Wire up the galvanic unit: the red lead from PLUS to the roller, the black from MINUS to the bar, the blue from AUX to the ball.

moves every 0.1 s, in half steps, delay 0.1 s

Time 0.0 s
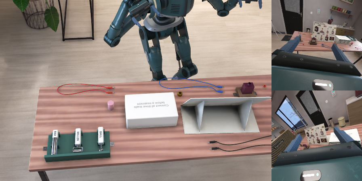C551 R524770593551507415417529452110e469835631 L686800671490507401401503510110e670863751

hold
B501499499
B502496496
B504491493
B507486490
B510482486
B512479482
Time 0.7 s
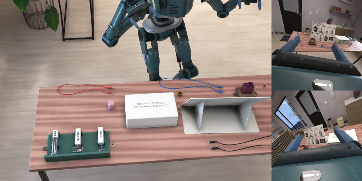C551 R520770591550507414416529454110e465835630 L683800666489507401401503512110e668863746

B513475479
B514471477
B516468475
B517466473
B518464471
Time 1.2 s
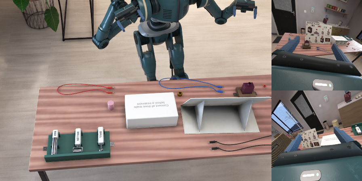C551 R501770582543507410413529461110e450835626 L670800644481507402402503520110e661863725

B519463470
B519462469
B520462469
B520462469
B519463470
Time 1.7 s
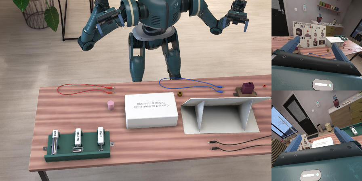C551 R470770571531507405409529472110e422835621 L645800611469507405405503532110e645863690

B518463471
B517465472
B517467473
B516470475
B514473478
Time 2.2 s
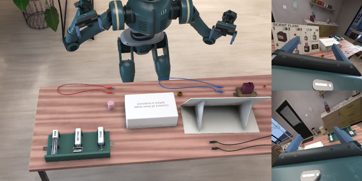C551 R442770565521507402406529482110e401835619 L621800587459507409409503542110e630863665

B512477481
B510480485
B508485488
B506489491
B503493494
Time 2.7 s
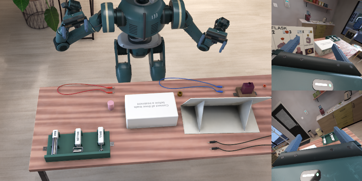C551 R426770563515507401405529488110e390835620 L606800573453507412412503547110e621863653

hold
hold
hold
hold
hold
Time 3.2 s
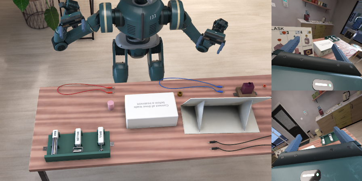C551 R425770563514507401405529488110e389835620 L605800572453507412412503548110e620863652

hold
hold
R504512498504494502460 L496504494502500498460
R510528498508486504460 L491510488506500496460
R516544497514478507460 L485516481510500494460
R522552495516474509460 L479520477512500495460
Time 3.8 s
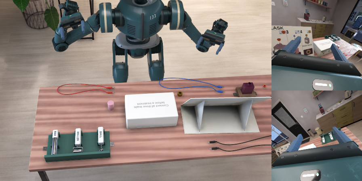C551 R426774563521511403405528483093e391839620 L603801571453511413412503548095e622861652

R524558495518470511460 L475522473516498493460
R526562497517468513460 L473526469518498491460
R526564497517468513460 L471528467519500489460
R524564495517470513463 L471528469518500491460
R524562495517470515500 L469528473520500491464
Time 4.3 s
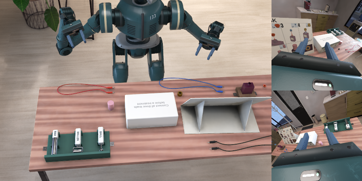C551 R432789562542527414410523463053e395846620 L597807563455526415412502548054e628855651

R524562497517470517500 L467526474520498491500
R524564497515470517500 L467526476518498491500
R526564495513470517500 L465524480519498489500
R526566495513470517500 L465524484519498489500
R524568497513470519500 L465522486518498491500
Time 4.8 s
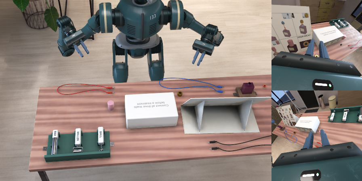C551 R439806561559546433421517441025e397850623 L588814556459545421412502547018e637842646

R526570497511470519500e487492523 L462522488520498493500
R528572497511470521500e481484527 L462522490520498491500
R526574495511472521500 L462522492518498491500
R528574495509472520500 L460522492518498491500
R528574495507472520500 L460524492520498491500
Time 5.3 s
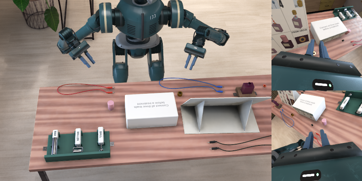C551 R446825560564563457437511423025e395848627 L578820553465562430411501545018e640832633

R526574495505472520500 L460522492520498491500
R526574495505474520500 L460520494520498491500
R526574497505474522500 L460520494518498491500
R526574495503472522500 L460520492518498491500
R526574495501472520500e507502476 L462520492518498491500e468484445
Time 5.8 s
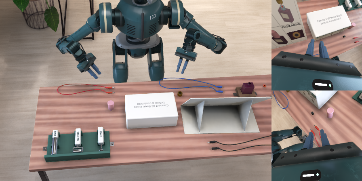C551 R454846559559577477458506410025e394846625 L567826551473577442410500543018e631831614

R526572495501476520500e513508475 L466516492516498493500e480472457
R524566497501478520500e515510475 L474514495514498495500e487470469
R518550497499482516500 L480510497510498496500e493476480
R514536497500488510500 L486508499508500496500e495484486
R508518498500494506500 L492504500504500498500e496492492
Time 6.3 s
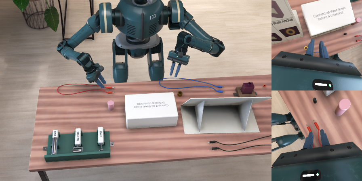C551 R461865557547588491479501402025e397848618 L558830549479586453409500541018e625825602

R502506500500498502500
hold
hold
R510510496
R524522495
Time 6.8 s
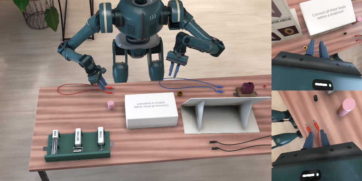C551 R463867557546588492481500402025e398849617 L558831549480587454409500541018e625824602

R532532493
R532536493498498500500
R524536495
R514530497500500500500
R506524498
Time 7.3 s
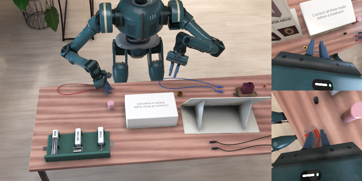C551 R470875556546588491482500402025e402853616 L558831549480587454409500541018e625824602

R502518500
R502510500
hold
hold
R502504500500500500475
R502500500
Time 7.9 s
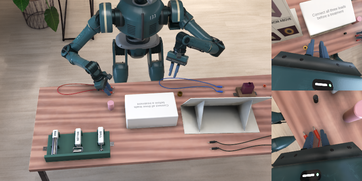C551 R470877556546588491482500402025e402854617 L558831550480587454409500541018e625824602

hold
hold
hold
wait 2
R496478496500502500500
R492458490500508500500
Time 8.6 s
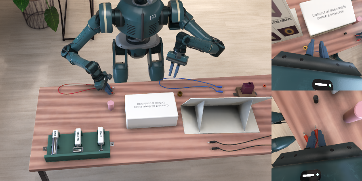C551 R470877556546588491482500402011e402854617 L558831549480587454409500541018e625824602

R481450475500518500500
R472456461500528500500
R466464454500534500500e503492484
R466470452500536500500
R466474450498538500500
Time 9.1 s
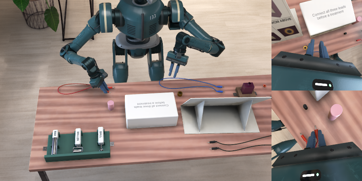C551 R464865547543588482460500408011e402850611 L558831549480587454409500541018e625824602

R466476450498538500500
R464476450500536500500
R464478450500536500500
R464484450498536500500
R464488448498536500500
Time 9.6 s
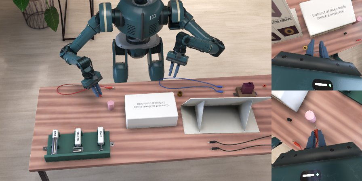C551 R454859533534588468432500427011e402847607 L558831549480587454409500541018e625824602

R463496442500536500500
R461504438500536500500
R459514436498536500500e521504477
R457522432498536500500
R457528430500536500500
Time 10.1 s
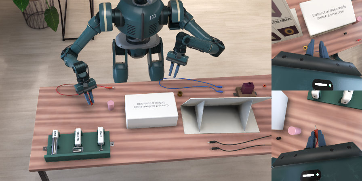C551 R444860517522588458411501453011e407847600 L558831549480587454409500541018e625824602

R457528430500536500500
R457528430498536502500
R459526434498534502500
R468522449498526500500
R478516465500518500500
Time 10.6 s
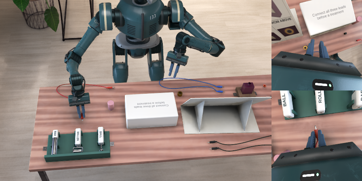C551 R434867501509588454402500481011e412846594 L558831549480587454409500541018e625824602

R489508481500510500500
hold
hold
hold
R498500500
hold
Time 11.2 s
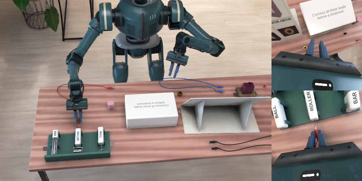C551 R431870496505588453401500490011e414845591 L558831549480587454409500541018e625824602

R498502498
R500504496500498500500
R500504492
R501504488
R501502484
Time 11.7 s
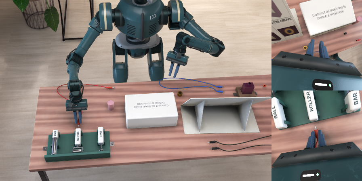C551 R430870495505588454401500489011e415845590 L558831549480587454409500541018e625824602

R503500482
R503500484
R501500486
R501498486
R503500488
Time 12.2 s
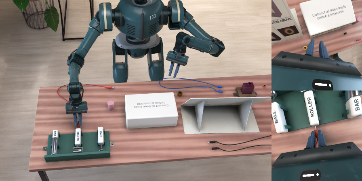C551 R431871490505588454401500489011e418843587 L558831549480587454409500541018e625824602

R502500492
hold
hold
hold
R500500494498500500500
R502498490496500500500
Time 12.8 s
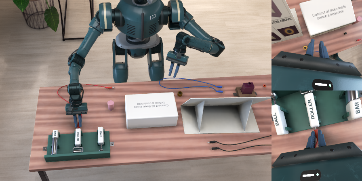C551 R431871489505588454401500489011e418842586 L558831549480587454409500541018e625824602

R503498486496500500500
R503498484494500500500
R505498482
R505498482494500498500
R505496480492498498500
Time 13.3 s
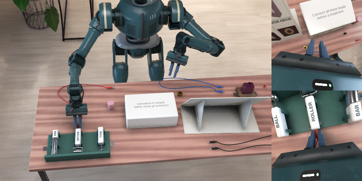C551 R431871487505588453401500489011e419842585 L558831550480587454409500541018e625824602

R505496476
R507496476490500500500
hold
hold
R505498482494500498500
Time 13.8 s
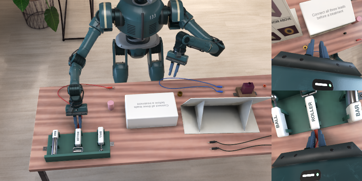C551 R431871487505588453401500489011e420842585 L558830550480587454409500541018e625824602

R502498490496500498500
R500498494498500500500
R500500498500500500500
R500500498
hold
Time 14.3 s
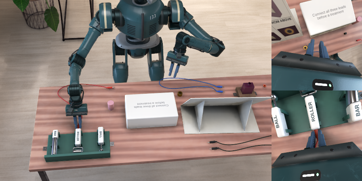C551 R431871487505589454401500489011e419841584 L558831549480587454409500541018e625824602

hold
R500498498498500500510
R500498498498500500507
hold
R500500500
hold
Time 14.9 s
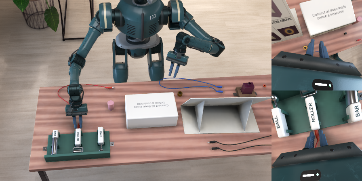C551 R431870487505588453401500489018e419841585 L558831549480587454409500541018e625824602

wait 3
R501482512500498500510e498502502
R505464526500494500500e490504510
R512454549500484500500
R523458571502474500500
R530466581502466500500
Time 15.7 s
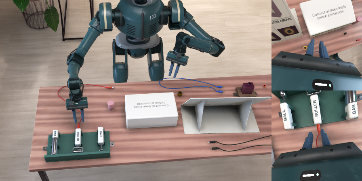C551 R434861497510588454402500478028e414843589 L558831549480587455409500541018e625824602

R532474582502462500500
R534478584500462500500
R534480584500462500500e472510539
R534482584502462500500
R536486584502462500500
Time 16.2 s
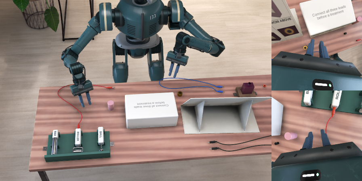C551 R442855519525588460415499447028e405845601 L558831549480587455409500541018e625824602

R536494584502462500500
R536502588502462500500
R536512592502462498500e482514547
R538522592502462498500
R540528594502462500500
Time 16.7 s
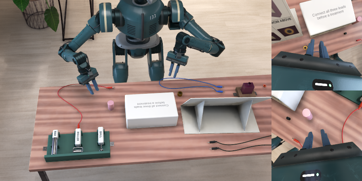C551 R452856543537588471438500421028e399847613 L558831549480587455409500541018e625824602

R540528594502462500500
R538528592502464500500e492514552
R534528586502466500500
R527522567500474498500
R520514547500482498500
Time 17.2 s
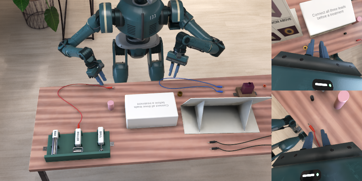C551 R461863566544588483465499406028e396850626 L558831549480587454409500541018e625824602

R511508525502490500500
R504504508
hold
hold
R508514496
R518528491
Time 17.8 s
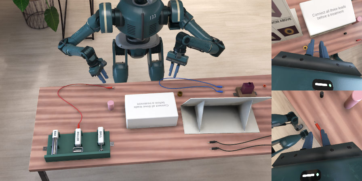C551 R463864569544588486469500405028e396851627 L558831549480587454409500541018e625824602

R525540485500498500500
R525544483
R521542489
R512534495
R506526498
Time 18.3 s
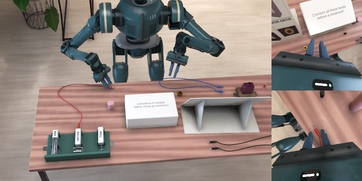C551 R469875566545588486470500405028e400855627 L558831549480587454409500541018e625824602

R504518498e508512510
R502510500
hold
hold
R502504500500500500472
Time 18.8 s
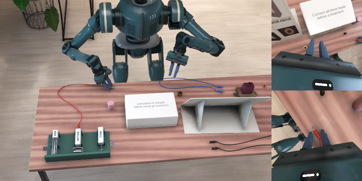C551 R469877565545588486470500405028e401856627 L558831550480587454409500541018e625824602

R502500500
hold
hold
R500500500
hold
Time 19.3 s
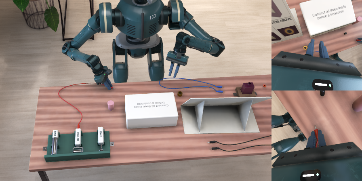C551 R469877565545588486470500405011e401856627 L558831549480587454409500541018e625824602

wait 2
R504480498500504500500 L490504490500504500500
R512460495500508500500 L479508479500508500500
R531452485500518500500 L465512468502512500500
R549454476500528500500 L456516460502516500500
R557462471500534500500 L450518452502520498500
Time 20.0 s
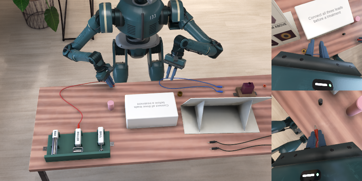C551 R476868562542589481458500409012e406857618 L551833543476587457413500549018e620825597

R559470469498538500500e543504428 L446520448500522498500
R561474469498538500500e543494428 L444522447500522500500
R561476471500538498500e543484428 L444520447500522500500
R557480473500538498500e539476432 L444520447500522498500
R549488474500536500500e533474437 L444520447502522498500
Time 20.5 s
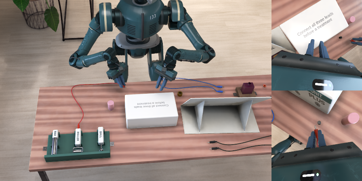C551 R491861555534589469432500426011e416856602 L538838530470588464423500564018e610826590

R541494478500536500500e534478448 L444520445502522500500
R535500482498538498500e532484459 L444520445500522500500
R527508483498538498500e529486469 L444520447500520498500
R523512487500536498500e527488473 L444518447500520498500
R517516489500536500500e525488477 L444520445500522500500
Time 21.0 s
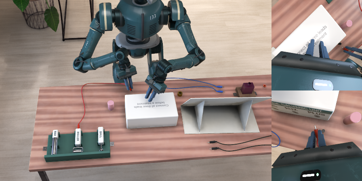C551 R501862550521588458410500456011e426850587 L521845514464589473439500579018e590822580

R514520491500536500500e523488479 L446520446500522500500
R510522490500536500500e521488481 L450518450500520498500
R508522492498534500500e519490483 L456514456498516498500
R506518496498526498500e513492489 L465510466498512500500
R504514498500518498500e508494492 L477508477500508500500
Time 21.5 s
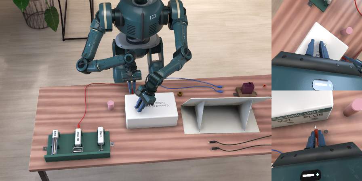C551 R504867548507588453401500486011e431848582 L509849502461590480454500589018e569815576

R502508498500510500500e502490492 L489504487500504500500
Re498488492
L500498498
hold
hold
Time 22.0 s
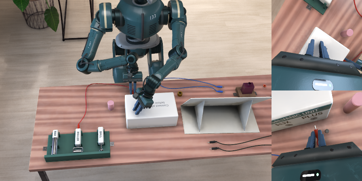C551 R504868547504588453400500490011e432846581 L507850501461590481455500590018e565813576

hold
R500500500506500500500e500492494 L508500500500502500500
R500500498512500501500e501482488 L516502503
R500498496520500501500e501472482 L524502503500504500500
R500498498524498503500e501468480 L528500503500504500500
R500498498526498503500e503464478 L530500501500504500500
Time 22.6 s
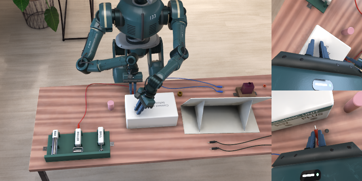C551 R504868547504593463400500490011e432841578 L511850501460590481457500590018e569814576

R500498496524500503500e503462478 L528500503500506500500
R500498496518500501500 L524500503
R500500498514500501500e500482490 L516500503
hold
R498500500502500500500e494484496 L502500500
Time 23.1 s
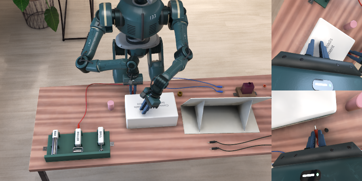C551 R504868546502598480401500489011e432834574 L517850502460590482460500592018e574816576

Re494488498 L500500500500502500500
R500500500
L500500500
hold
hold
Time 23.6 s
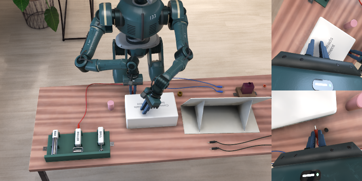C551 R504868546502598480401500489011e432833574 L517850502460590483461500592018e574816576

hold
R500498494 L500510500
R501498488e500484494 L500520500
R503500482e498478492 L500526500
R501500482e500480492 L500524500
R501500482e502488494 L500528500
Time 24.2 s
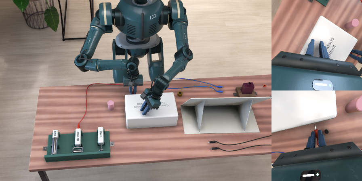C551 R505868544502598480401500489011e432829572 L517852502459589482461500592018e574817576

R501502484 L500532500
R503502484 L500534500
R501502484
hold
R501498484
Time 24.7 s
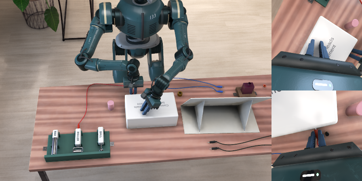C551 R505868542502598481401500489011e432828572 L517852502459589481461501592018e575817576

hold
hold
R500496490
R501496484496500500500 L500534502
R501496482494502500500
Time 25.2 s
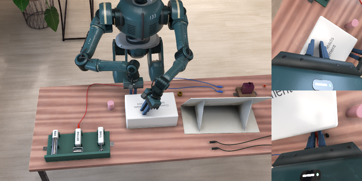C551 R505868540502598481401500489011e433828571 L517852502458589482461500592018e575817576

R501496482492502498500 L500534504
R499496480
R499494480494502498500 L500534506
R499494476492502500500
R497494472
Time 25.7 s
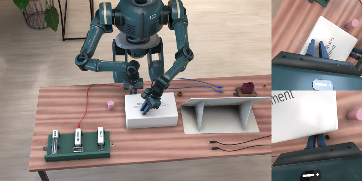C551 R505869539503598479401500489011e433828572 L517852502458589481461502592016e575818577

hold
R499494474492504498500 L500536508
hold
hold
R499496482494502500500 L500534506
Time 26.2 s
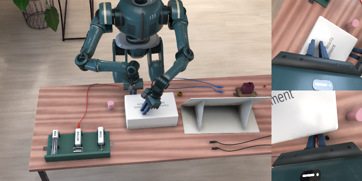C551 R505869538502598479401500489011e433828572 L517852502458589480460502592016e576818577

R500496490498502500500 L500534504
R500498496500500500500 L500534502
R500498500502500500500 L500534500
hold
hold
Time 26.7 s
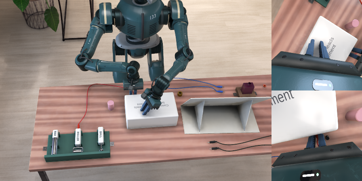C551 R505869538502598480401500489011e433828571 L517852501458589481460501592018e575817576

R500498500500500500510 L500514500
R500498500500500500507 L500500500
L500496500
R500500500 L500494500
hold
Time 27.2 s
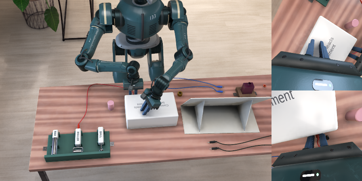C551 R505868538502598480401500489018e433828571 L517851502460590483461500592018e574816576

hold
hold
hold
R500478504500500500540 L502492500
R494454508498500500540 L504482500500498500500
R474432509494498500540e470458499 L512472511
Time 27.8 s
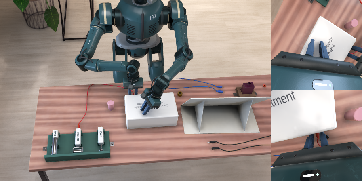C551 R504863539502598479401500489030e433826571 L518849501460590482460500592018e574815576

R450426506492496498538e448444506 L517472525500496500500
R424444495492496498500e425458523 L524478537500494500500
R404466488492496500500 L530480547500494502500
R395480483492496500500 L532482551500494502500
R393486481492494500500 L534484554502494502500
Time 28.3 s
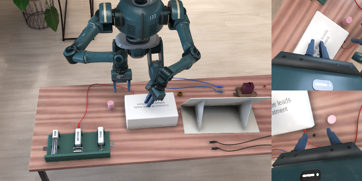C551 R483850537504596472401500485068e413817578 L525843512460589480456501590018e589819579

R393486481494494500500 L532484553502494500500
R393486485494494498500 L532486553500494500500
R392490495492492498500 L532486553500494502500
R392492503490490498500 L534484554502494502500
R393492513490490498500 L534484552502494500500e541512524
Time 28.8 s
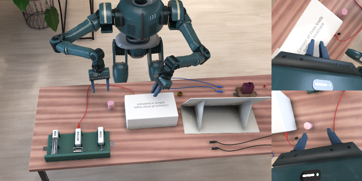C551 R454847534508593465402500478068e392813599 L533838526460589477450500587018e603823585

R393492521488488497500 L532486551500494500500
R395494525488486497500 L532484553500494500500
R393494523490488498500 L534484554500494502500
R393494521490490496500 L532486551500494502500
R393494519488490495500 L530486549502494500500
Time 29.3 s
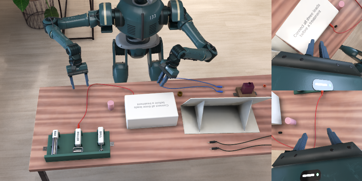C551 R425845540515589457405501468068e380802629 L542834540461588474445501583018e615825593

R395492517488490495500 L526486545502494500500
R401492516490492498500 L524488537500494500500
R421494512492494498500 L519492527
R444498509494496498500 L511494519
R470500505 L506498510
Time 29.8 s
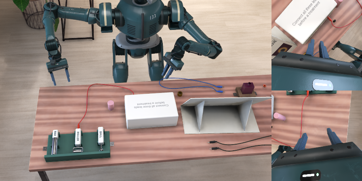C551 R403843543521584450408500462068e379795645 L548831549462588472441500581018e621824597

hold
hold
hold
L500500500500498500500
hold
B501500506
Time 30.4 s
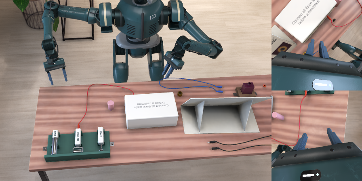C551 R400843543521584450408500462068e379794646 L548831550462588472441500581018e621824598

B503500515
L500500498 B506501526
B508501536
B510501546
B512501555
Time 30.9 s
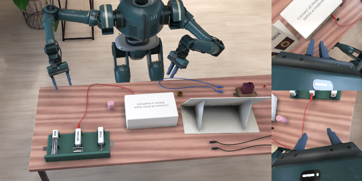C551 R412843531525584452411500453068e382794629 L558831551465588469434500575018e628824607

B514501563
B516502569
B516502573
B517502577
B517502580
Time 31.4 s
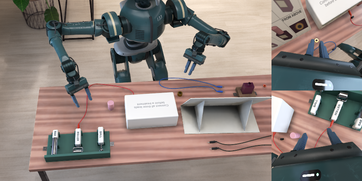C551 R449843503537584460426500433068e397794588 L586831558474588461417500556018e640824631

B517502579
B517502579
B517502575
B516502573
B515502566
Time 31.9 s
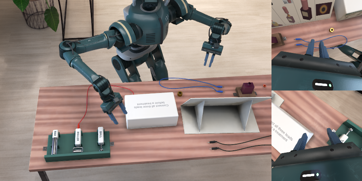C551 R495843483546584471446500416068e419794556 L613831573485588456405500532018e645824654

B513502560
B511501551
B509501543
B507500533
B505500522
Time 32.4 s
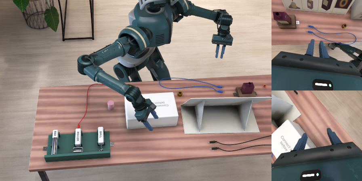C551 R537843477551584482467500406068e448794530 L632831591495588453401500510018e645824679

B503500511
hold
hold
hold
hold
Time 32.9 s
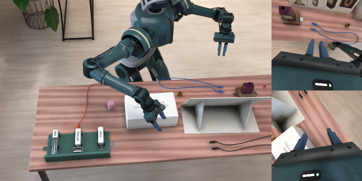C551 R542843477552584483469500405068e451794528 L634831593497588453400500507018e644824680

hold
R518506495500496498500
R541512488498490496500
R565520479498484492500
R579526474496480490500
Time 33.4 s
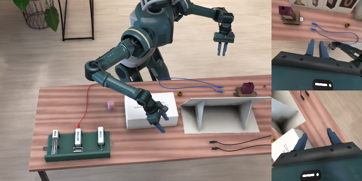C551 R548845475554583486474500403068e453796525 L634831593497588453400500507018e644824681

R589528472497478488500
R593528474499478488500
R595530476498480490500
R595532480498482492500
R595532484498484492500
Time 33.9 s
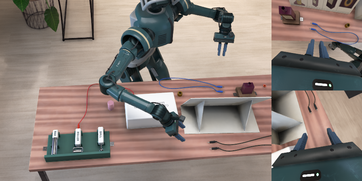C551 R575854468565576497495501400068e476810511 L634831593497588453400500507018e644824680

R597532486498484492500
R595532488498486494500
R594534494498488496500
R592534498498490498500e594520496
R586532500500492500500
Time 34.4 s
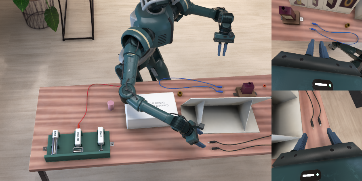C551 R601864466568573506508500400068e502820507 L634831593497588453400500507018e644824680

R568524499500494500500
R546518502500496500500
R522508501
R508502498
R500500498
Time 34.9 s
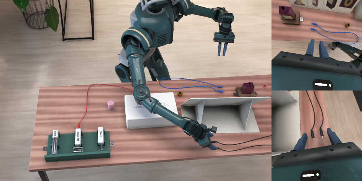C551 R612868467567573508512501401068e515822508 L634831593497588453400500507018e644824680

hold
hold
hold
hold
R512510505500498500500
R526520507
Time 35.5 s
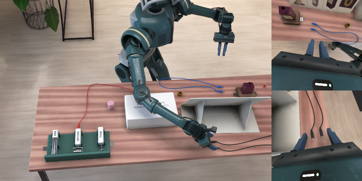C551 R612868467567573508512500401068e516822509 L634831593497588453400500507018e644824680

R536528512500496500500
R538530512
R528530509498498500500
R518526505
R510522500
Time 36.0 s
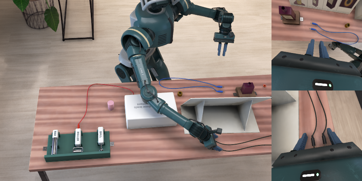C551 R620876469567573509514500401068e524825511 L634831593497588453400500507018e644824681

R506518500
hold
hold
hold
R502506500502500500495
R502504500
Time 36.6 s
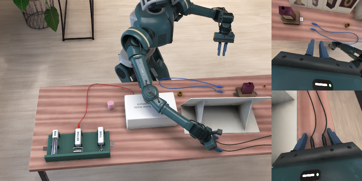C551 R621877469568573509514499401067e526826512 L634831593497588453400500507018e644824681

R502504504502498502495
hold
R502504506500498500495
hold
R502504504502500500495
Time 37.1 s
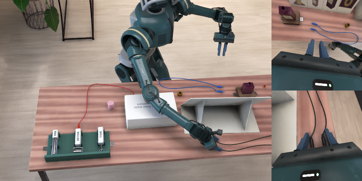C551 R621877469568573509514499401054e527826512 L634831593497588453400500507018e644824681

hold
R502504502502500500495
hold
R500504504500500502495
hold
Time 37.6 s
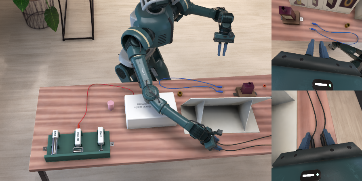C551 R621877469568573509514500401041e527826512 L634831593497588453400500507018e644824681

R500504504502498500495
R500504504502498500500
R500504502500500500495
hold
R500504502502500502495
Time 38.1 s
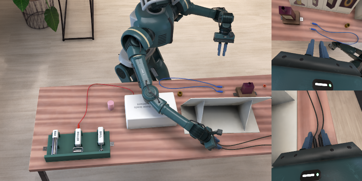C551 R621877469568573509514499401029e526826512 L634831593497588453400500507018e644824681

hold
R500504502500498500495
R500504502500498500500
R500504504502500502495
hold
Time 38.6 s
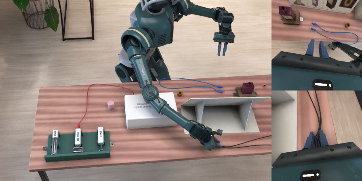C551 R621877469568573509514500401017e527826512 L634831593497588453400500507018e644824680

R500504502500500500495
hold
R498506500500500500496
hold
R498506500500500502496
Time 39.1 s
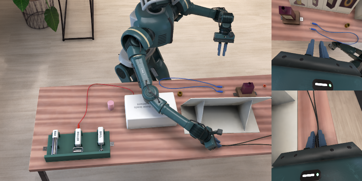C551 R621877469568573509514499401013e527826512 L634831593497588453400500507018e644824681

hold
hold
R498506500502500502497
hold
hold
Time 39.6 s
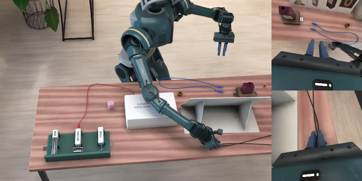C551 R621877469568573510514500401009e527826512 L634831593497588453400500507018e644824681

R498508500
R498508500500500500497
hold
hold
R480500499
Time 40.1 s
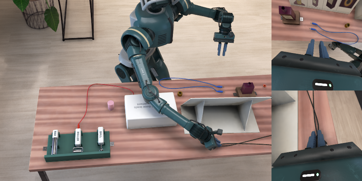C551 R621877469568573510514500401009e527826512 L634831593497588453400500507018e644824681

R460492500500502502500
R436488499500504502500
R422488500500504500500
R416492502500504500500
R416496502
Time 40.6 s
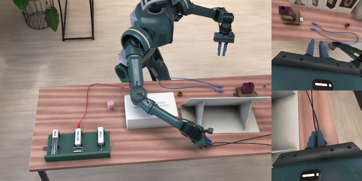C551 R604875469568573507511500401008e506825508 L634831593497588453400500508018e644824680

R418496502500502500500
R416496500500504500500
R416496500
R420498500502502500500
R434498501
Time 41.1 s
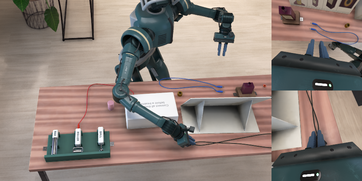C551 R582874470568573505508500400008e484820510 L634831593497588453400500507018e644824681

R454498502500502500500
R474500501
hold
hold
hold
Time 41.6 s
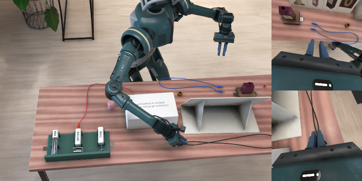C551 R575873470568573505507500400008e479817511 L634831593497588453400500507018e644824681

hold
hold
R480498499
R456496498
R428492495500502500500
R412490494
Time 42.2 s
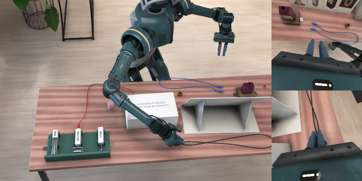C551 R567873469568573504506500400008e472813513 L634831593497588453400500507018e644824681

R402490494500502500500
R400492493500502500500
R400492493502502500500
R398490493502502500500
R398490493500504500500
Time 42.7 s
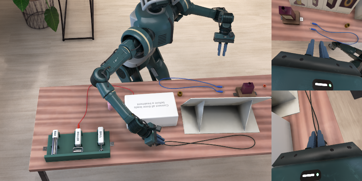C551 R540870467568573503504500400008e460798520 L634831593497588453400500507018e644824681

R398490493
R398492495500502500500
R398492495500502498500
R400492503
R399492513500502500500e473478531
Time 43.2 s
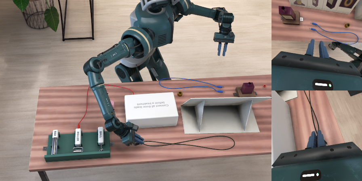C551 R512868466569573501502500400008e453789527 L634831593497588453400500507018e644824681

R403494530
R410496544
R419500560502500500500
R427500569
R430500577
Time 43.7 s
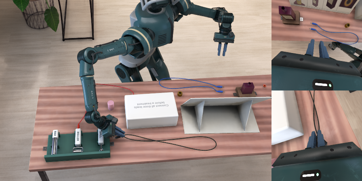C551 R488867479568573500501500400008e444781539 L634831593497588453400500507018e644824681

R432500579500498500500
R434502577
R437504575
R439518569500496500500
R447534556
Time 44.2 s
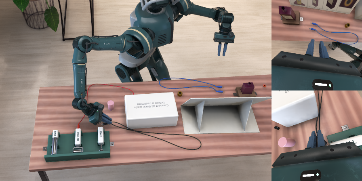C551 R470868499568573501502499400008e438776554 L634831593497588453400500507018e644824681

R462538534502496500500
R475534519502496500500
R485528511
R490522508500498502500
R494512504
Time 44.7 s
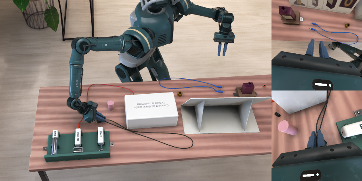C551 R464876505569573503505500400008e436781554 L634831593497588453400500507018e644824681

R496506502
hold
hold
hold
hold
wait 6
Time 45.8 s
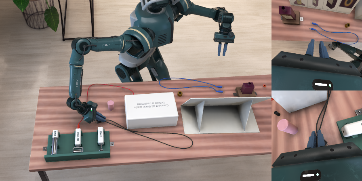C551 R464876505569573503505500400008e436781554 L634831593497588453400500507018e644824681

hold
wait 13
R498502500502500502520
R500498500
hold
hold
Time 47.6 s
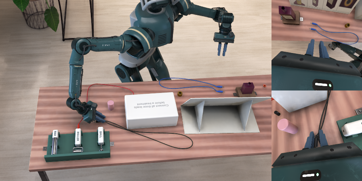C551 R464876505568573504505500400027e436781554 L634831593497588453400500507018e644824681

hold
hold
hold
hold
hold
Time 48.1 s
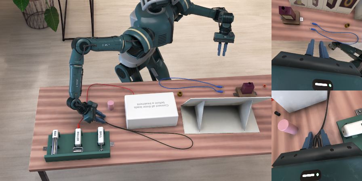C551 R464876505568573504505500400028e436780554 L634831593497588453400500507018e644824681

R500476500
R502452498
R513430487500504502500
R528422467500508504500
R545438444500514506500
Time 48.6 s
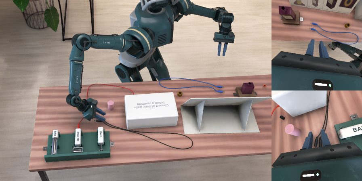C551 R466864503567574502503500400028e438772557 L634831593497588453400500507018e644824681

R559460429500520506500
R568474419500524508500
R570476417502524508500e536478456
R570478417502522508500
R568478417502522508500
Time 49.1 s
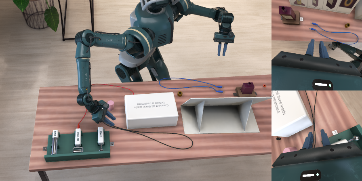C551 R481855485562578492486500401028e444766550 L634831593497588453400500507018e644824681

R566478419502524508500
R561480425502522508500
R551484440500518506500
R536488456500512504500
R517492477
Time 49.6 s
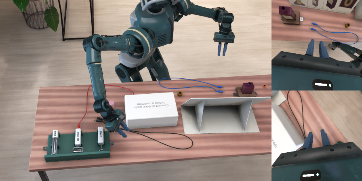C551 R499850464553583481466500406028e457763536 L634831593497588453400500507018e644824680

R504498492500502500500
hold
hold
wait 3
R498500502
hold
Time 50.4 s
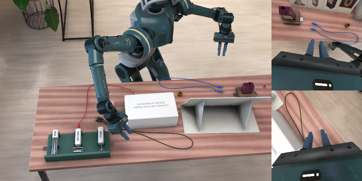C551 R500850462552583480464500407028e457763536 L634831593497588453400500507018e644824680

hold
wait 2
Re484514505
Re470528509
Re467532511
R498502500e469532511
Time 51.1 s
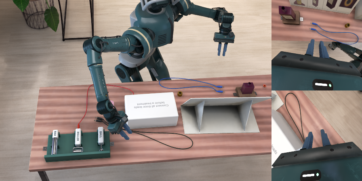C551 R500849462552583480465500406028e452768537 L634831593497588453400500507018e644824680

Re472534509
Re472536509
Re474538509
R498500500e476538509
Re478540507
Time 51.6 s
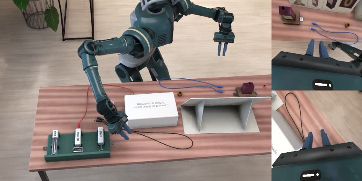C551 R500849462552583480465500406028e445778540 L634831593497588453400500507018e644824681

R500502500e480542507
R500502500e482542507
Re484544505
Re486544505
R500502500e488548503
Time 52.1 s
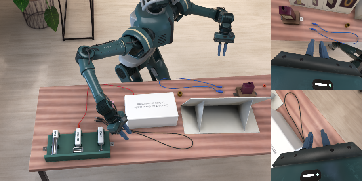C551 R500849462553583480465500406028e440789541 L634831593497588453400500507018e644824681

Re490546504
R500502500e492546504
Re494544504
Re496546500
Re500542500 Le500500500
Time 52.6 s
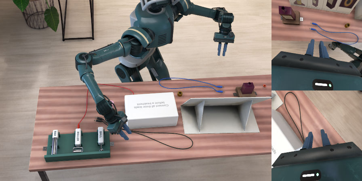C551 R499849462552583480465500406028e439802542 L634831593497588453400500507018e644824680

hold
R500502502
hold
R500500500
hold
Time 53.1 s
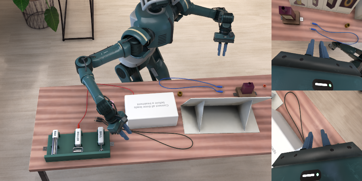C551 R500849462552583480465500406028e439805542 L634831593497588453400500507018e644824680

B499499498
B497496493
B494491486
B490485478
B487481470
B483477463
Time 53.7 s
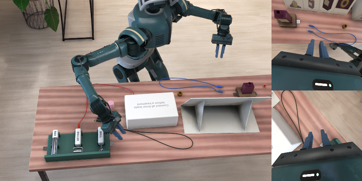C551 R486849462551583477460500408028e426805545 L626831586494588453401500513018e640824670

B480473457
B478469452
B476467448
B475466446
B474465443
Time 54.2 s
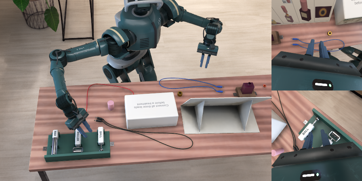C551 R437850466547583469445500417028e392805559 L597831564486588455404500530018e625824644

B473464442
B473464442
B474465444
B476468448
B478470452
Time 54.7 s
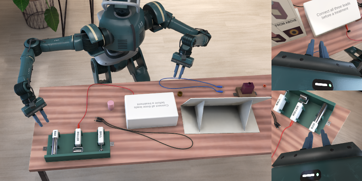C551 R380850483539583460428500430028e356805583 L557831544477588459413500549018e601824616

B480473456
B483476462
B486481469
B490485476
B493490484
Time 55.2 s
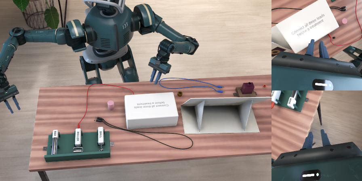C551 R344850501533583454419500441028e336805602 L528831536472588463421500561018e584824602

B497495492
hold
hold
hold
hold
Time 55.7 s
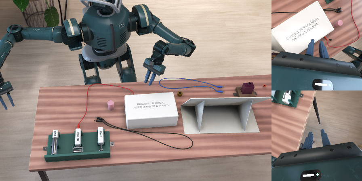C551 R339849504532583454418500443028e334805604 L524831535471588463422500563018e582824601

hold
hold
R514498497500508500490
R530498491502516500500
R549496486502526502500
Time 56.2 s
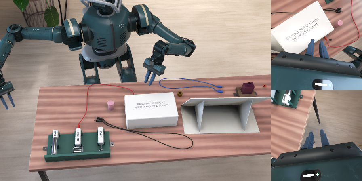C551 R342849503529583452415500448018e334804605 L524831535471588463422500563018e582824601

R561496483502534502500
R565496483502536500500
R567496483502538500500e499490482
R569498483502538500500
R569498485504538500500
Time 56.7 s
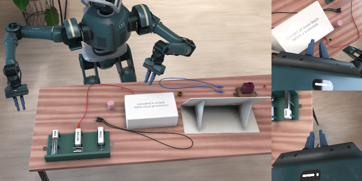C551 R358848499513584447403499475018e334800603 L524831535471588463422500563018e582824601

R569500487504540500500
R569500487502540500500
R569502489502538500500
R568504491502538500500
R568504493502538498500
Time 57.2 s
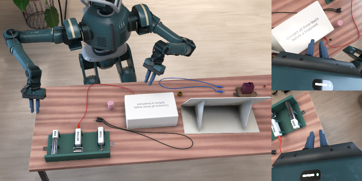C551 R378849496493585449401499513018e336800583 L524831535471588463422500563018e582824601

R570506493502540498500
R570506495502540498500
R572508495502538498500
R570508497504538500500
R570510499504538500500
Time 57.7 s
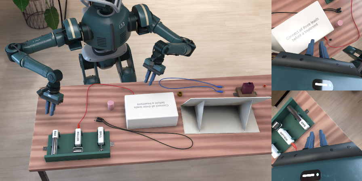C551 R396850494478587455410500543018e343804564 L524831535471588463422500563018e582824601

R572512501502538498500
R570512501500538498500
R572512501502538498500
R572514503502536498500e575512437
R572516505502536498500e573498445
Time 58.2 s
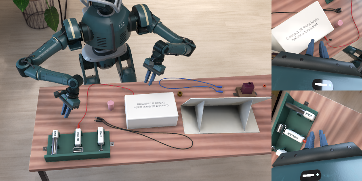C551 R415854495466588467431500572018e361809541 L524831535471588463422500563018e582824601

R572516505500538498500e578488449
R572516507500538496500e580480456
R572518509500536496500e576478463
R572518509500536496500e580478468
R574520509500538496500e579478472
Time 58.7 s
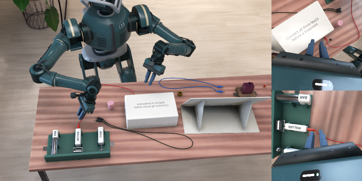C551 R435859497458589481459500591018e382806528 L524831535471588463422500563018e582824601

R572520511500538496500e579478480 Le502498502
R572520511500536496500e581478484 Le502498502
R572520511500536498500e579482490
R566520511500534498500e576484493
R554516510500528496500e556484499
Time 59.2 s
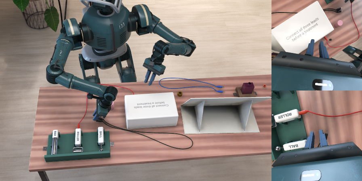C551 R456865501456590498496500600018e409799523 L524831535471588463422500563018e582824601

R538512506500518496500e540492500
R518506503500510498500
R506502500
R500500500
hold
hold
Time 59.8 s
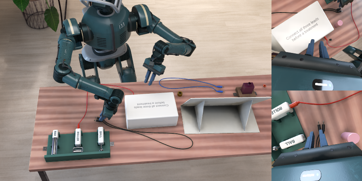C551 R461866502458591502505500600018e414799523 L524831535471588463422500563018e582824601

hold
hold
R500500498
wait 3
R490506504500498500500
R478512507
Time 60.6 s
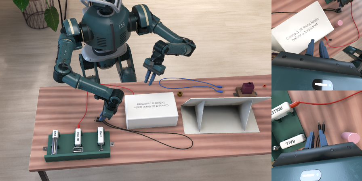C551 R461866501458591502505500600018e413799523 L524831535471588463422500563018e582824601

R462520508500498500500
R451526512
R454532510
R464534508
R480532505
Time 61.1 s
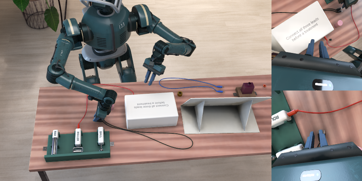C551 R450873504458591501504500600018e403801523 L524831535471588463422500563018e582824601

R494526502
R504514502
R510506504
R516502503
R520500501
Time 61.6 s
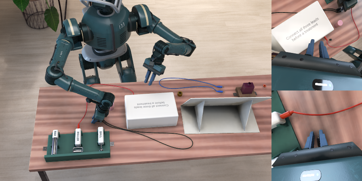C551 R450878505458591501504500600018e404803523 L524831535471588463422500563018e582824601

R522500499
R524500497
R522500497
R518502497
R512504499
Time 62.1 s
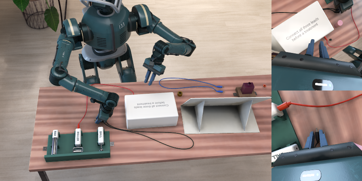C551 R455877504458591502504500600018e409804523 L524831535471588463422500563018e582824601

R506506498
R502506500
hold
hold
R500504500500500500482
R500502500
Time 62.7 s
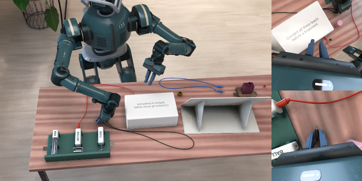C551 R457878504458591502504500600018e411804523 L524831535471588463422500563018e582824601

hold
hold
hold
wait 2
R496480496498496500500
R490460496498492500500
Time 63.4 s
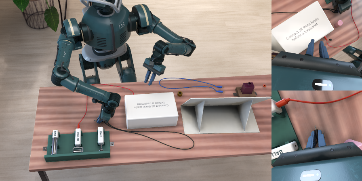C551 R456876504458591501503500600011e410803523 L524831535471588463422500563018e582824601

R478452497500482500500
R466456496502470500500
R460462494502464500500
R460468494500464500500
R460474494500464502500
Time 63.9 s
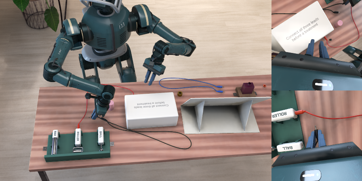C551 R448865503459591490477500597011e399796524 L524831535471588463422500563018e582824601

R460476494500464502500
R458476494500464500500
R458476494500464500500
R460480492500464500500
R462484492502466500500e445486524
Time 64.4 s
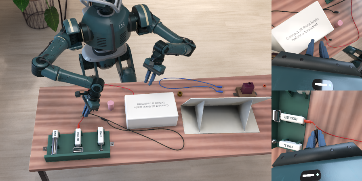C551 R437859501465591476445500584011e384792529 L524831535471588463422500563018e582824601

R460488494502466502500
R458492494500464502500
R458498494500464500500
R458502492500464500500
R458508492500464500500
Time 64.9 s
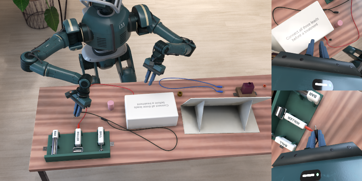C551 R426857499474590466421500561011e369792537 L524831535471588463422500563018e582824601

R458514492500464500500
R458518492500464500500
R456522492500464500500
R458524492500464500500
R458526492500464500500
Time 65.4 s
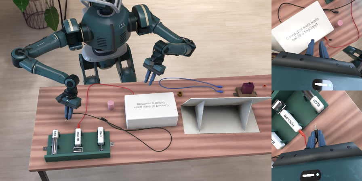C551 R415862496487590459405500531011e354798549 L524831535471588463422500563018e582824601

R458524492500464500500
R456524492500462500500
R458524492500464500500
R460522492500468500500
R468516495500474500500
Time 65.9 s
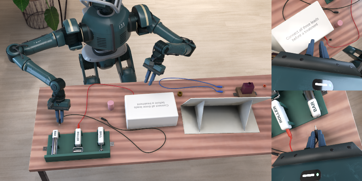C551 R404868494499590457400500502011e345802560 L524831535471588463422500563018e582824601

R478512497500482500500
R490506498500490500500
hold
R500500500
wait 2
R500498492502498500500
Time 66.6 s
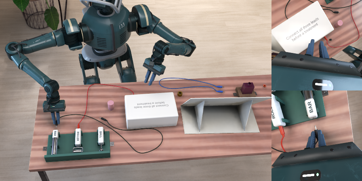C551 R400870494504590457401500490011e342804566 L524831535471588463422500563018e582824601

R501496482502496500500
R503496474
R503498474
R501500478
R501500484
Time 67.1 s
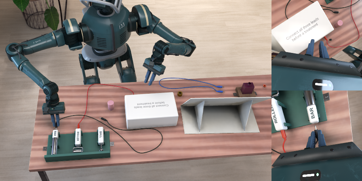C551 R401869488505591458401500488011e344803562 L524831535471588463422500563018e582824601

R503500488
R502500490
R500500492498500500500
hold
hold
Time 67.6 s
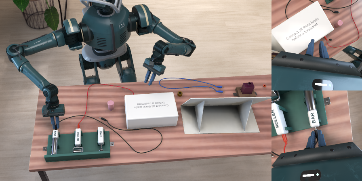C551 R401869486505591458401500488011e345802560 L524831535471588463422500563018e582824601

hold
R500500494
R503498488498500500500
R503498486496498500500
R503498482494498500500
R501496480
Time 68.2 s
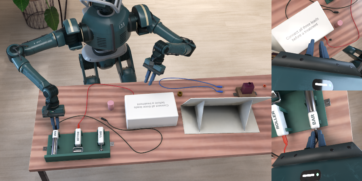C551 R401869484505590457401500488011e346802559 L524831535471588463422500563018e582824601

R503496480494500498500e506492496
R503496476492500498500
R503494472490500500500
hold
hold
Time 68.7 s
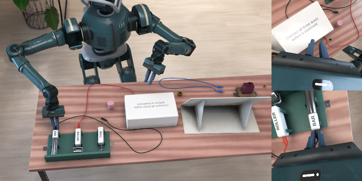C551 R401870484505590457401500488011e346801559 L523831536471588463422500563018e582824601

R503496480494498498500
R503496488498500498500
R502498494500500500500
R500500498
R500500498
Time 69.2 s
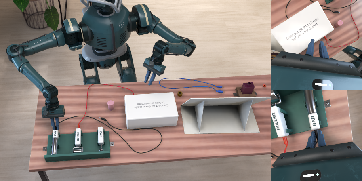C551 R401869484505591458401500488011e346801559 L524831535471588463422500563018e582824601

R500500498500500500500
hold
hold
R500498498500500500510
R500498498500500500508
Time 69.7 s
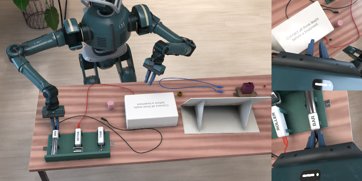C551 R401869484505591458401500488011e346801559 L524831535471588463422500563018e582824601

hold
hold
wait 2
R500490506 L486500493500508500506
R502478510500498500500 L471500485500518500500
R503466516500492500500 L455500478500526498500
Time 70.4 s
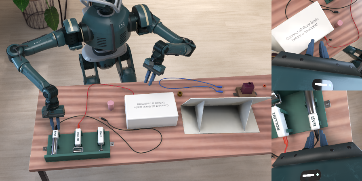C551 R401868485505591458401500488019e345801560 L522831534469588465425500566023e581824598

R505460520500486500500 L445500471502532498500
R509460522498482500500 L439502469502536498500
R511464523498478498500 L437502467500538500500
R513466521500476498500 L437506467500538500500
R513470521500476500500 L437512467500538498500
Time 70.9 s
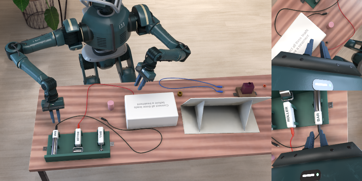C551 R403858489511590458403500475019e342802565 L508831527462589476446500584024e572822587

R513472519498476500500 L436524465500538498500
R513474519498476500500 L434536463500538498500
R513476519500478500500 L436552463500536498500
R513476519500476498500 L434566461500536500500
R513474517500476498500 L434574459498538500500
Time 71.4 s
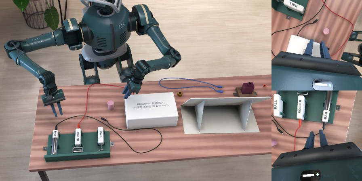C551 R407850495521590461412500453019e340803569 L489841517457590493483500598024e553822573

R511476517498478500500 L434576459498538498500
R511478517498480500500 L436574459498536498500
R509482514500482498500 L440570461498534498500
R508486510500486498500 L451556470498528498500
R506490506500492500500 L465538478498518500500
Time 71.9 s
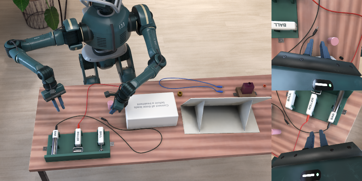C551 R410844499529589465423500437019e340804571 L471861506458590508517500599024e530822566

R504494504500496500500 L483520487498510500500
R502498502500498500500
L500500498
hold
hold
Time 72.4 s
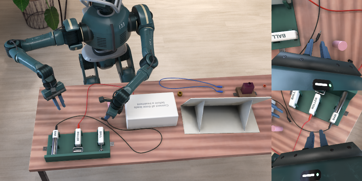C551 R410843500530589466425500434019e340804571 L468865504459591510523500597024e525821565

L492514504
L484528509
L477538513
L477540513
L482538509
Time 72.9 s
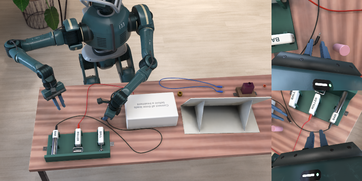C551 R410843500530589466424500434019e340804571 L464872506459591510523500597024e523825566

L490530504
L496524502
L498518502
L498510500
hold
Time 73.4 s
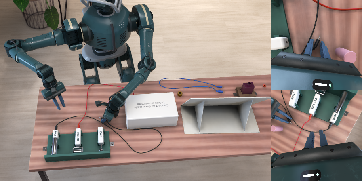C551 R410843500530589466424500434019e340804571 L462877507459591509523500597024e522827567

hold
L498504500500500500476
L498502500
L498500498
hold
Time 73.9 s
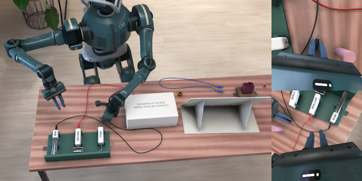C551 R410843500530589466424500434019e340804571 L462877507459591510523500597011e522827567

hold
L500500498
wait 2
R514500499500498500500 L500478500500498500500
R530500499500496500500 L500454500500494500500e510490496
R548500502500492500500 L502426500500492502500e514482493
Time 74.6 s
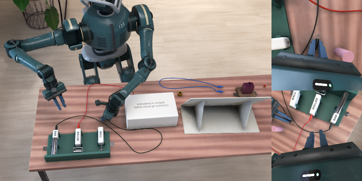C551 R413843500531589466425500433019e341803569 L462872507459591509521500598011e523826566

R560500503500490500500 L502408502502490502500
R570500503500490500500 L508398506502486502500
R578498504500490500500e534464448 L519400513500482502500
R580498504500490500500e541464444 L541412524500476502500
R580496502498488500500e540468448 L560428537502472502500
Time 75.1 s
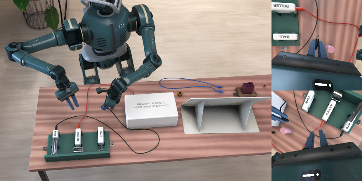C551 R430843501533589469431500427019e346798559 L465849509457590503509501600011e530820565

R580502504500488500500 L574446543502468502500
R580500502500488500500 L580460546502466500500
R580500502500488500500 L580466544502464500500
R578498502500490500500 L574468537502464502500
R580498504500490500500 L569474533500464502500e562510539
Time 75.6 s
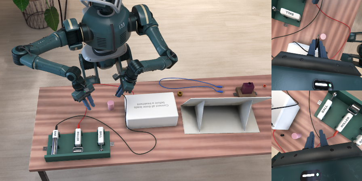C551 R454843502536589473441500420019e363789542 L487835521457589488474500596011e557821575

R580498502500488500500 L565480531500464500500e554510539
R578500502500488500500 L563488533502464500500e550512540
R578500504500488500500 L563496533502464500500e550512544
R580500504498490500500 L560504535502464500500e550510548
R580500502498490500500 L560508535500464500500e548508550
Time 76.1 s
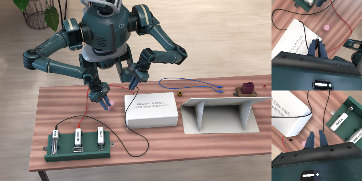C551 R476843503539589477449500414019e381785531 L505832530463589474443500582011e571824587

R578502502500492498500 L560512537500464500500e544510552
R578504502500492498500 L560514537502464500500
R580504502500492500500 L560514537502464498500
R580506504500492500500e579496486 L560514537502462498500
R578506504500494500500 L560516537502464500500
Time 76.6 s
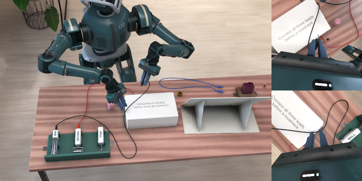C551 R498844504540589481456500410019e401785526 L521835540474589463418500558011e582826602

R578506502500494500500 L560516537500464500500
R580508502500494500500 L558518535500464500500
R580508504500494500500 L556522535502464498500
R578508504 L555530533502464498500
R578508502498496500500 L551540528502464500500
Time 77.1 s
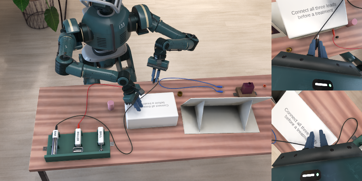C551 R519847505541590483461501408019e422787525 L536841549488590457404500527011e590827620

R580508502498494500500 L547556524502464500500
R578508504500494500500 L541570518502464500500
R574506503500494500500 L530584511502466500500
R564506503 L520590505502470500500
R548506500500498500500 L512576503502478500500
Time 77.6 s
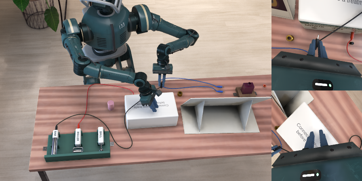C551 R539849505541590485465500406019e443792530 L546861553502590457400500496011e591831633

R534504500500498500500 L508554500502486500500
R518500499 L504528500500492500500
R506500500 L502510500
hold
L500500500
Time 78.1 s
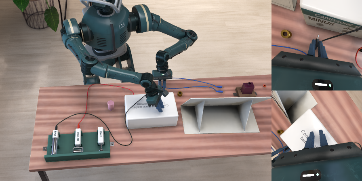C551 R544849506541590485466500406019e448794532 L547868553504590458401500488011e590834635

hold
hold
R500508500 L502500490
R500518500 L507502478
R500526500 L507502468
R500524500 L506500464
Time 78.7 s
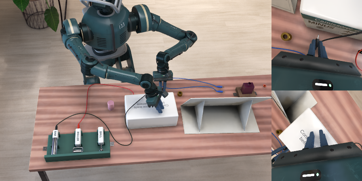C551 R544852506541590485466500406019e448795532 L548869549504591458401499489011e589835632

R500518500 L503498472
R500522500 L503500480
L503502486
L503502486
L501502488
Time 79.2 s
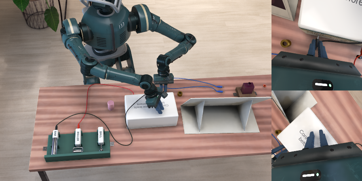C551 R544852506542589485466500406019e447796532 L549868544505591458401500488011e588836627

hold
hold
hold
R500524502 L502502492
R500526504 L503502488498500500500
R500528506 L503500484496500500500
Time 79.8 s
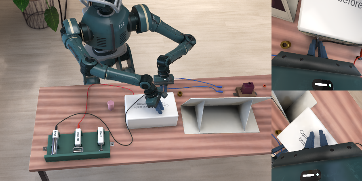C551 R544852506543589484466500406019e447796532 L549868543505590458401500488011e588836626

R500530508 L503500482496500500500
L503498480494500500500
R500532510 L503498480
R501534512 L505498476492500500500
R501536514 L505496472
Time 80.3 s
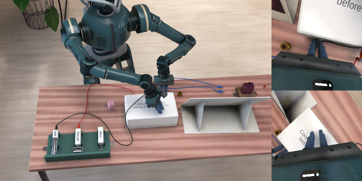C551 R544852506543589483465499406017e447796532 L549868542505590457401500488011e587837625

hold
L505496472
hold
hold
R502532510 L503498482492500500500
R500528506 L500498490496500502500
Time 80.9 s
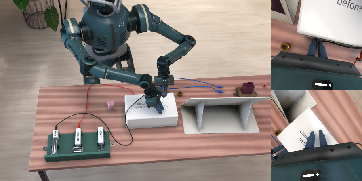C551 R544852506543589483465499406017e447796532 L549868542505591458401501489011e587837625

R500526504 L500500496498500502500
R500524502 L500500500500500500500
hold
R500524500 L498500500
hold
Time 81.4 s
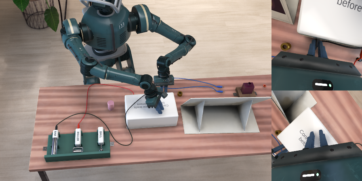C551 R544852505542589484465500406018e447796532 L549868542506591458401501488011e587837625

hold
R500508500 L500500500502500502510
R500496500 L498498500502500502507
R500494500
hold
hold
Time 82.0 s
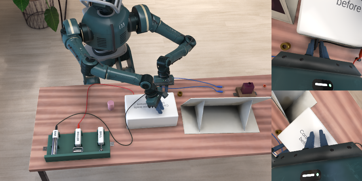C551 R544852505541590485466500406019e448795532 L549868542505591459401500488018e587837625

L502502500
hold
hold
hold
R498498500 L500480508500500500507
R498494500 L505458516500498500500
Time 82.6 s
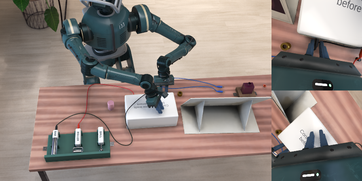C551 R544852505541590485466500406019e448795532 L549868542505591459401500488018e587837625

R498492500 L525442525500490500500
R496494500 L548442534500482500500
R492496500 L575456533500474500500
R490496500 L591474530500466500500
R488496497500502500500 L599488529500462500500
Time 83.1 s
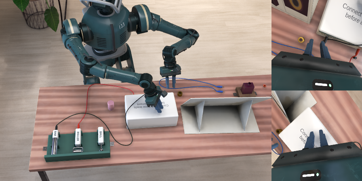C551 R542850505541590485466500406019e446794532 L561854550511591460404500473025e592829632

R486498497 L601492529500464500500
R484498499 L599492527502464500500
R482498499500502500500 L599494527500462500500
R482500497 L597502528500464498500
R482500497 L599510533500464498500
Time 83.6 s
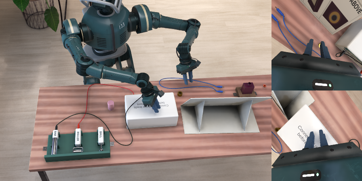C551 R538849505541590485465500406019e442793530 L588852558524591466419499442025e594820645

R484500497 L597518534500464500500
R486500499500502500500e486486497 L597524534500464500500
R488500499e488490497 L595526534500464500500
R490500500 L595528534500462498500
R490502500 L593528534500464498500
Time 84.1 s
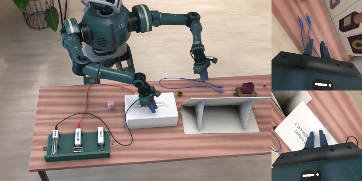C551 R534849505541590484464500407019e438791528 L617858568535591477446500416025e594814655

R490500500 L587526532500468500500
R492500498500502500500 L569520527500474500500
R496500500 L547514518500482498500
R498500500 L526508509500490498500
hold
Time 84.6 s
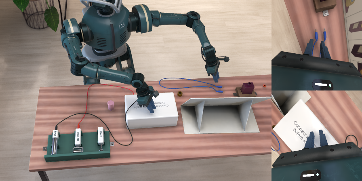C551 R532849504541590484463500407019e436790528 L633863574539591485465500406025e594814655

hold
hold
L508514496
L516530493
L522542491
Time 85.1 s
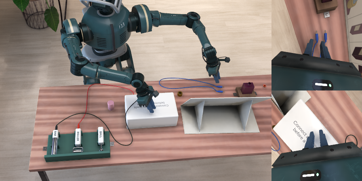C551 R532849504541590484463500407019e436790528 L635866573540591485465500406025e594816654

L522546491
L518540493
L510532496
L504524498
L502520500
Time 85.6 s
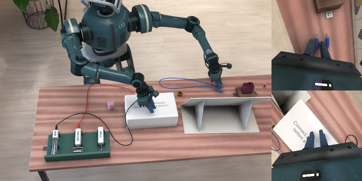C551 R532849504541590484463500407019e436790528 L638875572539591485465500406025e594820651

L502510498
hold
hold
L502506500500500500475
L502504500
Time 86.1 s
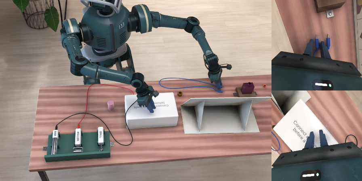C551 R532849504541590484463500407019e436790528 L639876572540591485465500406022e594821651

L500502498
L500502498
hold
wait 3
L498480498
L494456498500502502500
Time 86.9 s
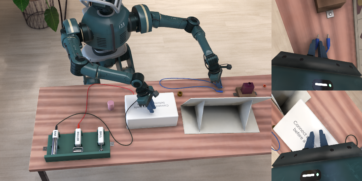C551 R532849504541590484463500407019e436790528 L639876572540591485465500406011e594821651

L472432495500508500500
L444428489500514500500
L419442482500520500500
L405462478500526500500
L399468475500530500500
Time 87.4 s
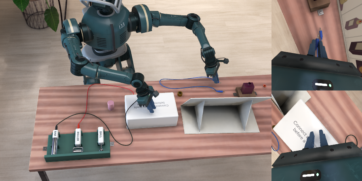C551 R532849504541590484463500407019e436790528 L625861569538590480454500411011e594815654

L399464475500530500500
L403456474500532500500
L407450472500534500500
L407450472498534500500
L403456476498534500500e502510466
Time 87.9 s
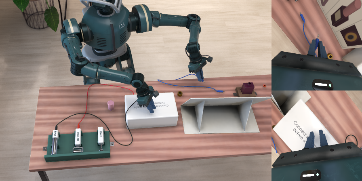C551 R532849504541590484463500407019e436790528 L599849562531590470430501429011e595817649

L399470479500532502500e502512462
L395486485500530502500e498520456
R500500498 L392500489502528500500e496528452
L392508491502528500500
L390512491500526502500
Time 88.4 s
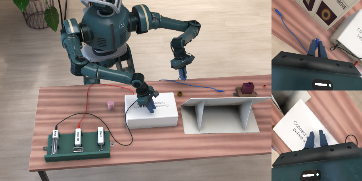C551 R532849504541590484463500407019e436790528 L571844557521590462413501452011e594822637

L390516493500526502500
L390514493500526500500
L394516493502526500500e479516427
L398530489502526500500e477514433
L405546486500524502500
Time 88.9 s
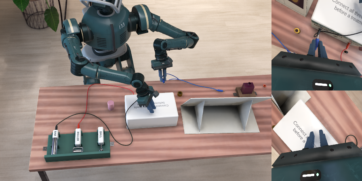C551 R532849504541590484463500407019e436790528 L542849555512590459403501474011e589829618

L425564481500520502500
L443576477500516500500
L467568480500510500500
L485550485
L494528494500502502500
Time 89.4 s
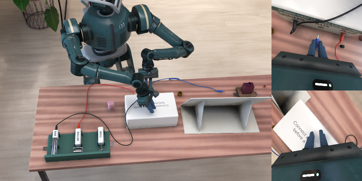C551 R532849504541590484463500407019e436790528 L526865550505591458401500489011e582839613

L498510498
hold
hold
hold
R498510500 L502502492
R498520500 L503504482
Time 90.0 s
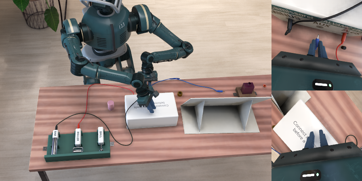C551 R532849504541590484463500407019e436791528 L526868549504591458401500489011e582839613

R500526500 L503504474
R500522500 L503502472
R500518500 L503500478
R500522500 L503500484
R500524500 L503500486
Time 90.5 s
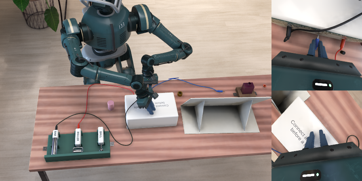C551 R532852504542589483463500407018e436792527 L526868543504591458401500489011e580840611

L503500486
L503502488
hold
hold
R500526502 L502502492498500500500
R500526504 L503500486496500500500
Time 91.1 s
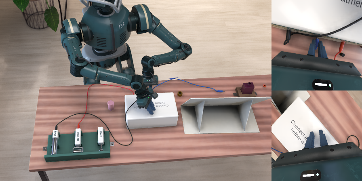C551 R532852504542589483463500407018e435792527 L526868541504591458401500489011e580840610

R500528506 L503500484496498500500
R500530506 L505500482496498500500
R500532508 L505498482
R500532510 L505498480494500500500
R499534512 L505498476492498500500
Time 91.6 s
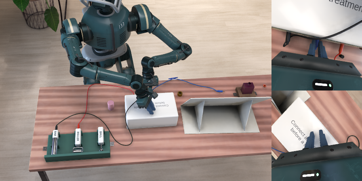C551 R532852504543589482463499407017e435792527 L527868540505590457401500489011e580840609

L507498472
R499536512 L507496470490498500500
hold
L507498470490498500500
hold
L507498472
R500532508 L505498480494498500500
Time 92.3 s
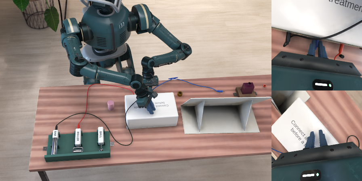C551 R532852504543588481462499407017e435792527 L527868540505590457401500489011e580840609

R500530504 L503498488498500500500
R500526502 L500498494500500500500
R500524500 L500500500
L500500500500500502500
hold
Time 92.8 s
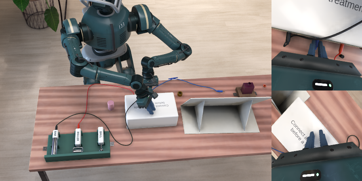C551 R532852504542589483462500407018e435792527 L527868540505590457401500489011e580840609

hold
R500510498 L500498500500500500510
R498498498 L500498500500500500508
R498494498
hold
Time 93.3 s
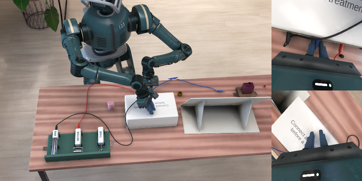C551 R532852504541590484463500407019e436792527 L527868540504590458401500489019e580839609

hold
hold
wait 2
R498480502 L500484510500500500507
R490460502 L503464520
R464450500500506500500 L521446529500494500500
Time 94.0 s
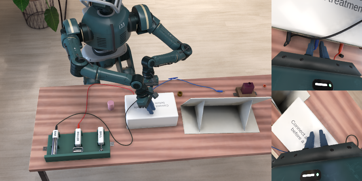C551 R531849504541590484463500407019e434790527 L527865541504590458401500489026e581838609

R434454501500512500500 L543442534500484500500
R412468500500514500500 L567458531500476500500
R402484500500514500500 L587480524500472500500
R396492499500516500500e402476500 L599494519502468500500
R396494501500518498500e402476508 L601498517500468498500
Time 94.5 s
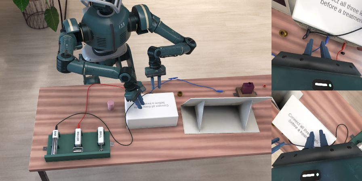C551 R511840504539590479453500412019e412782526 L543855549512590459404499470026e589831621

R398494501500516498500e403486512 L599498517500468498500
R398494499500516500500 L599498517500468500500
R398494499500516502500 L599498515500468500500
R396496501500516500500 L601498517500466498500
R396494501500516500500 L601498517500466498500
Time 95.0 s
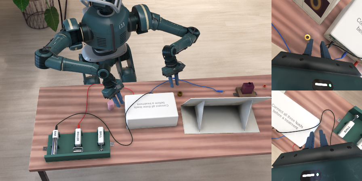C551 R483838504536589472440500420019e386780531 L570854553524590464418500443026e593824637

R398494499500516500500 L599498517500468500500
R398494499500516500500e416512544 L599502517498468500500
R398494501500516500500e420514550 L599506517498470498500
R398494501500516500500 L599510517500472498500
R400494499500516500500 L597516518500472498500
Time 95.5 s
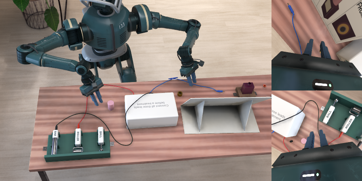C551 R455836504533588467428500430019e362785544 L597855558534590472438500422026e595819645

R400494499500516500500 L595522520500474498500
R398492501500516500500 L595524520498474498500
R402494502500516500500 L593524518498476498500
R408496500500516500500 L587522516500478498500
R426496499500512502500 L567518513500482498500
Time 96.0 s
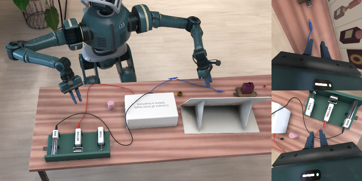C551 R428834504528588462419500442019e345797561 L623861563540589481458500409026e595818648

R450496500500508502500 L546512508500488498500
R474498499 L524508505500494498500
L508502500
R498500500 L502500500500498500500
hold
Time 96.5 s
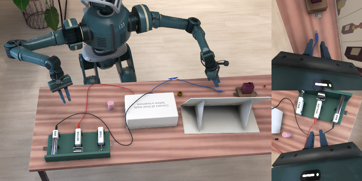C551 R418833503525588460416500446019e342800566 L632863565543589484465500406026e595819647

hold
hold
L508514496
L516530493
L520542491500502500500
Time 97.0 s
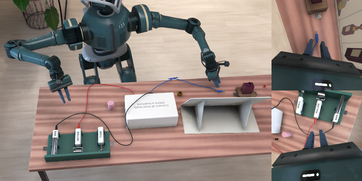C551 R418833503525588460416500446019e342800566 L633866564542589485466500406026e594820646

L522546491e499510488
L518542493
L512534495
L506526498
L504518500
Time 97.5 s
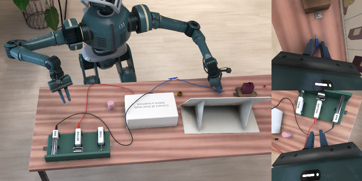C551 R418833503525588460416500446019e342800566 L637876563542589484465500406026e594823643

L502510500
hold
hold
L500504500500500500475
L500502500
hold
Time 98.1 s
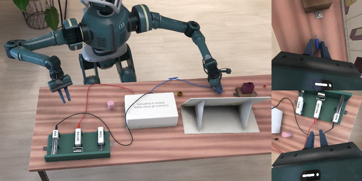C551 R418833503525588460416500446019e342800566 L638876563543589484465500406021e594823643

hold
hold
hold
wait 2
L498478496
L494454496
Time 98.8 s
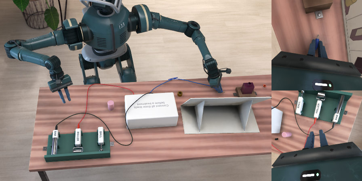C551 R418833503525588460416500446019e342800566 L638876563543589484465500406011e594823643

L478428497500506500500
R500500500 L454420496500514502500
L430424493500520502500
L414438488502526502500
L402450488502528502500
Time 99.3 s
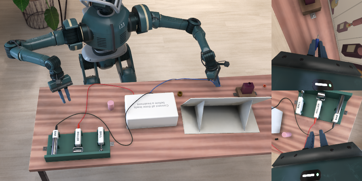C551 R418833503525588460416500446019e342800566 L626858561540589479455500411011e595817646

L398456487502528502500
L396460487502530502500
L397462485502530502500
L399462485500530502500
L399462485500528502500
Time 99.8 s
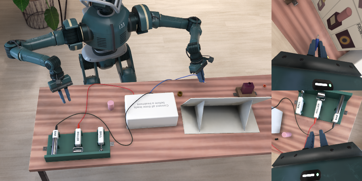C551 R418833503525588460416500446019e342800566 L601847558533590472434500425011e595817645

L397466485502526502500
L395470485502524502500
L395478483502522502500e493508436
L395482481502520500500e495492434
L393488481500516500500e491478428
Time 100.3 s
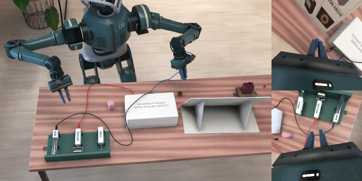C551 R418833503525588460416500446019e342800566 L571838553524591465417500444011e594818628

L393492481500512500500e489470425
L393496479500512502500e483462423
L393498479500512502500e478456421
L393500479500510500500e470448417
L393498479500510500500e460444414
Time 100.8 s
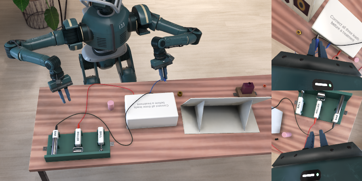C551 R418833503525588460416500446019e342800566 L544836548520591462412500453011e590811611

Re502498500 L393498479500510502500e452446416
L393500479500510502500e440454417
L393498479500510500500e436458421
L393498479500510500500e429458427
L393498479500510500500e421470430
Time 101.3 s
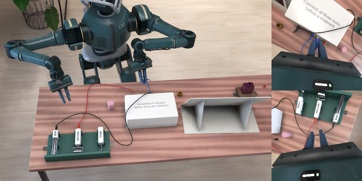C551 R418833503525588460416500446019e342800565 L512836542517591461408500462011e572795585

L393498479500510502500
L395498479500510502500
L401498479500510500500
L421500484500508500500
L444500489498506502500
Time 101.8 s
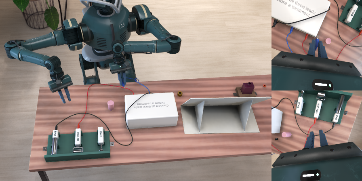C551 R418833503525588460416500446019e342800565 L485836536513591460405501470011e550792570

L472498495498504502500
hold
hold
hold
L500500500
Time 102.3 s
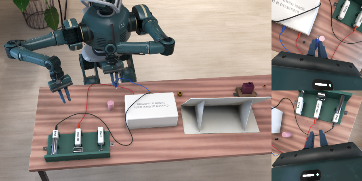C551 R418833503525588460416500446019e342800566 L479835535512591459404500472011e547792569

hold
hold
B500499499
B498495496
B495488490
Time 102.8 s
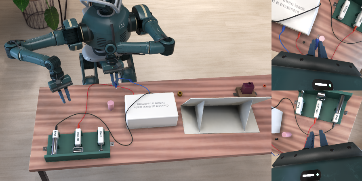C551 R418833503525588460416500446019e341800566 L479836535511591459404500473011e546792569

B491480484
B489473480
B487470477
B486468475
R500500500 B486467474
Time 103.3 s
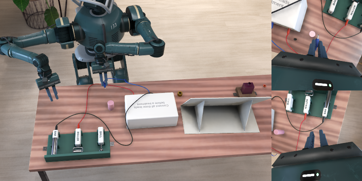C551 R395833507522588459412500452019e321800576 L459836535509591458402500479011e526792563

B486468475
B488472477
B490477481
B493483486
B496490492
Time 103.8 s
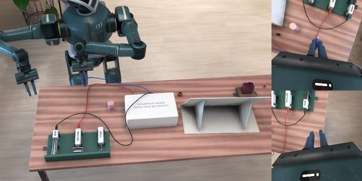C551 R368833515519588457408500460019e302800588 L434835537505590458401500488011e505792559

hold
hold
hold
hold
hold
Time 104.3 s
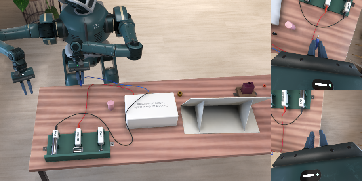C551 R366833515518588457408500461019e301800589 L432836537505591458401500488011e504792559

L499512482
L498524462500498500500
L497536444498498500500
L497544432498496500500
L495548428
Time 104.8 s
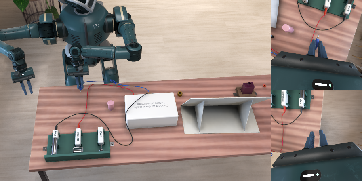C551 R366833515518588457408500461019e301800589 L431841528506590457401500487011e502796558

L497548428498498500500
L503548428496498500500
L513548431
L531550439
L548548448
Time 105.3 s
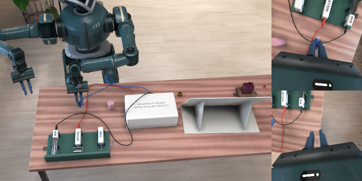C551 R366833515518588457408500461019e301800589 L433855509507590457401500485011e500804558

L564542463498502500500
L573536475
L577536483498504500500
L575532483
L561526489500504500500
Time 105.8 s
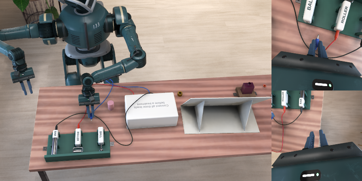C551 R366833515518588457408500461019e301800589 L451866501506589455401500487011e515809562

L544520492
L526510495
hold
L500500500
hold
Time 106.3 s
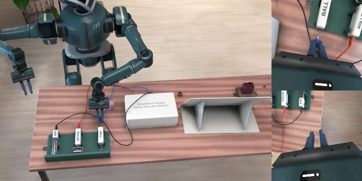C551 R366833515518588457408500461019e301800589 L459869499505589455401500489011e519810564

hold
L500500494
L501500486500502500500
L501500480
L503500476
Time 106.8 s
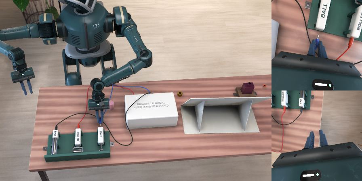C551 R366833515518588457408500461019e301800589 L459869496505589455401500489011e518810563

L503498480
L501500486
L501500488
L501500488
L500500490
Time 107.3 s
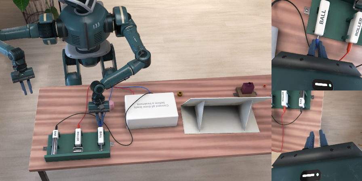C551 R366833515518588457408500461019e301800589 L460869493505589455401500489011e516810563

hold
hold
hold
L502500494496500500500
L505500488
L505500484496500500500
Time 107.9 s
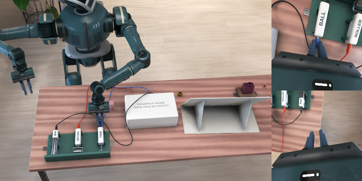C551 R366833515518588457408500461019e301800589 L460869491505589454401500490011e516811562

L505498482496500500500
L507498480494500500500
L507498478
L509498476492498500500
L509498472
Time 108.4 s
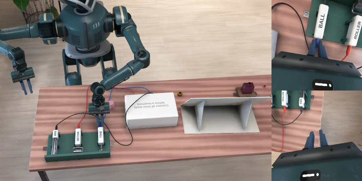C551 R366833516518588456408500461019e301800589 L460869490505589454401500490011e515811562

hold
hold
L507498480494500500500
L503500488496500500500
L500500496498500500500
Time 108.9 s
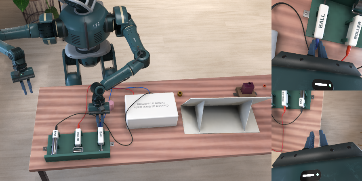C551 R366833516518588456408500461019e301800589 L460869490505589455401500490011e515811562

L498500500500500500500
hold
hold
L498500500500500500510
L498498500500500500508
hold
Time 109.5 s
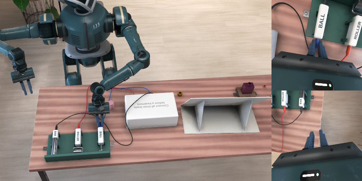C551 R366833515518588457408500461019e301800589 L460869490505589455401500490020e515811562

hold
hold
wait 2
L500480508500500500517
L499456516e512468503
L497430528
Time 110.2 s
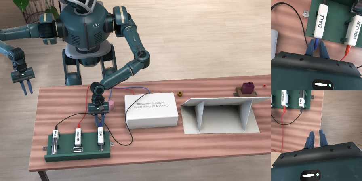C551 R366833515518588457408500461019e301800589 L460866491505589455401500490028e516808562

L496414538
L494406546
L496406548500500500500
L494410550
L494414548498500500500
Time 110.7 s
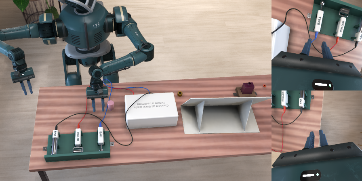C551 R366833515518588457408500461019e301800589 L459845501505589454401500490036e521797564

L494432538
L499452528
L499476514
L500492504
hold
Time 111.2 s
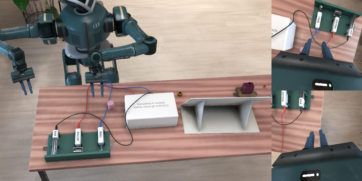C551 R366833515518588457408500461019e301800589 L458829510505588453401500490036e523789567

hold
hold
hold
hold
hold
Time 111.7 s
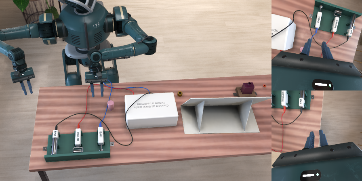C551 R366833515518588457408500461019e301800589 L458829510505588453401500490036e523789567

hold
hold
hold
hold
hold
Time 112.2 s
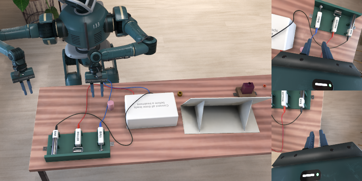C551 R366833515518588457408500461019e301800589 L458829510505588453401500490036e523789567

done
